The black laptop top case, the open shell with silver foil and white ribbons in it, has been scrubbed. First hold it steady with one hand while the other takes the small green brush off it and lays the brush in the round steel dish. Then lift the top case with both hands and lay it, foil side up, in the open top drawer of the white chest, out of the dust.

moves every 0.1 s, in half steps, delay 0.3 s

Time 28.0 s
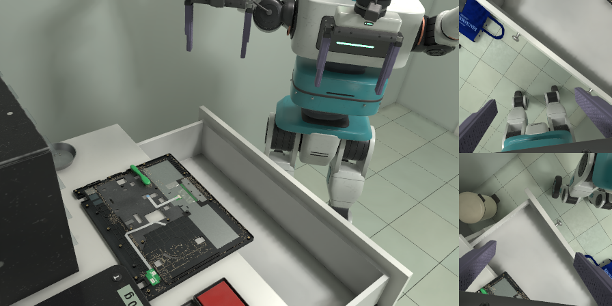C538 R498624500500600500599500488128e473572569 L574621460500600500401500512128e648562473

hold
Le500488510
Le498472527
Le494464538
Le492462542
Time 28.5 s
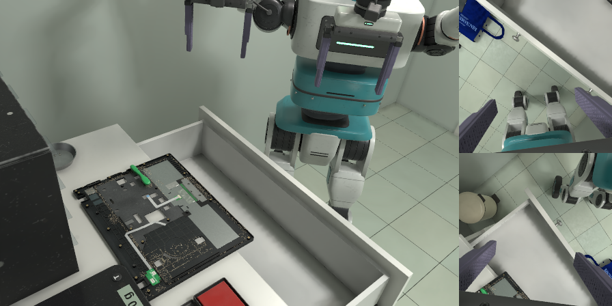C538 R498624500500600500599500488128e473572569 L574621460500600500401500512128e648562473

Le488464544
R499502498500502500460 L499500498500500500460e489470539
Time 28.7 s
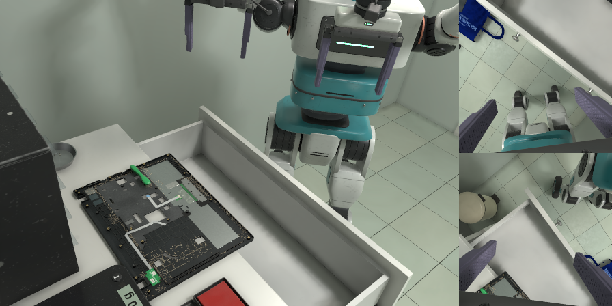C538 R498624500500600500599500488128e473572569 L575621460500600500401500512128e648559475

R495504494500508500460 L495502494498498504460e499488516
R491508484500516497460 L492508486497494510460e514502495
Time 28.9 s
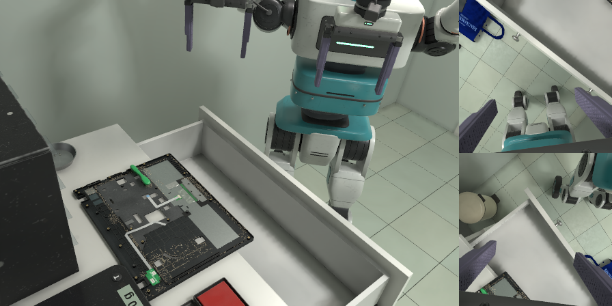C538 R498624500500600500599500488128e473572569 L574621460500600500401500512128e647555480

R483514471502528496460 L486516475497492515460
R474520459501542494472 L477520467494488522460
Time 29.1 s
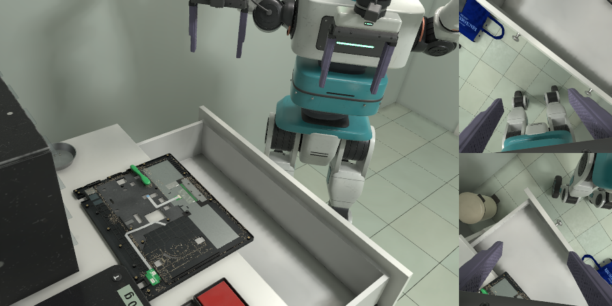C538 R498624500500600500599500486096e473572569 L574621460499600500401499512096e646552484

R466526453502552493500 L470526457492484529469
R464528447501558492500e506480468 L466530453492484532500
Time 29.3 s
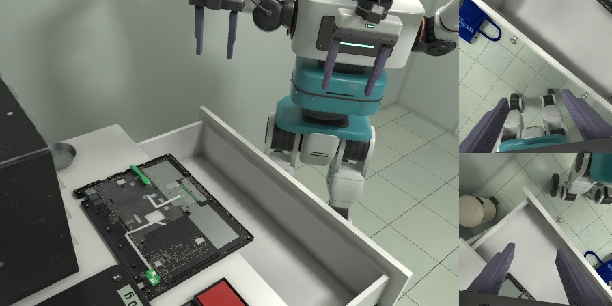C538 R497625498501600500598499479057e473571568 L573622458495600499401495509084e647552484

R465528444501560492500 L464532450490484533500
R463528442502560493500 L462534451491482534500
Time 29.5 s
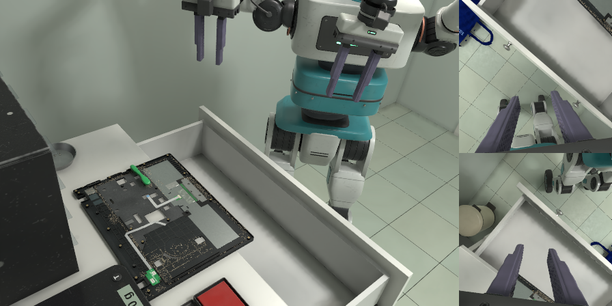C538 R493628493504600501592497461039e473570566 L570625454486599495401486505043e649553482

R462530444502560493500 L459538453491482534500e516510488
R463530442500560493500 L457542450490482533500e504508492
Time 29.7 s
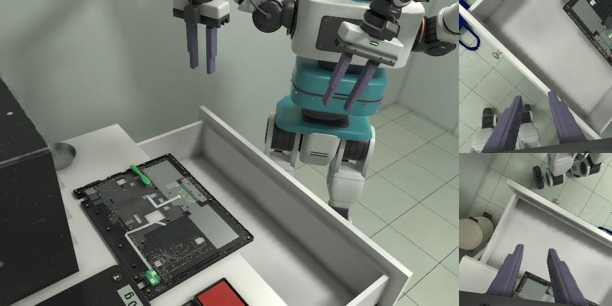C538 R489631487508600500581494441039e473568562 L566628448474596491403474499042e653554480

R461528442500562493500 L455544451490482533500e493510490
R462528441500562493500 L454546452490484533500e478508491
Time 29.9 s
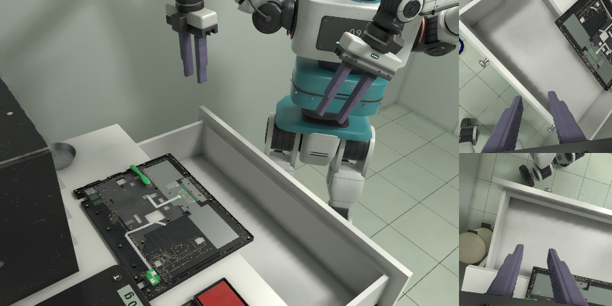C538 R485634480511599500565493424039e474566557 L562632443463592486408461493042e656556478

R462530441500560493500 L451548452490484533500
R463532445501556492500 L452548454490484533500
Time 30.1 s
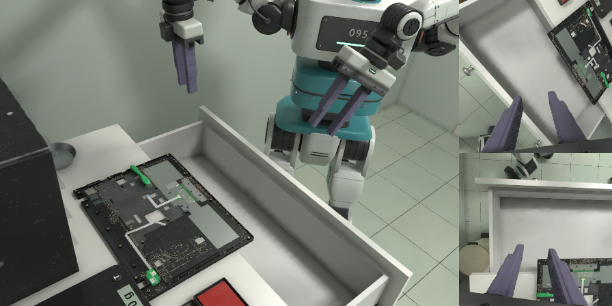C538 R481638474513599498545492411039e474565552 L557637438453586479414450489042e656557477

R470530455501546494500 L460540465492486526500
R478524464500536497500 L468532471493488520500
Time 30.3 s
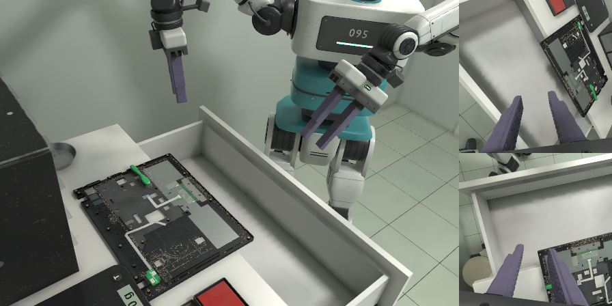C538 R477641467515599495523492403039e474565546 L552642432444578473422439486042e654558476

R481520469500532497500 L472528476495490519500e420504521
R477524467499536496500 L467530473493490520500e449528489
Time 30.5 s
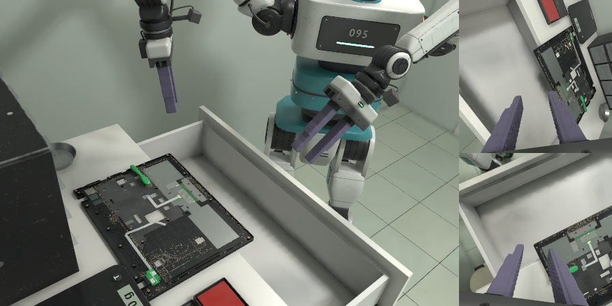C538 R473644462517598493502492400039e474565541 L547648428437571468430430483042e647558477

R472534456501544494500 L458542462491488524500e462556461
R466542448502552493500 L453556455491484527500e464582447
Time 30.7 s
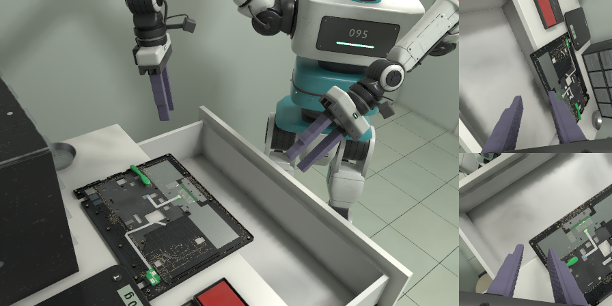C538 R471647458517598491489493401039e474566537 L544651425433565464436425482042e637557480

R462546444501556492500 L446564453490482530500e463604442
R462546444500558493500 L443566455492482532500e467618444
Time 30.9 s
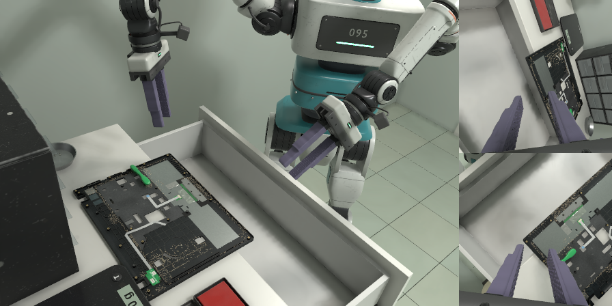C538 R468650454518598489474493404039e474566534 L539655422430558460444419482042e632560479

R464542450501552494500 L446562463493486530500e480624450
R470534457501544494500 L456552468492488526500e492620460
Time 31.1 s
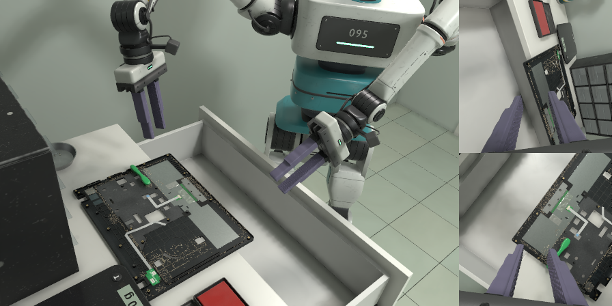C538 R464655448518597486454496411039e474568528 L534662416427549453454413481042e628569473

R480524470500532497500 L469536479493490518500e504600472
R488514481499520498500 L480522487497494512500e508568484
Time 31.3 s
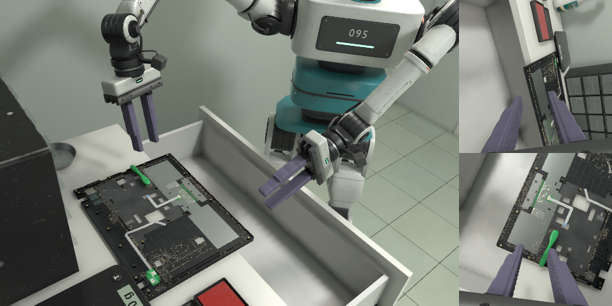C538 R460660442518597483436498423039e474571522 L528669412425539447466408481042e624582466

R496504491 L491508494e507532492
R498500497
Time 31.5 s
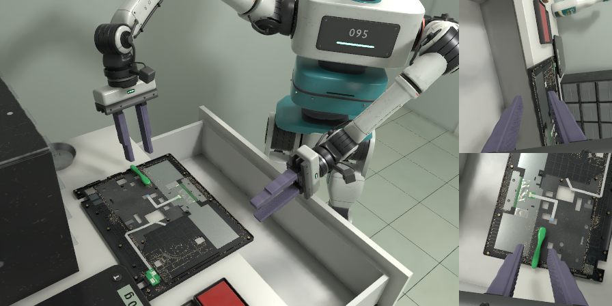C538 R457664438517597481425500434039e474574517 L524674408424531443474405483042e623595462

L500500500
hold
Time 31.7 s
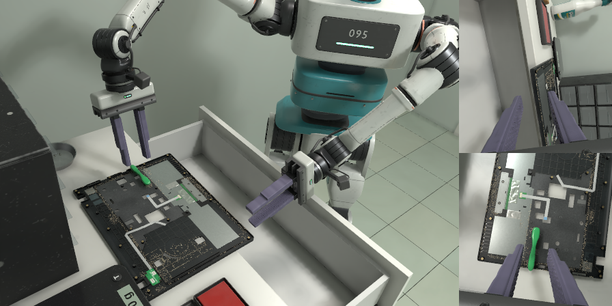C538 R456665436516597480421501439039e474575515 L522676407424528441478404483042e624603460

L499500498500500500494
L492500496
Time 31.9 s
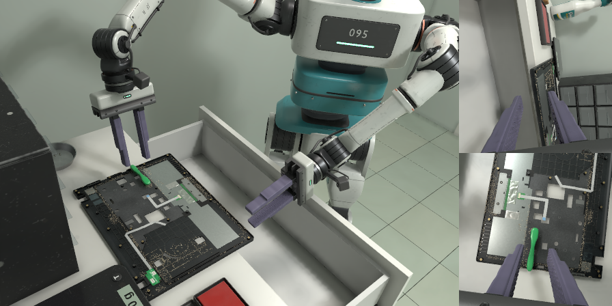C538 R456665436516597479421500439039e474575514 L522676407424527441478404483042e624604460

L484504492e499520498
L475506484e500534497
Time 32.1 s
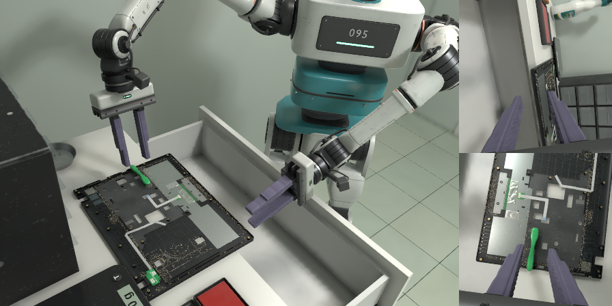C538 R456665436516597479421500438039e474575514 L522676407424527441478404483042e624604460

L470508477500500500494e497540500
L467508477e491542502
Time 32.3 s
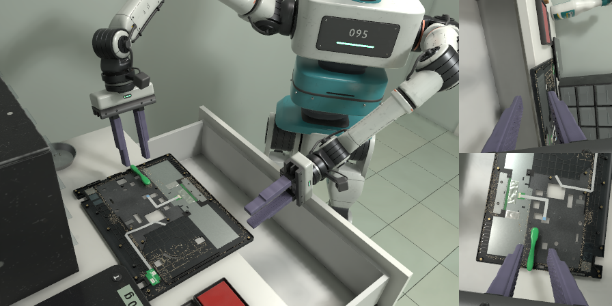C538 R456665436516596479421500438039e474575515 L521676406424527441478404483037e624605460

L470508480e491544504
L475506484e494536505
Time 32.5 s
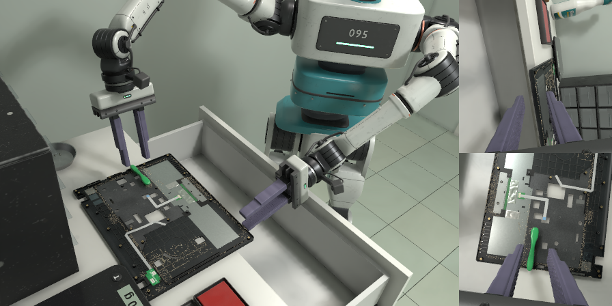C538 R456665436516597479421500438039e474575515 L518677404424527441478404483030e624608460

L485504487e494524505
L488506491e498522504
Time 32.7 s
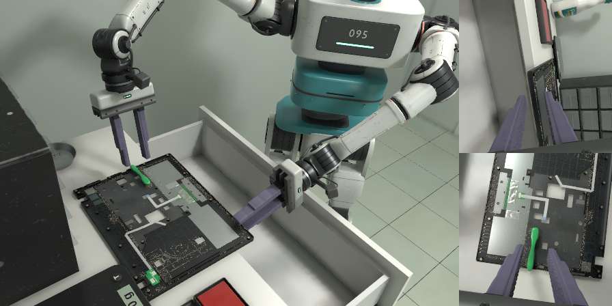C538 R456665436516597479421500438039e474576515 L514678402424527441478404483030e623613460

L492502493e500514503
Le500510500
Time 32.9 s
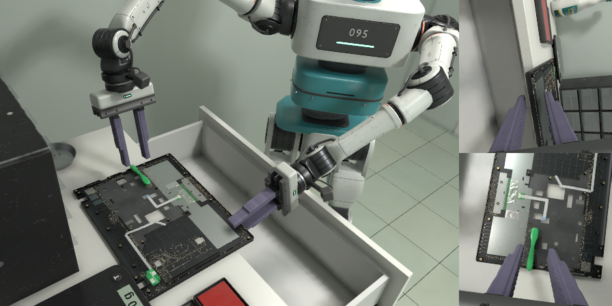C538 R456665436516597479421500438039e474575515 L512679400424528441478404483030e622617460

hold
hold
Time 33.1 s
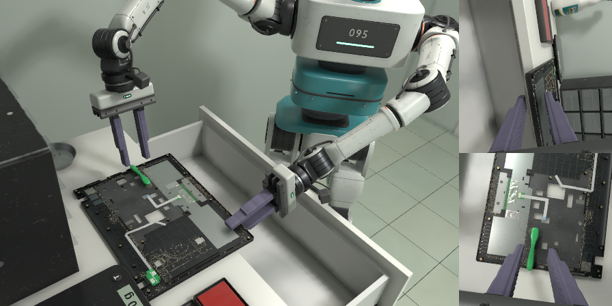C538 R456665436516597479421500438039e474575515 L511679399424528441478404483030e621620461

L500500500500500500494
hold
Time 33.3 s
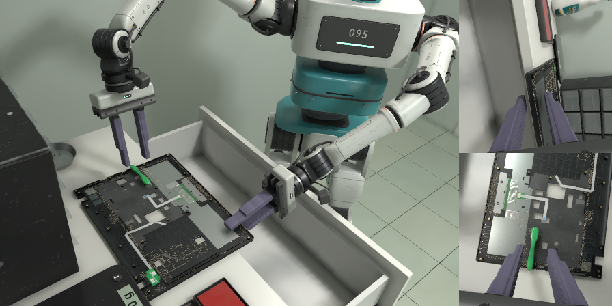C538 R456665436516597479421500438039e474575515 L510679399424527441478404483030e621621461

hold
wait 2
L500500500500500500494
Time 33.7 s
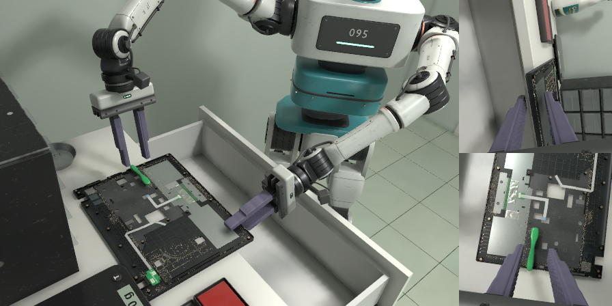C538 R456665436516597479421500438039e474575515 L510679399424527441478404483030e621621461

hold
L500500500500500500494
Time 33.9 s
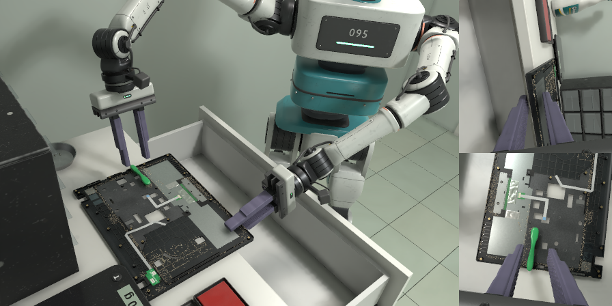C538 R456665436516597479421500438039e474575515 L510679399424527441478404483024e621621461

hold
L500500500500500500496
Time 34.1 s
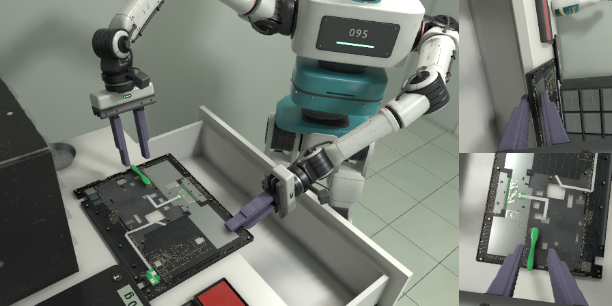C538 R456665436516597479421500438039e474575515 L510679399424527441478404483018e621621461

hold
L500502500502500499496
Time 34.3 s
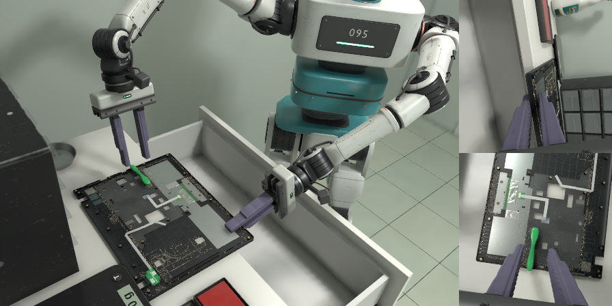C538 R456665436516597479421500438039e474575515 L510679399424527441478404483013e621621461

L500502500
L500504500502500496504
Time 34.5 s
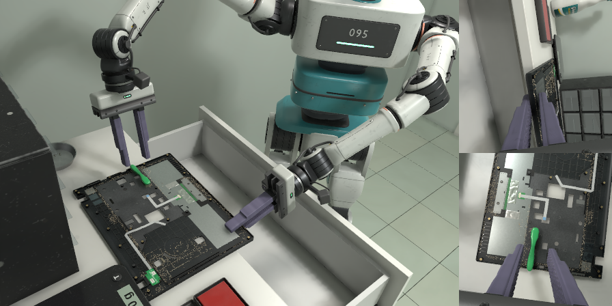C538 R456665436516597479421500438039e474575515 L510679399424527441479404484013e621621461

hold
hold
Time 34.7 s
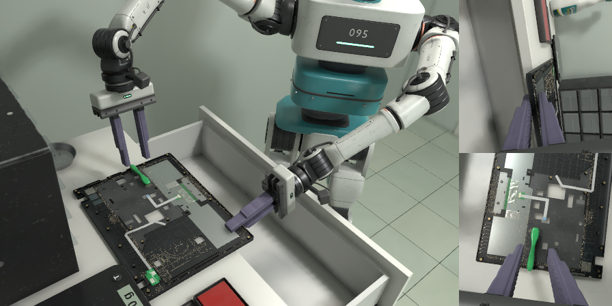C538 R456665436516597479421500438039e474575515 L510679399424526441480403484012e621622461

hold
hold
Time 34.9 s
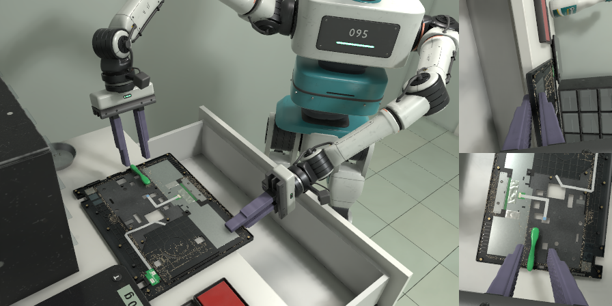C538 R456665436516597479421500438039e474575515 L510679399424526441480403484012e622622461

hold
L500506500
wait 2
R500502500500500500494
R500510500
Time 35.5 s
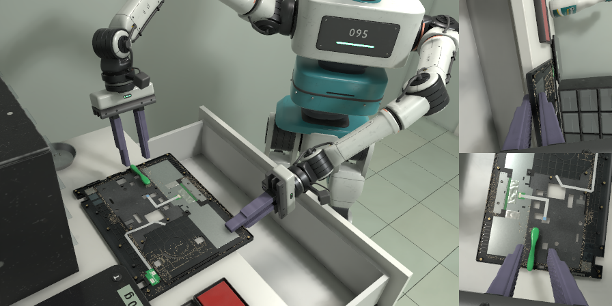C538 R456665436516597479421500438039e474575515 L510679399424525441480403484012e622622461

R500520503500502500500
R500532503
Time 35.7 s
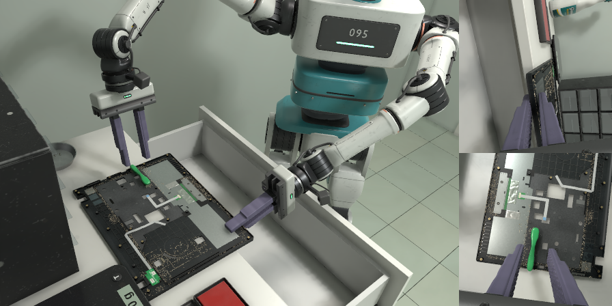C538 R456665436516597479421500438039e474575515 L510679399424525441480403484012e622622461

R500540503500500500494
R500538503500500500500
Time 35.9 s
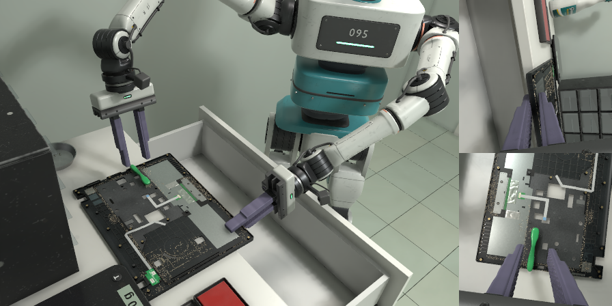C538 R456665436516597479421500438039e474575514 L510679399424525441480403484012e622622461

R498530501
R500520500
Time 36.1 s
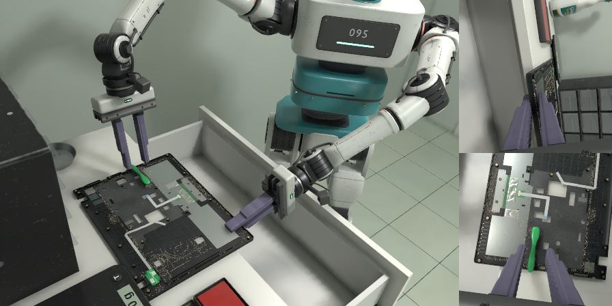C538 R456669436516597479421500439033e474576514 L510679399424525441480403484012e622622461

R502510499
hold
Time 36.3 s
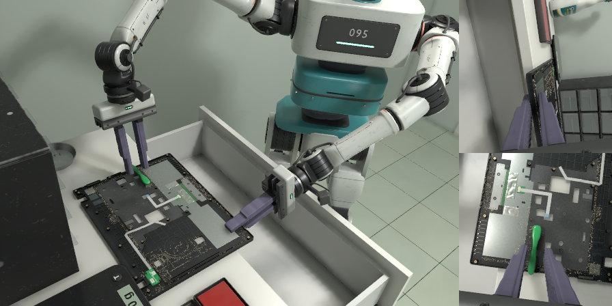C538 R456673437516597479421500439027e473578514 L510679399424525441480403484012e622622461

hold
R500500500500500500494
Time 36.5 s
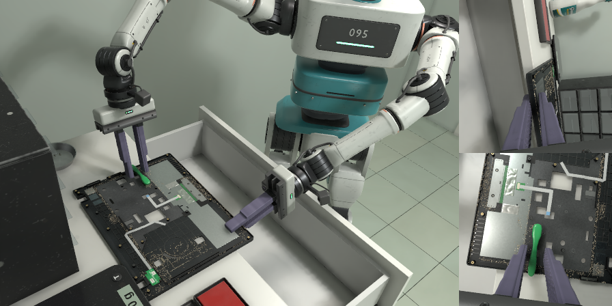C538 R456675437516597479421500439027e473579513 L510679399424525441480403484012e622622461

hold
hold
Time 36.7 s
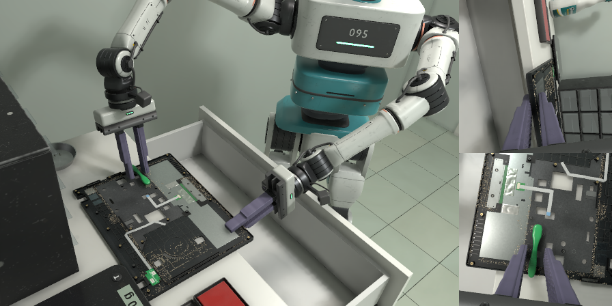C538 R456676437516597479421500439027e473579513 L510679399424525441480403484012e622622461

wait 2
R499502498500500500494
hold
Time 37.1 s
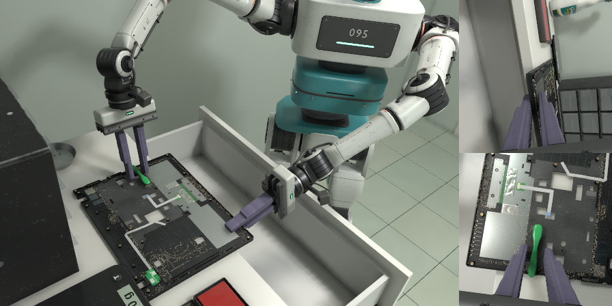C538 R456676437516597479421500439027e473579513 L510679399424525441480403484012e622622461

R500500500500500500494
hold
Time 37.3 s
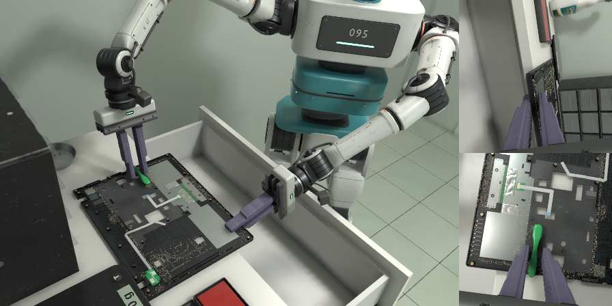C538 R456676437516597479421500439021e473579513 L510679399424525441480403484012e622622461

R498500501500500500497
hold
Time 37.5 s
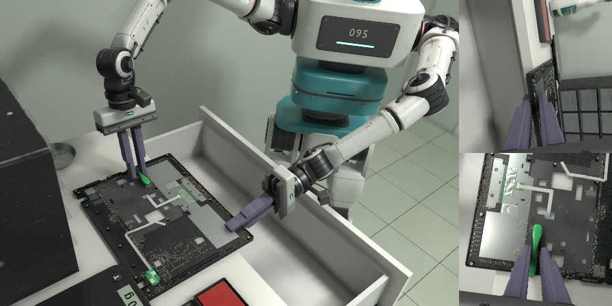C538 R456676437516597479421500439015e473579513 L510679399424525441480403484012e622622461

R500500500500500500497
R500500500500500500497
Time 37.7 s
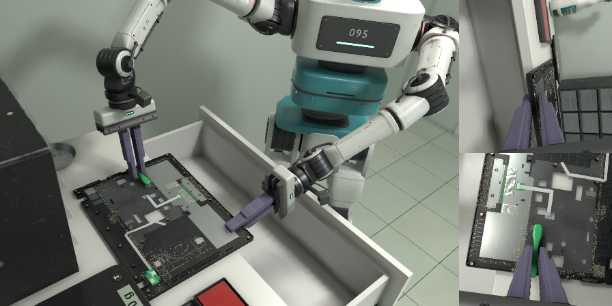C538 R456676437516597479421500439010e473579513 L510679399424525441480403484012e622622461

R500500500500500500497
R499500498500500500497
R499502498500500500497
R500502500500500500497
R500498500
R500490500
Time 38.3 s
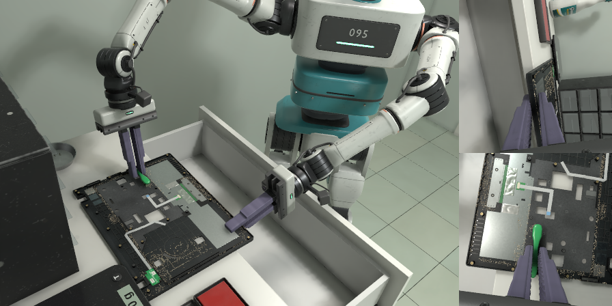C538 R456676437516597479421500439010e473579513 L510679399424525441480403484012e622622461

R500482500
R496470501500504500500
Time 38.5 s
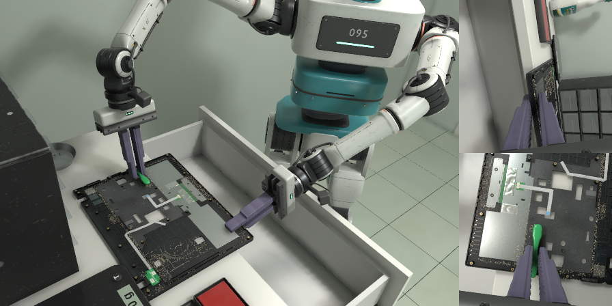C538 R456676437516597479421500439010e472579513 L510679399424525441480403484012e622622461

R488464501500508500500
R478470504502516499500
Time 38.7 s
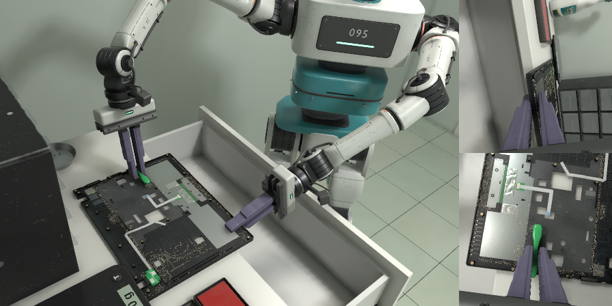C538 R456675437516596479421500439010e473579514 L510679399424525441480403484012e622622461

R468482507502524499500
R456494508500532500500
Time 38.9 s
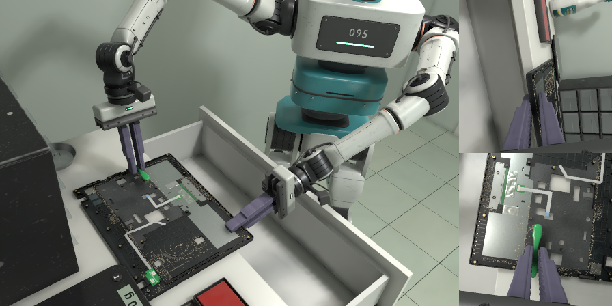C538 R455672437515596479420500440010e473577515 L510679399424525441480403484012e621622461

R449500512500536500500e502494503
R447502513500536500500e503496500
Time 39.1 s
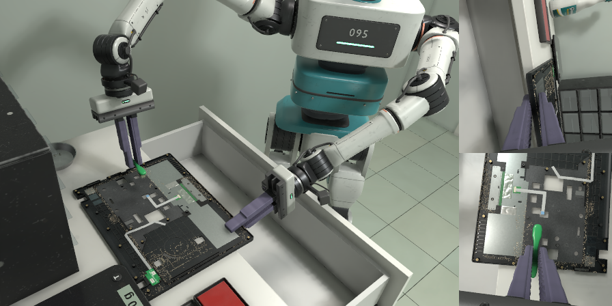C538 R453668437515597478417500445010e473576515 L510679399424525441480403484012e621622461

R449502512501536502500e501500502
R449502512501538502500
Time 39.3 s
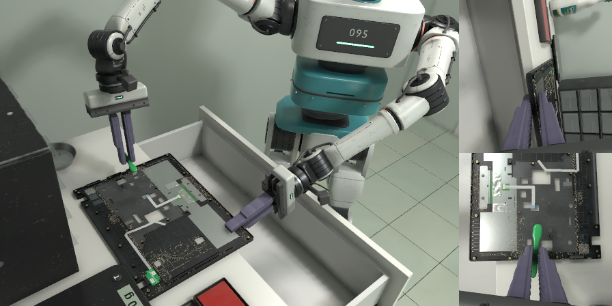C538 R449667438512597477411500455010e473576516 L510679399424525441480403484012e621622461

R449502512500536500500
R450502513500536500500
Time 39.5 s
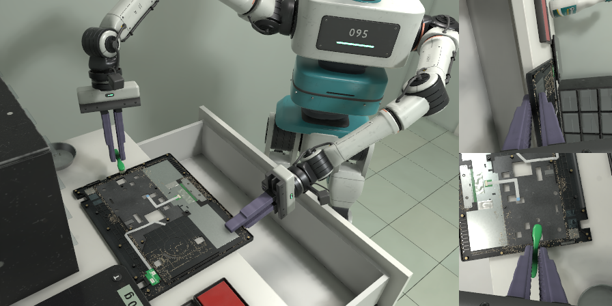C538 R443667440509596475405500468010e473575516 L510679399424525441480403484012e621622461

R450502513500536503500
R449502512500536503500
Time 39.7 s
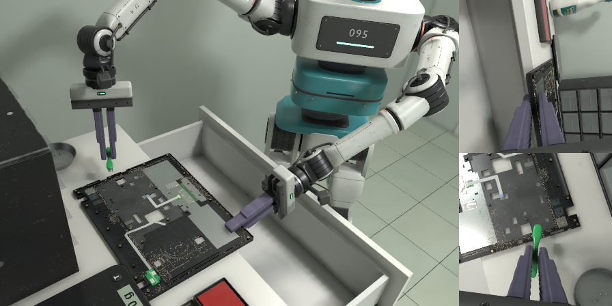C538 R437667441505597475402500482010e473576516 L510679399424525441480403484012e622622461

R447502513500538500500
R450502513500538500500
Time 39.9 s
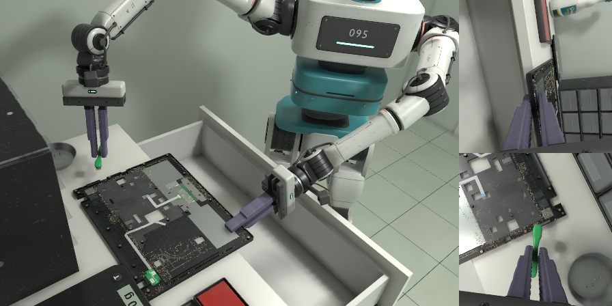C538 R431668443502597474400501496010e473577516 L510679399424525441480403484012e622622461

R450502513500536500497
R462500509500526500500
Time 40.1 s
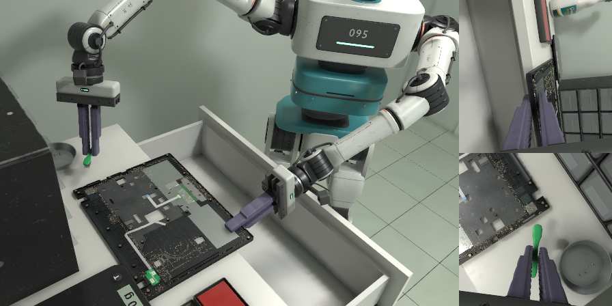C538 R426668444497597474400500510010e473577516 L510679399424525441480403484012e621622461

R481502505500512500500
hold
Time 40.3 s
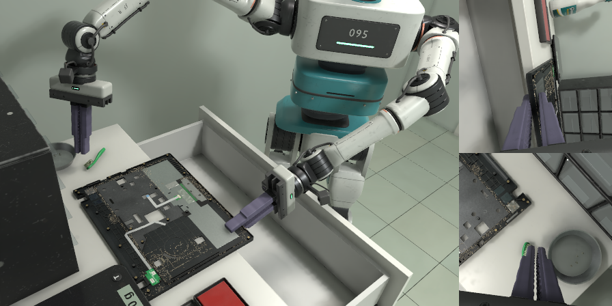C538 R420668446494597475403500524005e472578515 L510679399424525441480403484012e622622461

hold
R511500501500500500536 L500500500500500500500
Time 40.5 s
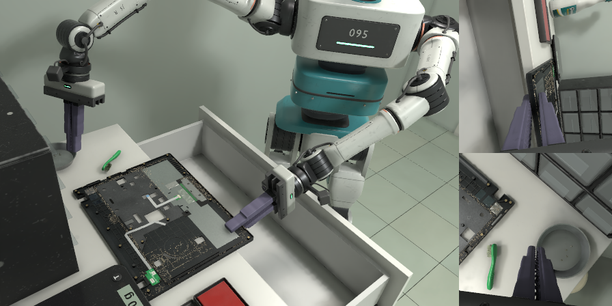C538 R416668447491597476406500535000e472580514 L510679399424525441480403484012e622622461

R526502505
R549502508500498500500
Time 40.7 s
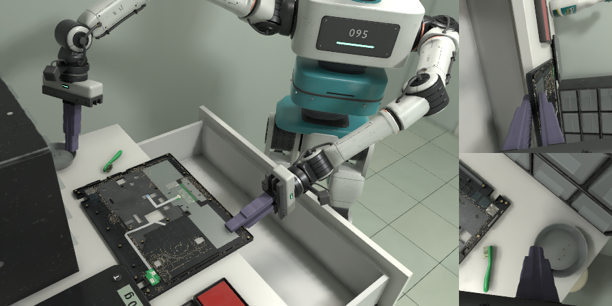C538 R415668447491597476407500536000e472580514 L510679399424525441480403484012e622622461

R567502512
R571502514500498500500e521452527
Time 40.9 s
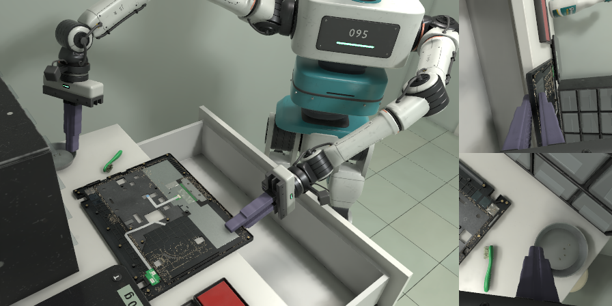C538 R416668447491597476407500536000e472579514 L510679399423524441481403485012e622623461

R568502513e512466531
R554502509502498499500e503480528
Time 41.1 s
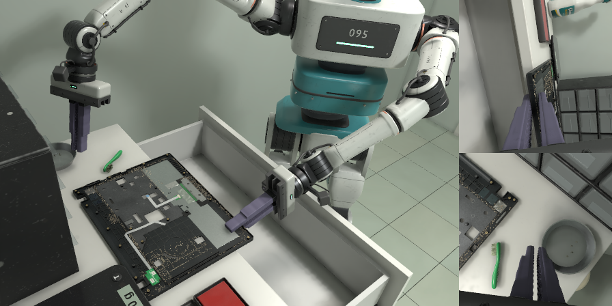C538 R421669448491597475407500536017e474575516 L510679399423524440481403485011e622623461

R536502505e499492518 L500502500502500496504
R517502502e497498510
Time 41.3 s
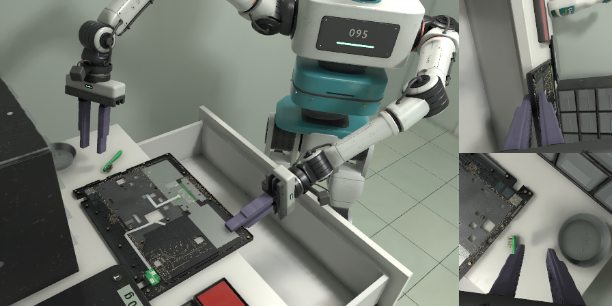C538 R429669449491596475406500535036e476569519 L510679399423524440482403485011e622623461

R506502501500500500500e498500504
hold
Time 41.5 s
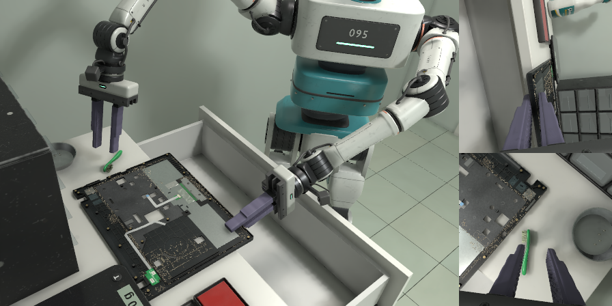C538 R435669451491596475406500534036e477567522 L510679399423524440482403485011e622623461

hold
hold
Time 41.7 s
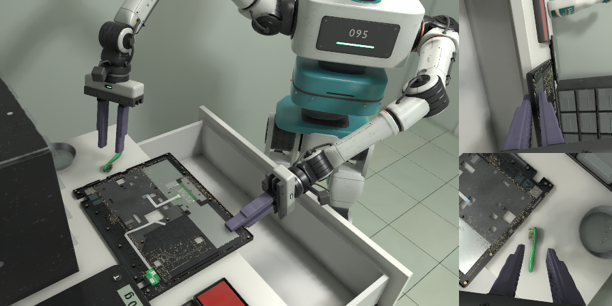C538 R437669451491597476406500534036e477566523 L510679399423524440481403485011e622623461

hold
R500508500500498500494
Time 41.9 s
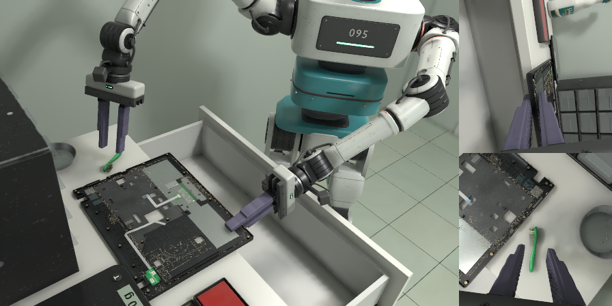C538 R438669451491597475406500534036e477566524 L510679399423524440482403485011e622623461

R500516500
R500526500
R500530500
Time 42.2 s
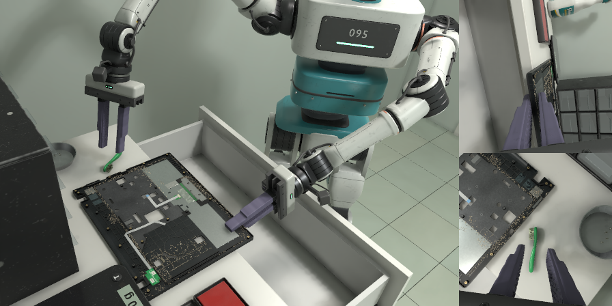C538 R438669451491597475406500534036e477566524 L510679399423524440482403485011e622623461

R500528500500498500494
R500522500
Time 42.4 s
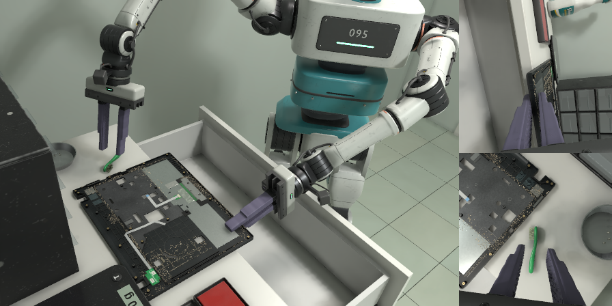C538 R438671451491597475406500533036e476567523 L510679399423523440482403485011e622623461

R498516501
R499510498
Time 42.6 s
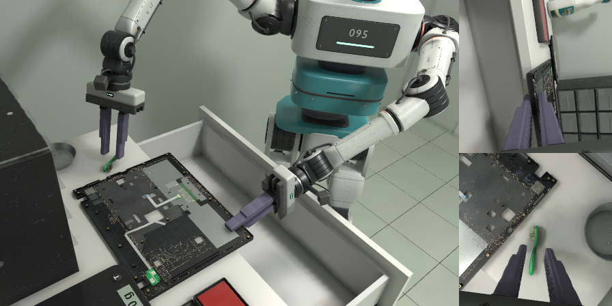C538 R438675451491597476406500533026e475569522 L510679399423523440482403485011e622623461

hold
R500500500
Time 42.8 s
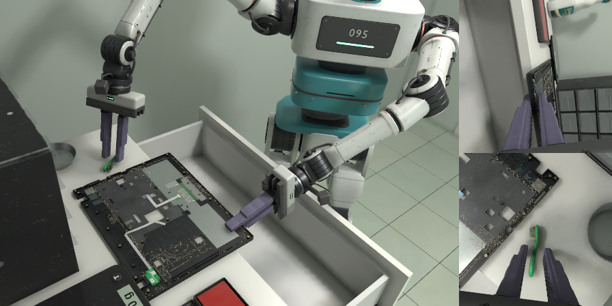C538 R438677451492597475405500533026e475570522 L510679399423523440482403485011e622623461

R500500500500500500494
R500500500
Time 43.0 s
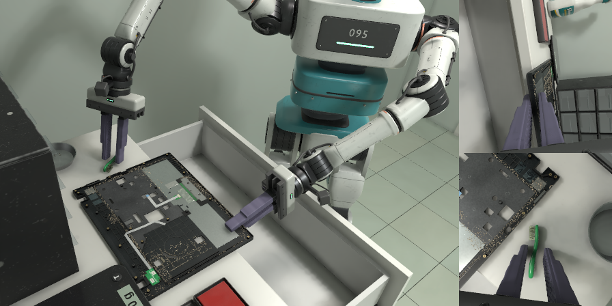C538 R438678451491597475405500533026e474571522 L510679399423523440482403485011e622623461

hold
hold
R500500500500500500494
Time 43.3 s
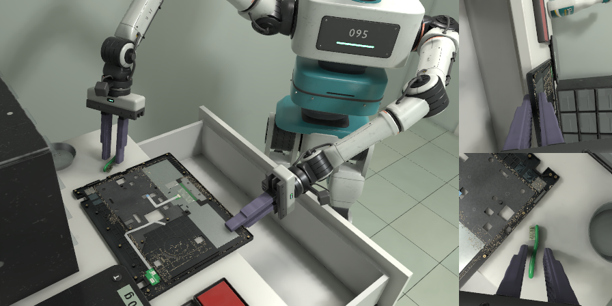C538 R438678451491597475405500533026e474571522 L510679399423523440482403485011e622623461

hold
R500500500500500500495
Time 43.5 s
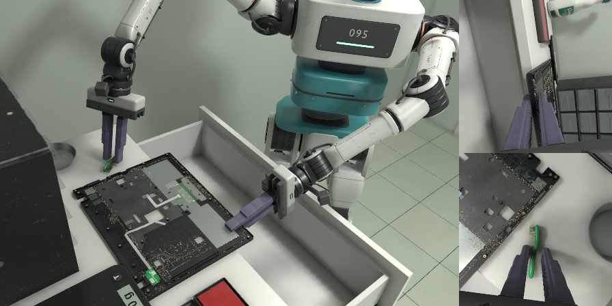C538 R438678451491597475405500533020e474571522 L510679399423523440482403485011e622623461

hold
R500500500500500500497
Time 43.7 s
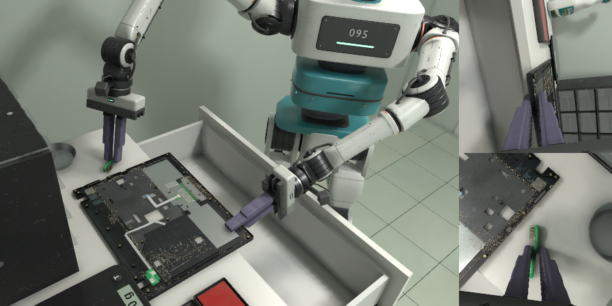C538 R438678451491597475405500533014e474570522 L510679399423523440482403485011e622623461

hold
hold
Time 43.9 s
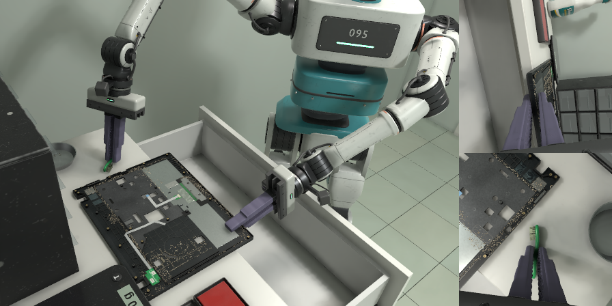C538 R438678451491597475405500533008e474570522 L510679399423523440482403485011e622623461

hold
R499492498
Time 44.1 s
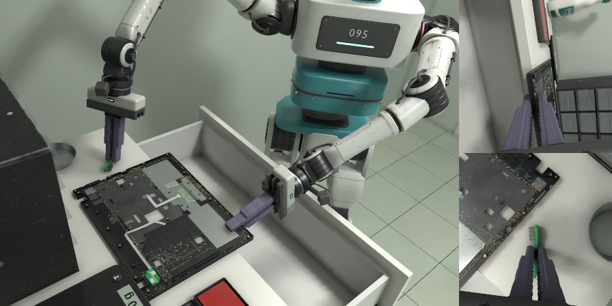C538 R438678451491597475405500533007e474570522 L510679399423523440482403485011e622623461

R497480500
R494468499500502500500
R487460500500504500500
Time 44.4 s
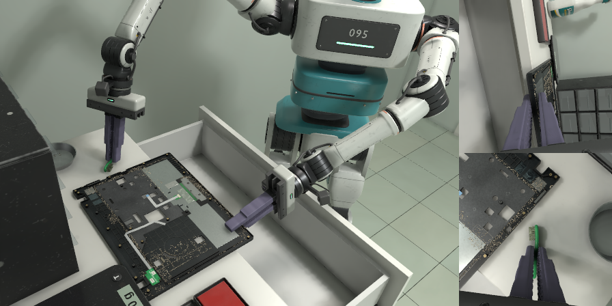C538 R438678451491597475405500533007e474570522 L510679399423523440482403485011e622623461

R464466500500508500500
R439478499502512499500
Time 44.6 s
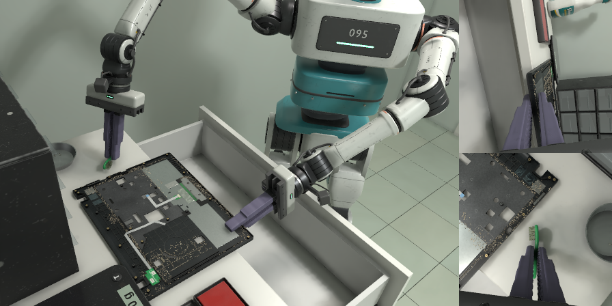C538 R437675451491596475406500533007e475570522 L510679399423523440482403485011e622623461

R418492498502518499500
R406498496500522500500
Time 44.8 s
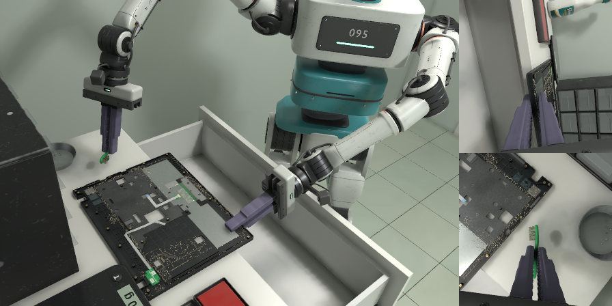C538 R435670451491596475406500535007e475568523 L510679399423523440482403486011e622623461

R405500497500522500500
R410500498498520501500
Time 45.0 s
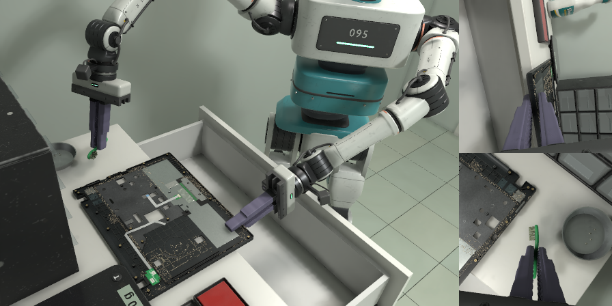C538 R427668451490597476408500540007e474570523 L510679399423523440482403486011e622623461

R432500499500514503500
R456500498500510503500
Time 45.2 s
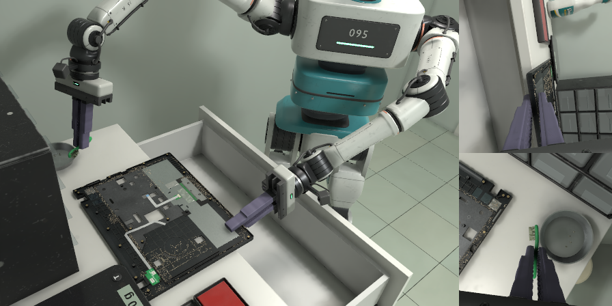C538 R417668450488597478412501548007e472576520 L510679399423523440482403486011e622623461

R478498497
hold
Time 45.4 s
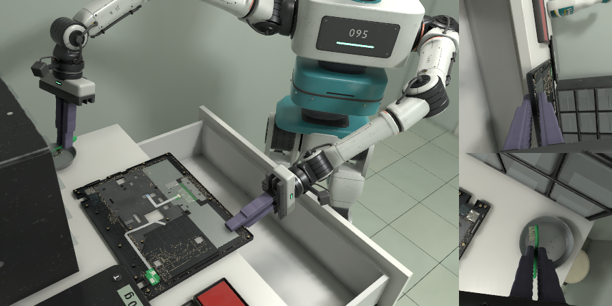C538 R408668450487597478416501554007e470583516 L510679399423523440482403486011e622623461

R499500498
hold
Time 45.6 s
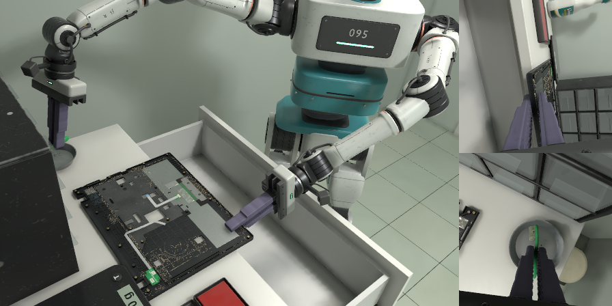C538 R404668450486597479417500556007e469587514 L510679399423523440482403486011e622623461

hold
hold
R499506498
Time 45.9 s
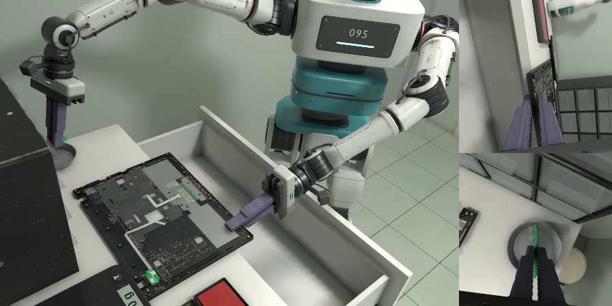C538 R404668450485597479417500556007e469588513 L510679399423523440482403486011e622623461

R499514498
R500524500
R500528500
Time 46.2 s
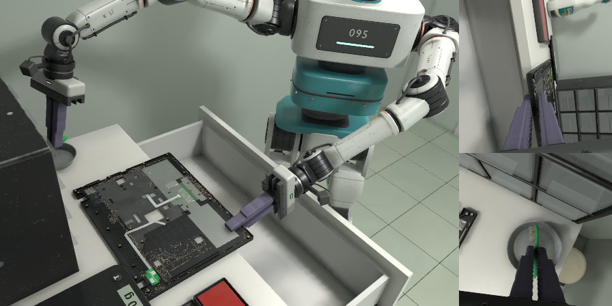C538 R404668450485597479417500556007e469588513 L510679399423523440482403486011e622623461

R500526500
R499522498
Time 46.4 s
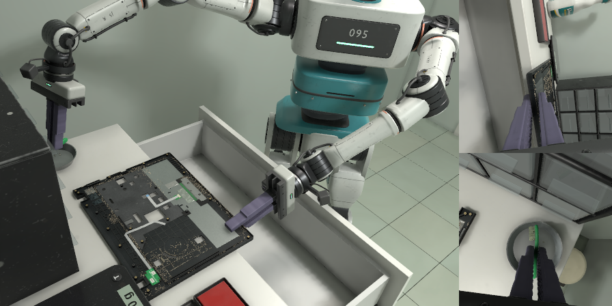C538 R404670450485597479417500556007e469588513 L510679399423523440482403486011e622623461

R500514500
R500508500500500500515
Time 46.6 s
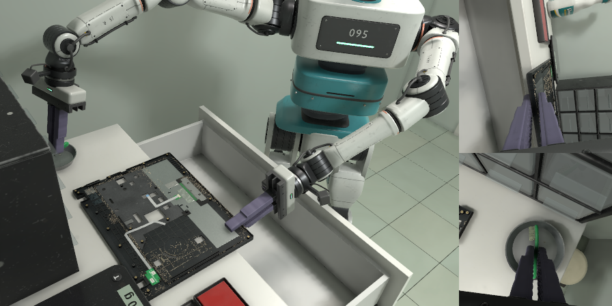C538 R404673450485597479417500556007e468589513 L510679399423523440482403486011e622623461

hold
hold
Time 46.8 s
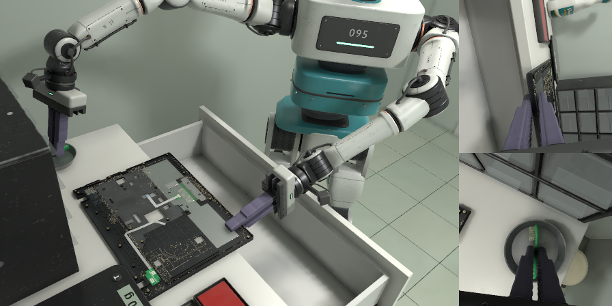C538 R404675450485597479417500556007e468591512 L510679399423523440482403486011e622623461

hold
hold
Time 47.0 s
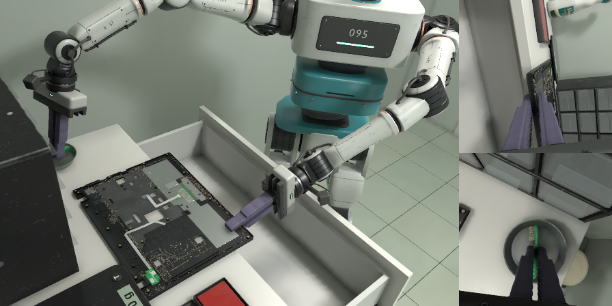C538 R404676450485597479417500556007e468591512 L510679399423523440482403486011e622623461

hold
hold
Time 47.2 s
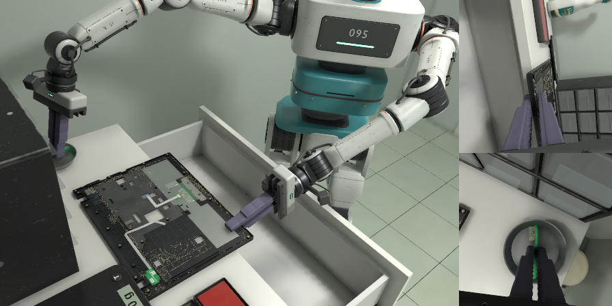C538 R404676450485597479417500556010e468591512 L510679399423523440482403486011e622623461

hold
R500490500
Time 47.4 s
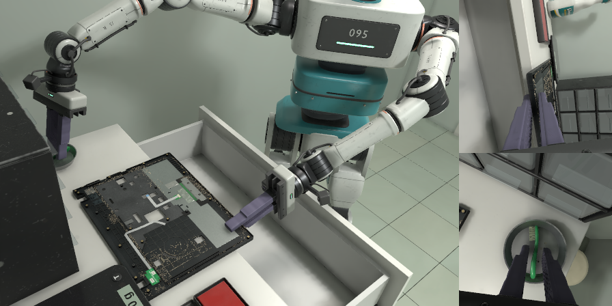C538 R404676450485597479417500556022e468591512 L510679399423523440482403486011e622623461

R500476500
R506462501
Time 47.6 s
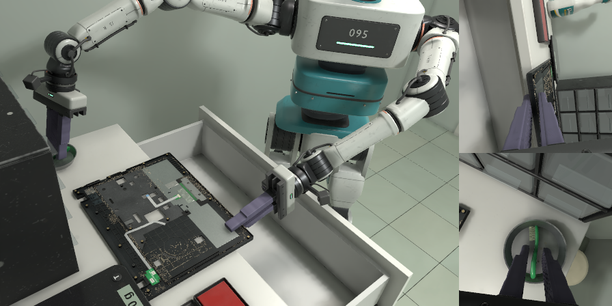C538 R404676450485597479417500556022e468591512 L510679399423523440482403486011e622623461

R516454501502502499508
R541462501505506496500
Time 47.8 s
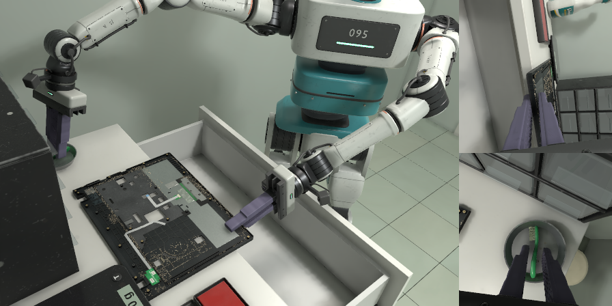C538 R404674450485597479417500556022e468590512 L510679399423523440482403486011e622623461

R565476503508510494500
R585488506508514491500 L502504499
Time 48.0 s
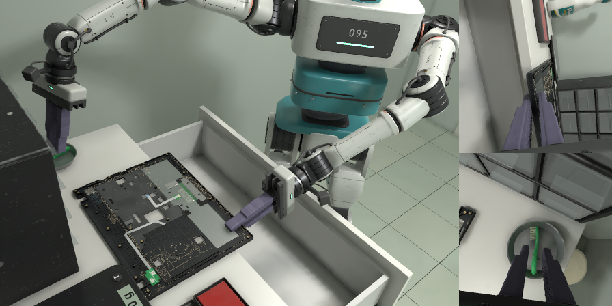C538 R405670450485597479417500556022e469588513 L510679399423523440482403486011e622623461

R594498508508514491500
R599502507508514491500e524454512
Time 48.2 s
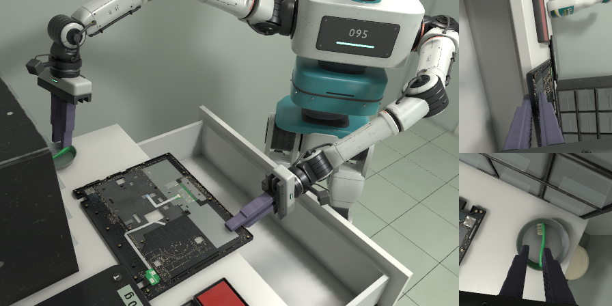C538 R410666450486597481419500559022e470583514 L510679399423523440482403486011e622623461

R600502506510516490500e512470519
R602502505510514490500e505482519
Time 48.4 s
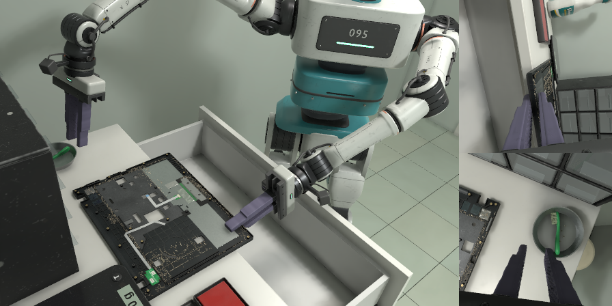C538 R420665451488598484422501563030e473576515 L510679399423523440482403486011e622623461

R602502505510514490500e502488519
R602502505510516490500e497494515
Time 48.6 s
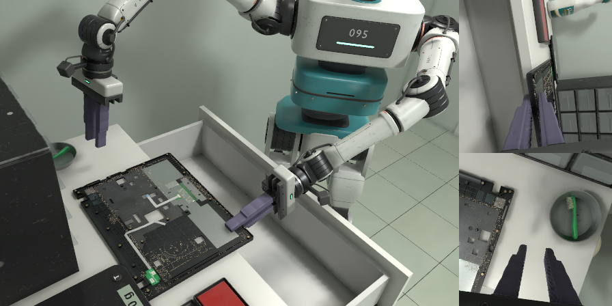C538 R431665452491599488426501567030e476571517 L510679399423523440482403486011e622623461

R596504504508514491500e493502513
R582512505508512491500e488512507
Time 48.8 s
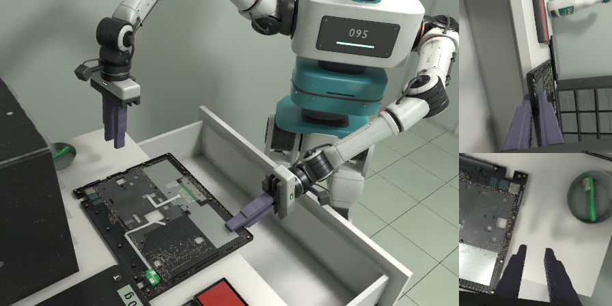C538 R443665452493599492430501571030e477568519 L510679399423523440482403486011e622623461

R564520504507510492500e487518503
R537522502e489516499
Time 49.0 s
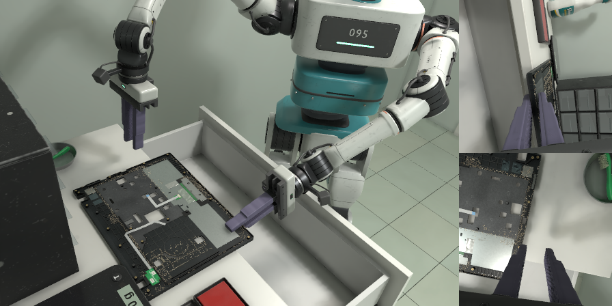C538 R454665453496600496434500575030e477567521 L510679399423523440482403486011e622623461

R516520501
R504512499
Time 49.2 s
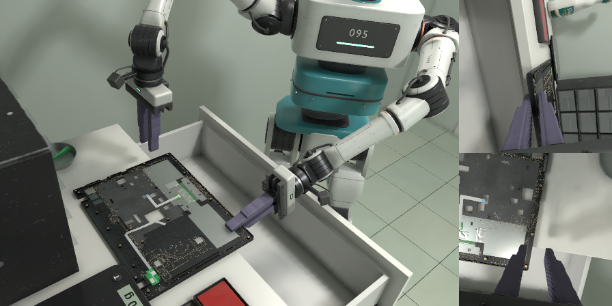C538 R462667453498600499437500578030e476568522 L510679399423523440482403486011e622623461

hold
hold
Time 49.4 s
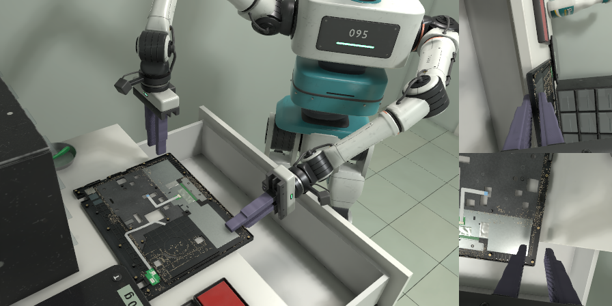C538 R465669454499600500438500579030e475570521 L510679399423523440482403486011e622623461

hold
R500500500500502500500
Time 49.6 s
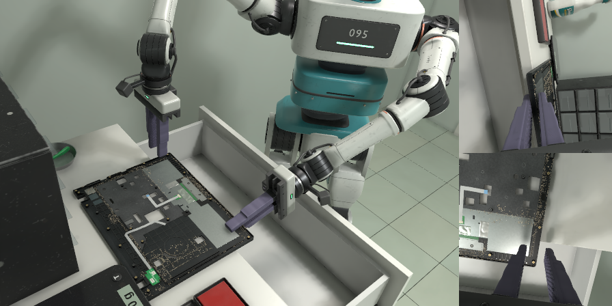C538 R466670454500600500438500579030e475570521 L510679399423523440482403486011e622623461

R500504500
R500510500
R498518501
R498526501
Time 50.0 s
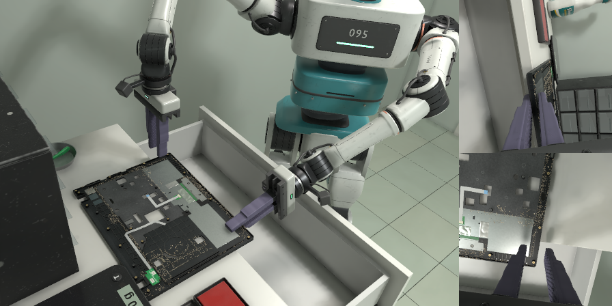C538 R466670454500600500439500579030e475570521 L510679399423523440482403486011e622623461

R500528500
R500522500
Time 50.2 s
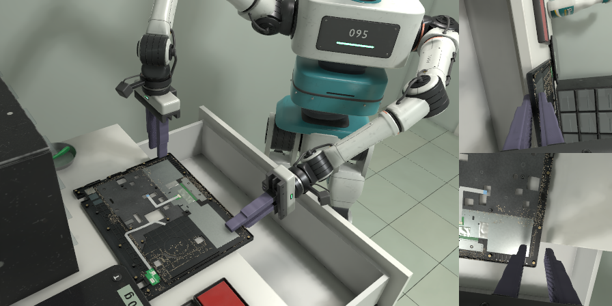C538 R466671454500600500439500579030e475571521 L510679399423523440482403486011e622623461

R500516500
R500510500
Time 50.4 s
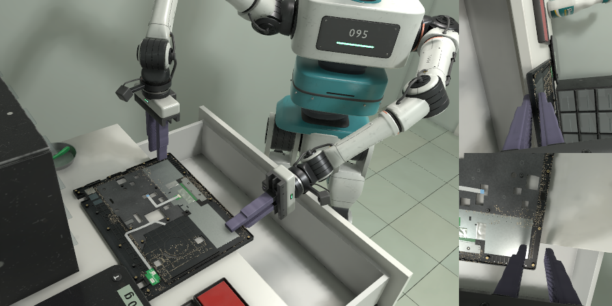C538 R466674454500600500439500579030e474572520 L510679399423523440482403486011e622623461

R500506500
hold
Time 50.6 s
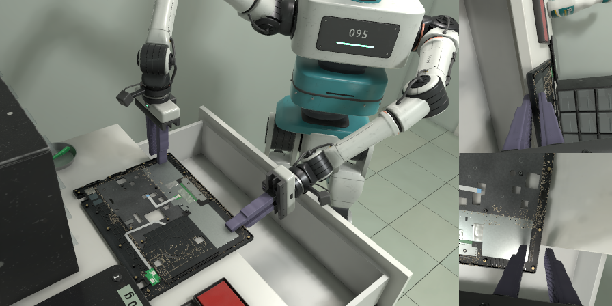C538 R466676454500600500439500579030e474572519 L510679399423523440482403486011e622623461

hold
R500502500500500500494
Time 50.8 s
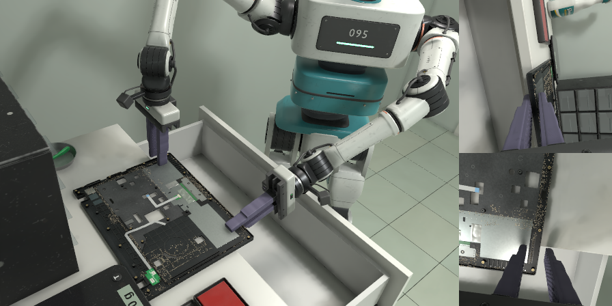C538 R466678454500600500439500579030e474573519 L510679399423523440482403486011e622623461

hold
hold
hold
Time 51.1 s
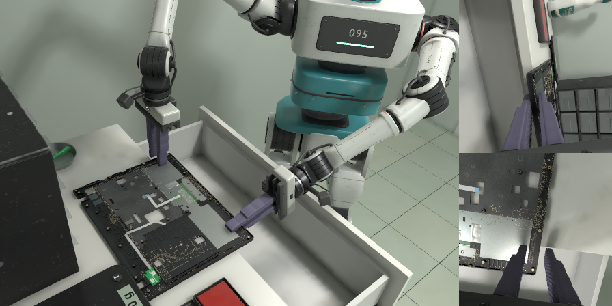C538 R466678454500600500439500579030e474573519 L510679399423523440482403486011e622624461

R498502501502500499494
hold
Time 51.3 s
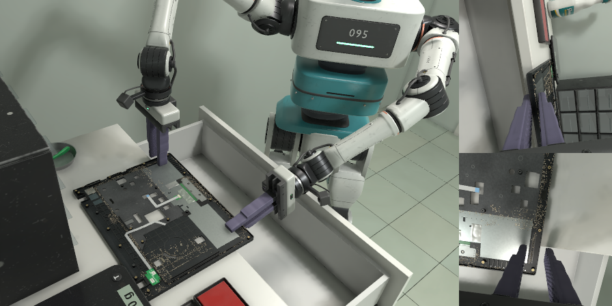C538 R466678454500600500439500579026e474573519 L510679399423523440482403486011e622623461

R498502501501500502494
hold
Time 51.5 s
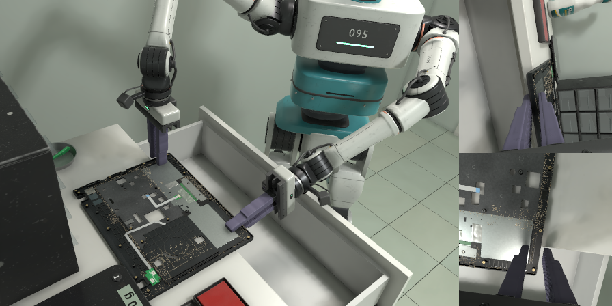C538 R466678454500600499439500579018e474573519 L510679399423523440482403486011e622623461

R498502501500500500495
hold
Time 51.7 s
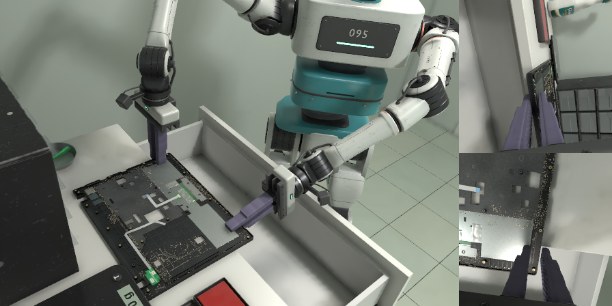C538 R466678454501600500439500579014e474573519 L510679399423523440482403486011e622623461

R498502501500500500495
hold
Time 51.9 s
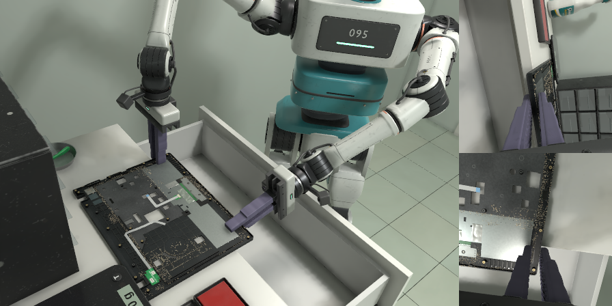C538 R466678454500600500439500579014e474573519 L510679399423523440482403485011e622623461

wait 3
R500496500502500499500 L502496499
R501488502505500496500 L502488499502500499500e509492496
R501478502508500491500 L503476500500500500500e518496491
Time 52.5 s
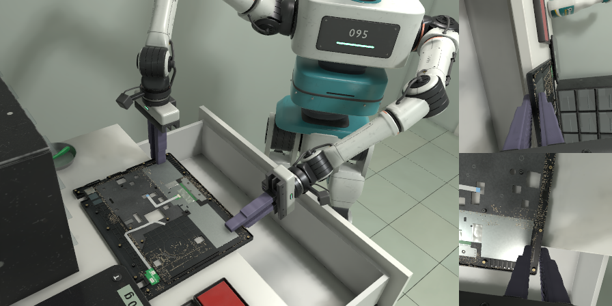C538 R466678454500600500439500579014e474573519 L510679399423523440482403485011e622623461

R502470503509500488500 L504468502498500501504e518488491
R501464502510500487500 L503460500497500502504e521486491
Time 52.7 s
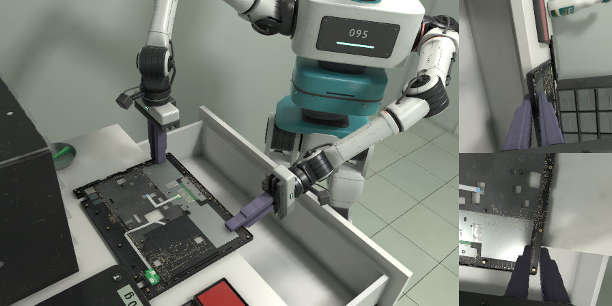C538 R466677454501600500439500579014e474573519 L510678399423524440481403485011e622623461

R501460502510500487500 L503456500497500502504e518484491
R504458502509500488500 L507450502e520472490
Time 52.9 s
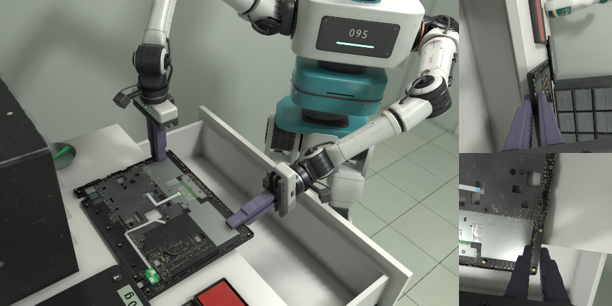C538 R466675454504600503439500579014e473574518 L510676399423523440482403486009e624623460

R506456505508500491500 L509448506e518460491
R511454511506500495500e505494496 L513450510e517450492
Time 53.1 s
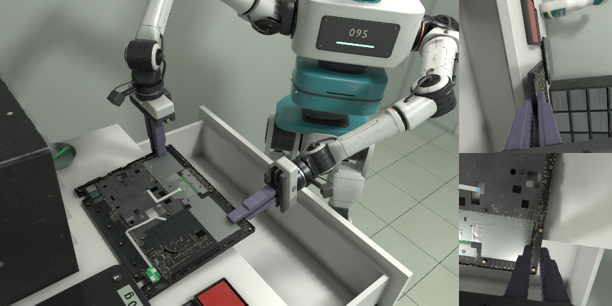C538 R466671454510599507439500579014e473575517 L511672399423522440483402486008e626621459

R515456513505500496500e506482511 L516454511500502500500
R514466512 L514464509500502500500
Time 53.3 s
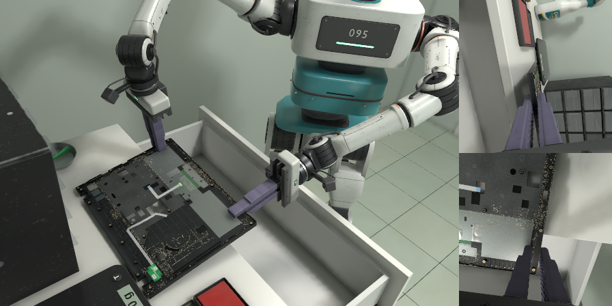C538 R467667455516598511439501579014e474575516 L511667400423521440484402487008e628618458

R509480508 L509476506
R502492506 L505490504
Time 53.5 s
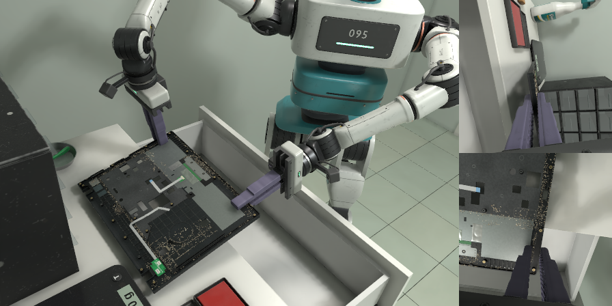C538 R468662455518598513439500579014e474575516 L513661401423522440483402486008e629612457

hold
R498500501 L500496500498502501500
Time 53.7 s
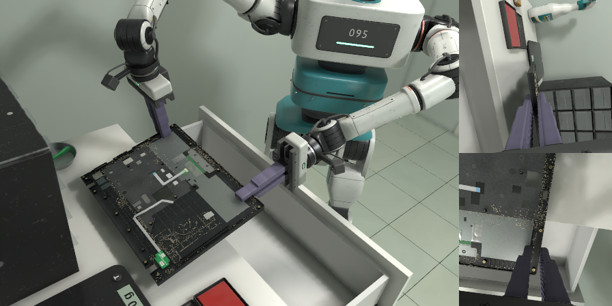C538 R470658457519597514439500579014e475572518 L514657402423523440482403486008e631607457

R498500501502500499500
hold
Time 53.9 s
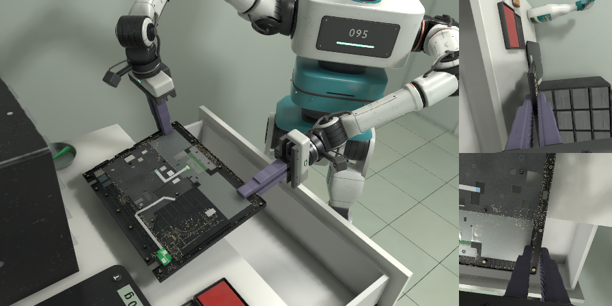C538 R470657457519597514439500579014e475572518 L515656402423523440482403486008e631606457

hold
R509500508 L510498507
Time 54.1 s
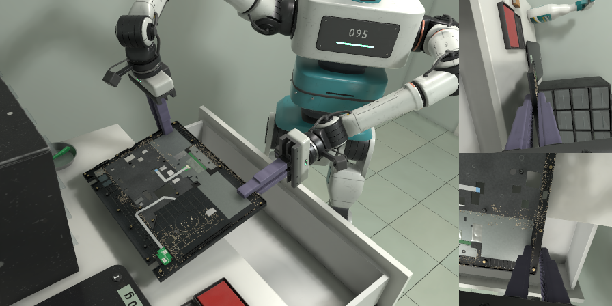C538 R470656457519597514439500579014e475572518 L515656402423523440482403486008e631605457

R521498517502500499500 L522496516498502501500
R536494530503500498500 L537492529502502499500
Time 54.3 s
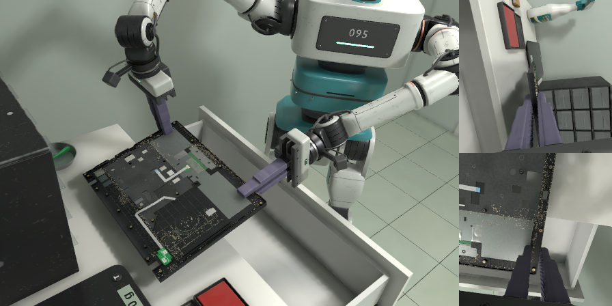C538 R470656457519597515439500579014e475572518 L515656402423523440482403485008e631605457

R549494541505500496500 L550490540502502496500
R556492547504500495500 L560490545502502496500
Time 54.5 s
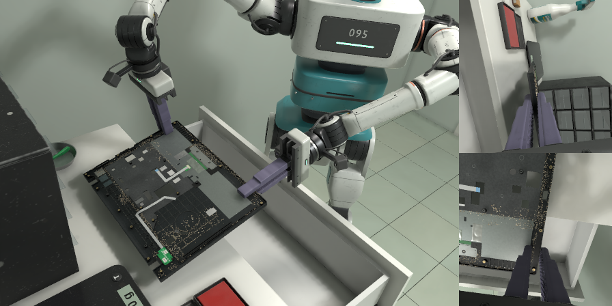C538 R471657458519597515439500579014e475572519 L516656403423523440482403485008e632605457

R560492549505500494500 L562490548503502498500
R562492551506500495500 L564492547503502498500
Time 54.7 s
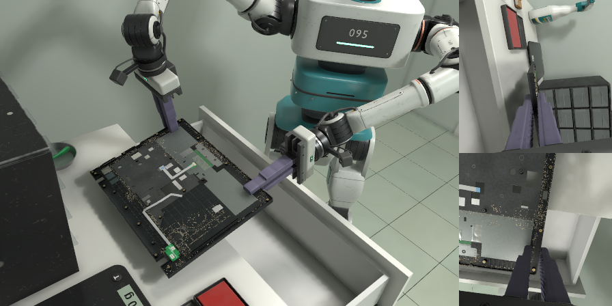C538 R475656461520597515439500579014e474570522 L519656406424525440481403485008e635602456

R562494551506500495500 L562492548502502496500
R562494551505500494500 L564490547502502496500
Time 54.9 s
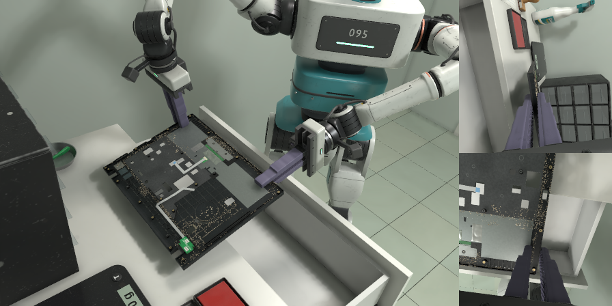C538 R481655466522596516439500579014e474568526 L526654411424527440479404483008e641597456

R562492551505500494500 L562490548502502496500
R556492547508500494500 L558492543504500495500
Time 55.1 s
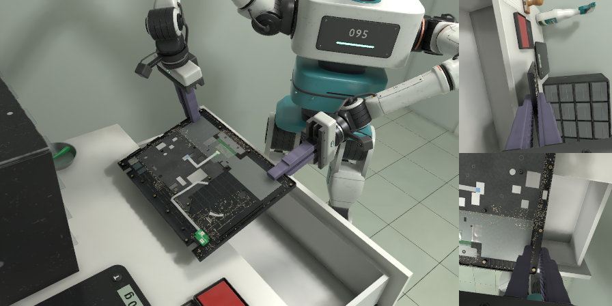C538 R488654471524595518439500579014e474567530 L533654416425529441477404482008e646593456

R552496541508500491500 L552496538505500494500
R533504527512500486500 L533502523509502488500
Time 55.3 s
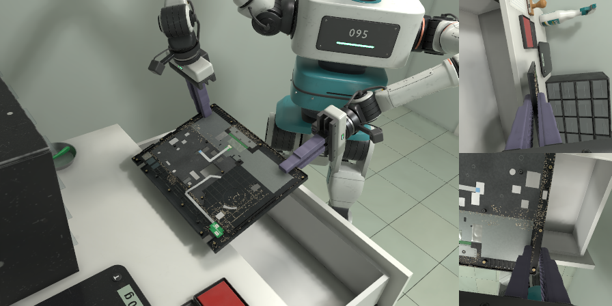C538 R495654476526595519439501579014e474565535 L540653422425531441475405481008e651588457

R513510513515500483500 L513508507512502483500
R493518498517498479500 L492518493514500482500e470460520
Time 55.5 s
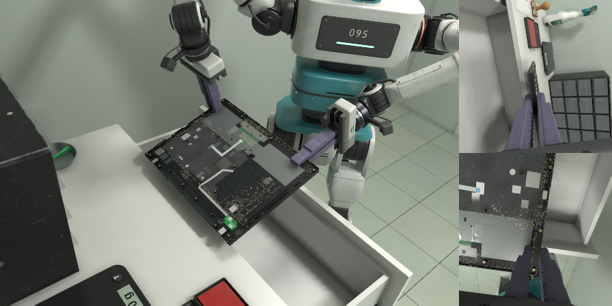C538 R501653481528594521439500579014e474565538 L546652427426534442473406479008e656585459

R481528489519498478500 L482526483514500482500e455466520
R478540484515500483500 L479536479511500484500e452488509
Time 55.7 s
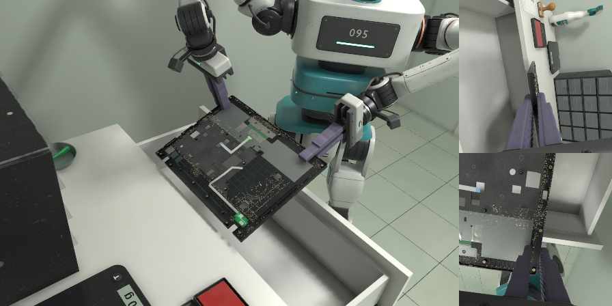C538 R506653485532592524439501579014e474565538 L550652430428540443469408475008e658580461

R477552483508500491500 L477546480506500491500e458518492
R478560484 L478558481e469546476
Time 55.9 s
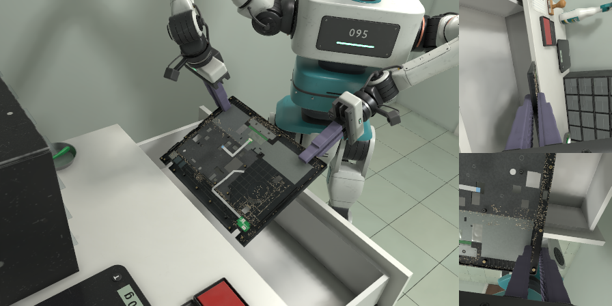C538 R505655484539587530439500579014e472569534 L550654430431548446462413470008e655574464

R478564484502500499500 L480562480e475560471
R478566484 L478566481e481566472
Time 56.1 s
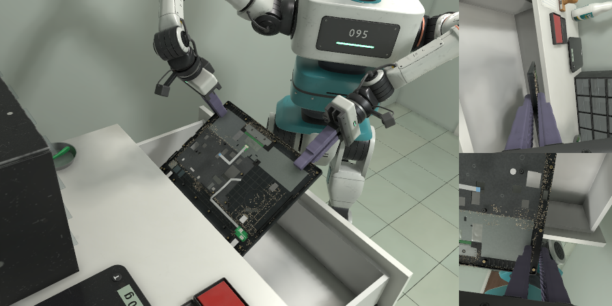C538 R503659483545582535439500579014e471573528 L547658428435556449456417465008e649572465

R476566485 L478564481
R479564486 L479562483
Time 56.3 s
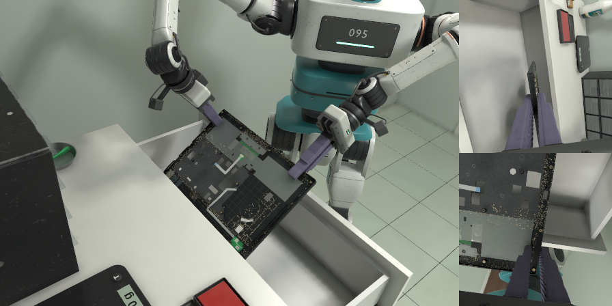C538 R500665481546581536439500579014e470576523 L545664426435557450455418464008e645576463

R480562487 L482558483
R484552489 L485550487
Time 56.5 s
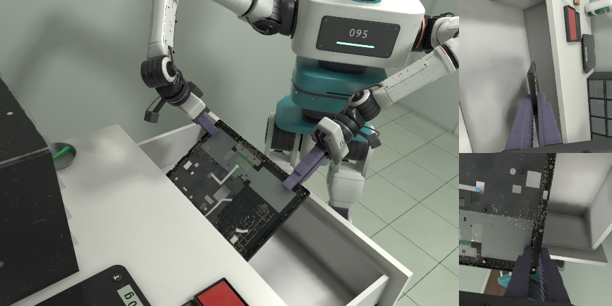C538 R498672479547580536439500579014e469580519 L542671424435558450455418464008e642583460

R487542493 L490542490
R492534496 L495532494
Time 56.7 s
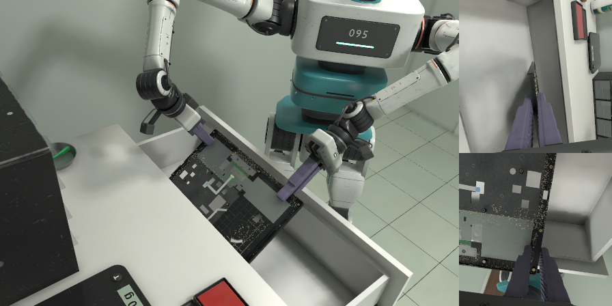C538 R496679477547580536439500579014e469584515 L540678422435557450455418464008e640589458

R496526498 L496524495
R497518500 L498516497
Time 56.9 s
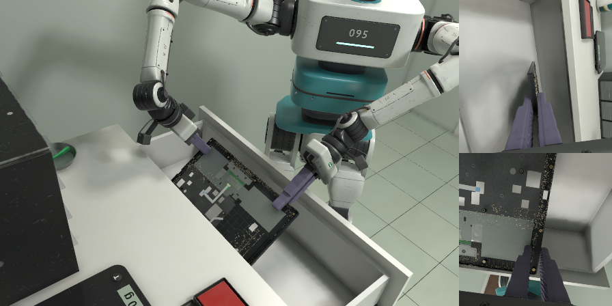C538 R494685476547580536439500579014e470587512 L538684421435557450455418464008e638595457

R497512500 L498510497
L499506498
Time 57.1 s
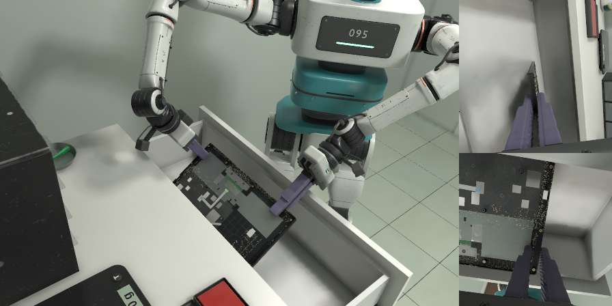C538 R493689475547580536439500579014e470589510 L538688420435557450455418464008e637599457

R498502501
hold
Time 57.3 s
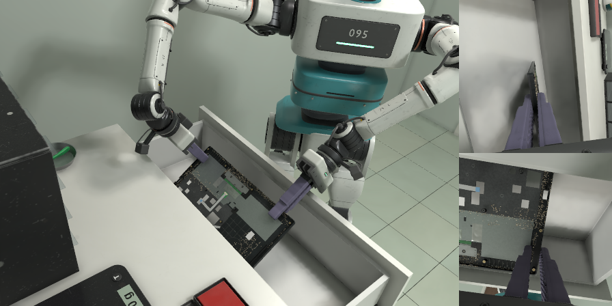C538 R493691475547580536439500579014e470590509 L537690420435557450455418464008e636600456

hold
L500498497498500501522
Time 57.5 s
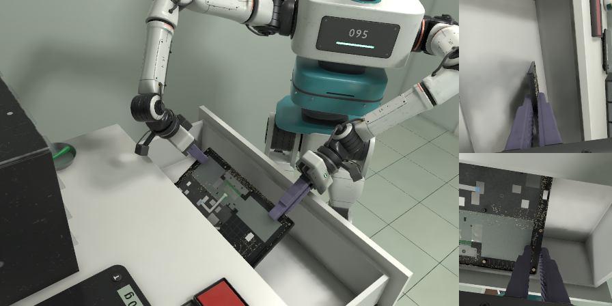C538 R493692475547581536439500579014e470591509 L537691420435557450455418464008e636601456

hold
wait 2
L500502503500502500500
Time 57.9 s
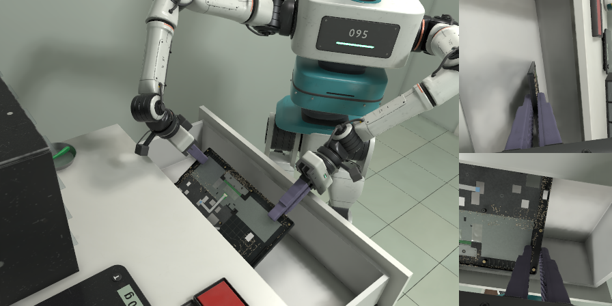C538 R493692475547581536439500579014e470591509 L537691420435557450455418465008e636601456

L498502504
L500500503
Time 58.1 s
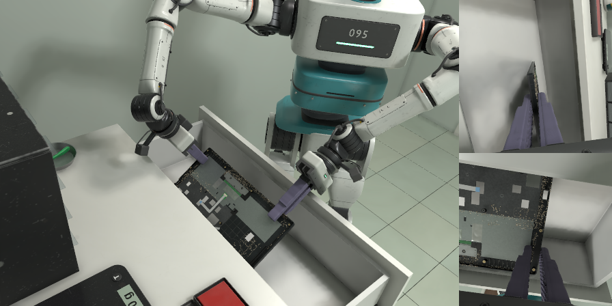C538 R493692475547581536439500579014e470591509 L537690419435557449455418465020e636601456

L505494506
L513488510
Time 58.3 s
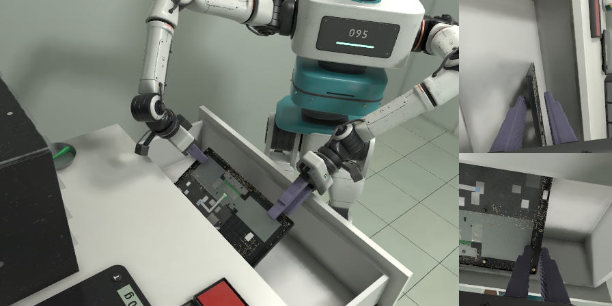C538 R493692475547581536439500579014e470591509 L537690420435557449455418465030e637601456

L525476516
R501502502498500501500 L534468522500500500530
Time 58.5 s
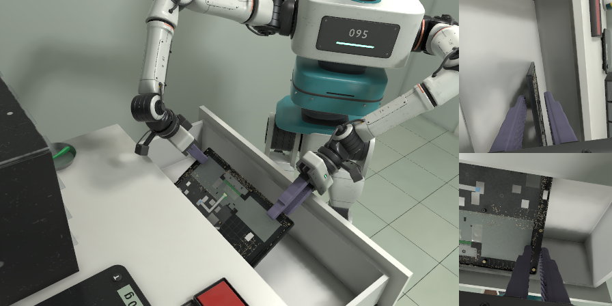C538 R493692475547581536439500579014e470591509 L537690420435557450455418465030e637601456

R505506504498500504500 L539462525
R508514507494500509500 L543460523e545464503
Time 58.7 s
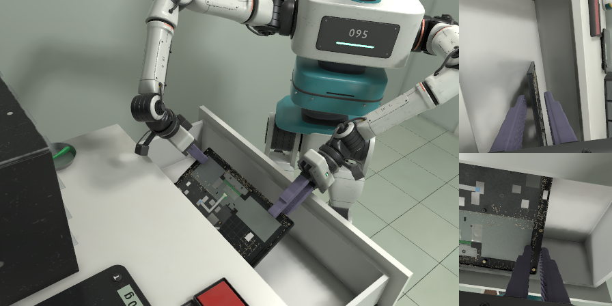C538 R493692475547581536439500579014e470591509 L539689421435557450455418465030e638600456

R514528512491500514500 L543460517
R519538515486500518500 L538462514
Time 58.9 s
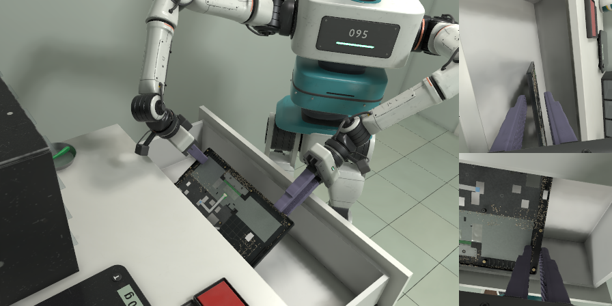C538 R493692475546581536439500579014e470591509 L543686423435557450455418465030e641596456

R521544517483500521500 L527472509
R519548515483500523500 L518482507
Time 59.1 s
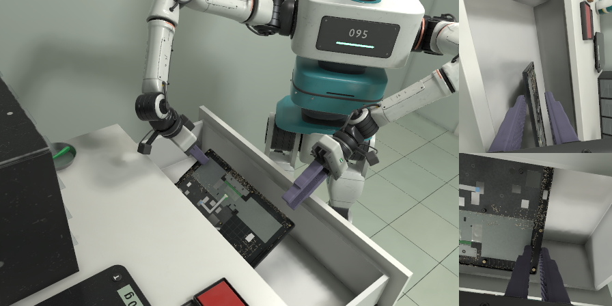C538 R494694476544583534439500579014e470589510 L547681426435557450455418465042e646592457

R517552512483498523500 L510492503
R514552512483498523500
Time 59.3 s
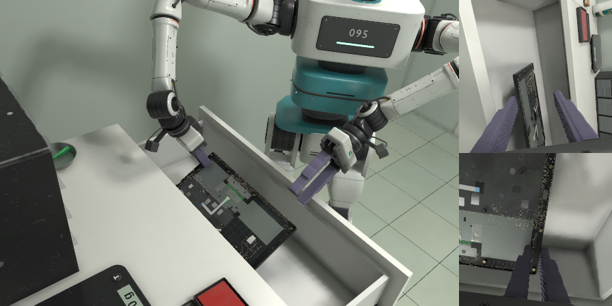C538 R496698477537588529439500579014e470587512 L552677428435557450455418465060e651588458

R510552510483500523500e534486459
R508550507483500521500e544492446
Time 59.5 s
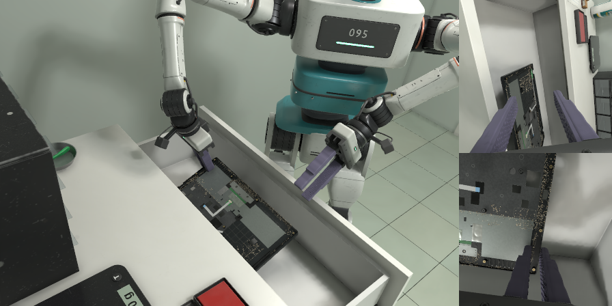C538 R498703479529593523439500579014e471584512 L554675428435557450455418465060e653586458

R508542504486500518500e551498438
R505534504489498516500e542504450
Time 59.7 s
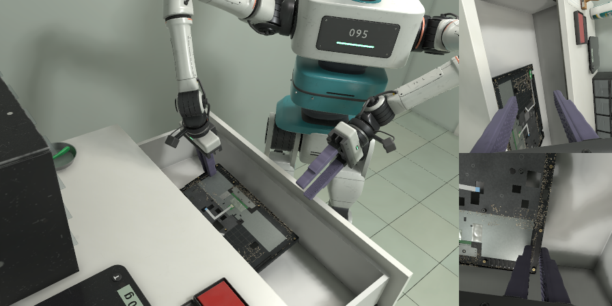C538 R500710480520597516439499579014e474581509 L554674428435557450455418465060e653585458

R504528502491498512500e520514470
R503524500493500508500e499520488
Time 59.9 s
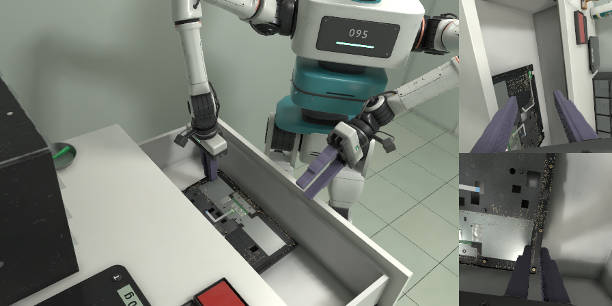C538 R500715481512599509439500579014e479580503 L554674428435557450455418465060e653585458

R503516500494500505500e488520501
R500510500495500504516e485516507
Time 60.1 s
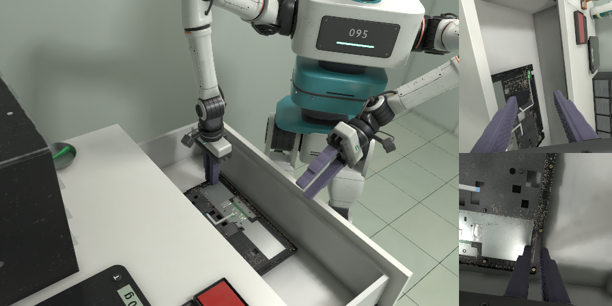C538 R501719482505600505439499579014e485580496 L554674428435557450455418465060e653585458

R499504498
R499504498500500503500
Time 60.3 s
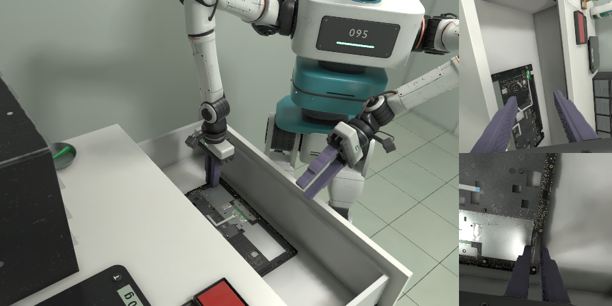C538 R502722482502600502439499579014e485582495 L554674428435557450455418465060e653585458

hold
hold
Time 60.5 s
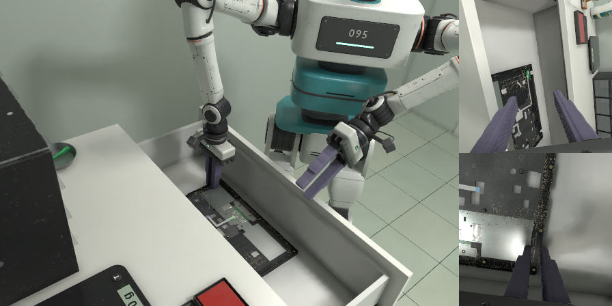C538 R502723482501600501439500579014e484584495 L554674428435557450455418465060e653585458

L500500500
R499504498500500500500
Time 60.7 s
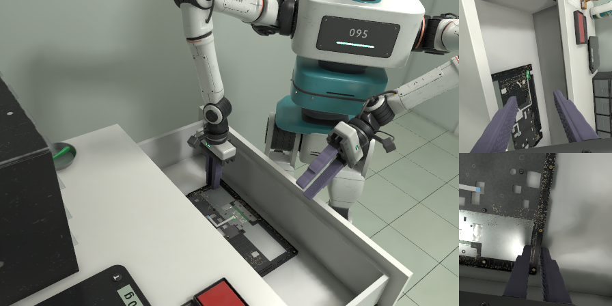C538 R502723482500600500439500579027e483584495 L554674428435557450455418465060e653585458

hold
hold
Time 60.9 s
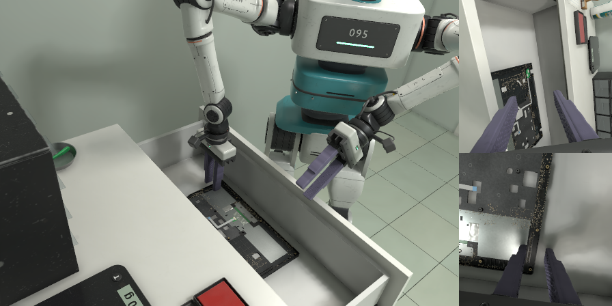C538 R502723482500600500439500579030e483584495 L554674428435557450455418465060e653585458

hold
hold
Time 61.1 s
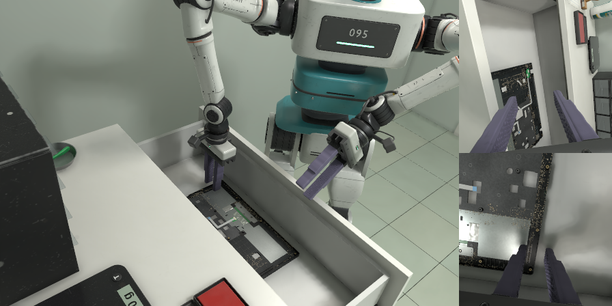C538 R502723482500600500439500579030e483584496 L554674428435557450455418465060e653585458

L499498498
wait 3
R499494498
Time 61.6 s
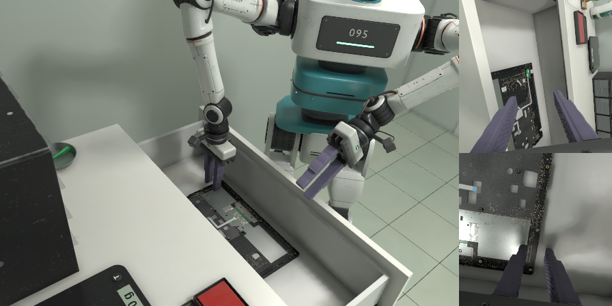C538 R502723482500600500439500579030e483584496 L554674428435557450455418465060e653585458

R499482498500500500530e491488517
R497460500e476478541
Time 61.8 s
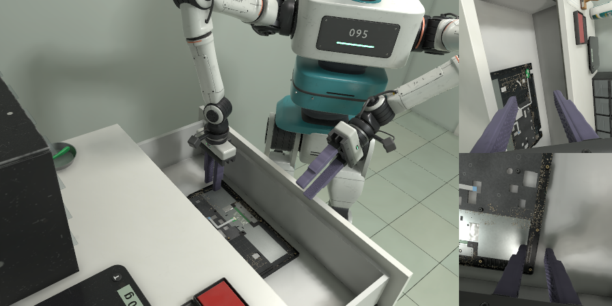C538 R502723482500600500439500579030e483584496 L554674428435557450455418465060e653585458

R498440501e466470564
R501424502e456472587
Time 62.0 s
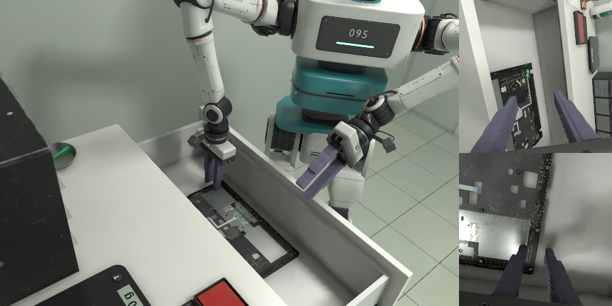C538 R502722482500600500439500579030e483584496 L554674428435557450455418465060e653585458

R501414502e460472593
R500406500e480462583
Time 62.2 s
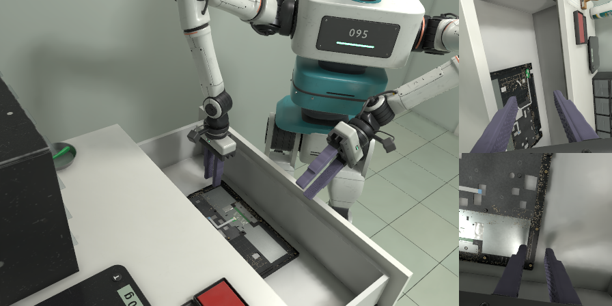C538 R501717482500600500439500579032e480581500 L554674428435557450455418465060e653585458

R500404500e497456575
R500402500e502460572
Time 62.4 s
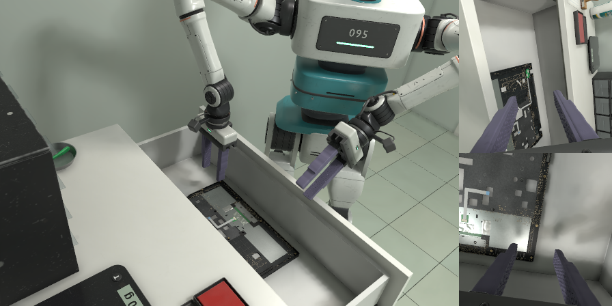C538 R502708482500600500439501579060e476578510 L554674428435557450455418465060e653585458

R500404503e503466570
R498408501e507472562
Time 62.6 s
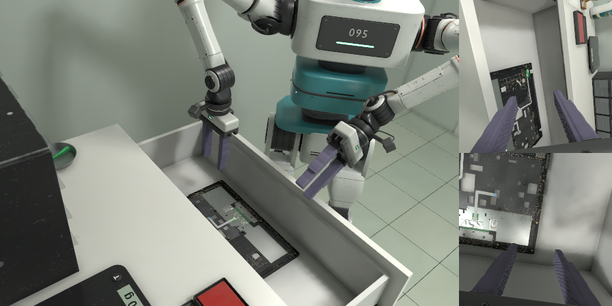C538 R502697482500600499439501579060e473574519 L554674428435557450455418465060e653585458

R500416500e509478554
R500434500e506486538
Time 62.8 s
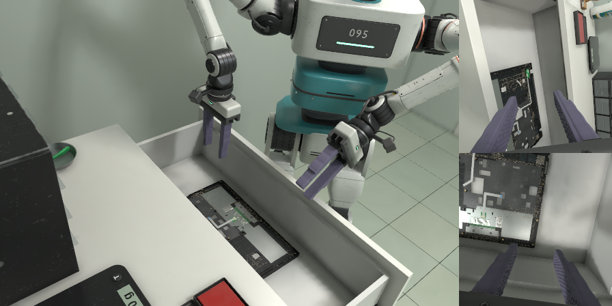C538 R502686482500600499439501579060e473569528 L554674428435557450455418465060e653585458

R498458501
R497480500
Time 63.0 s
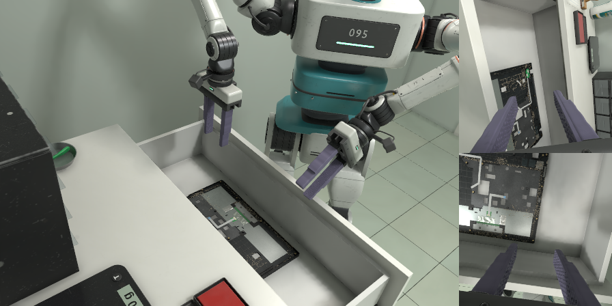C538 R502676482500600499438501579060e474566535 L554674428435557450455418465060e653585458

hold
hold
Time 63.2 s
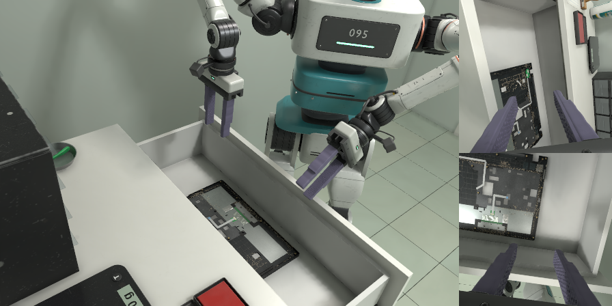C538 R502670482500600499438501579060e474564540 L554674428435557450455418465060e653585458

hold
hold
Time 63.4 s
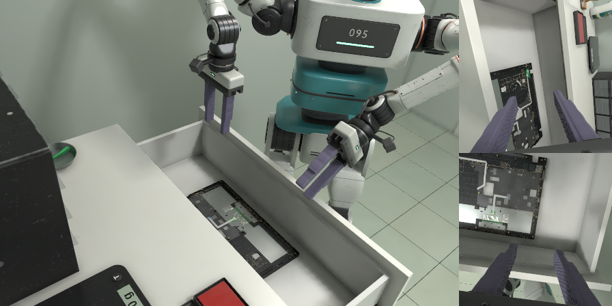C538 R502668482500600500439500579060e474564542 L554674428435557450455418465060e653585458

hold
hold
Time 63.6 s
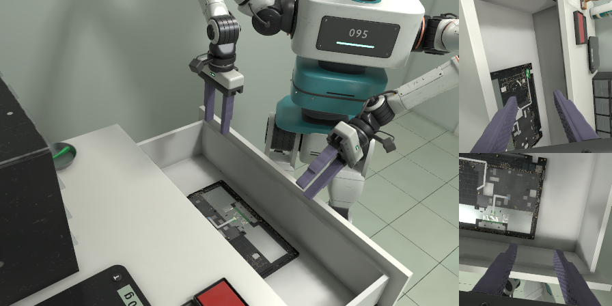C538 R502668482500600500439500579060e474564542 L554674428435557450455418465060e653585458

hold
hold
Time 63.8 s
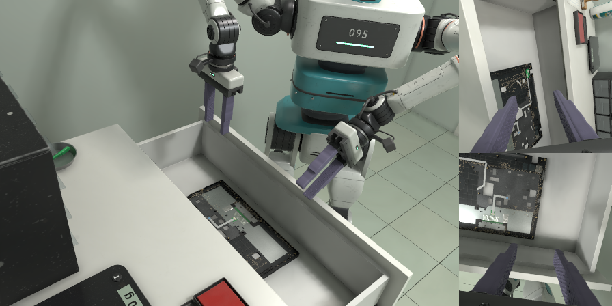C538 R502668482500600500439500579060e474564541 L554674428435557450455418465060e653585458

hold
hold
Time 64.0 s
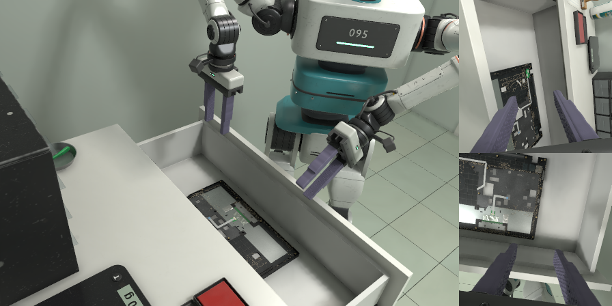C538 R502669482500600500439500579060e475564541 L554674428435557450455418465060e653585458

hold
hold
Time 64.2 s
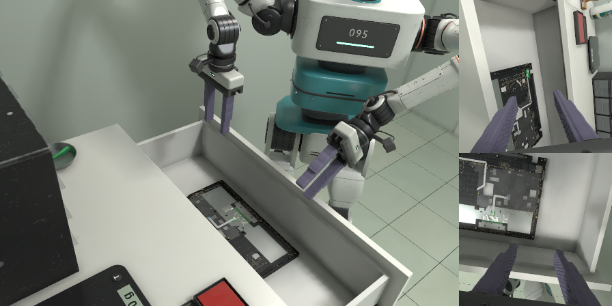C538 R502669482500600500439500579060e474564541 L554674428435557450455418465060e653585458

done
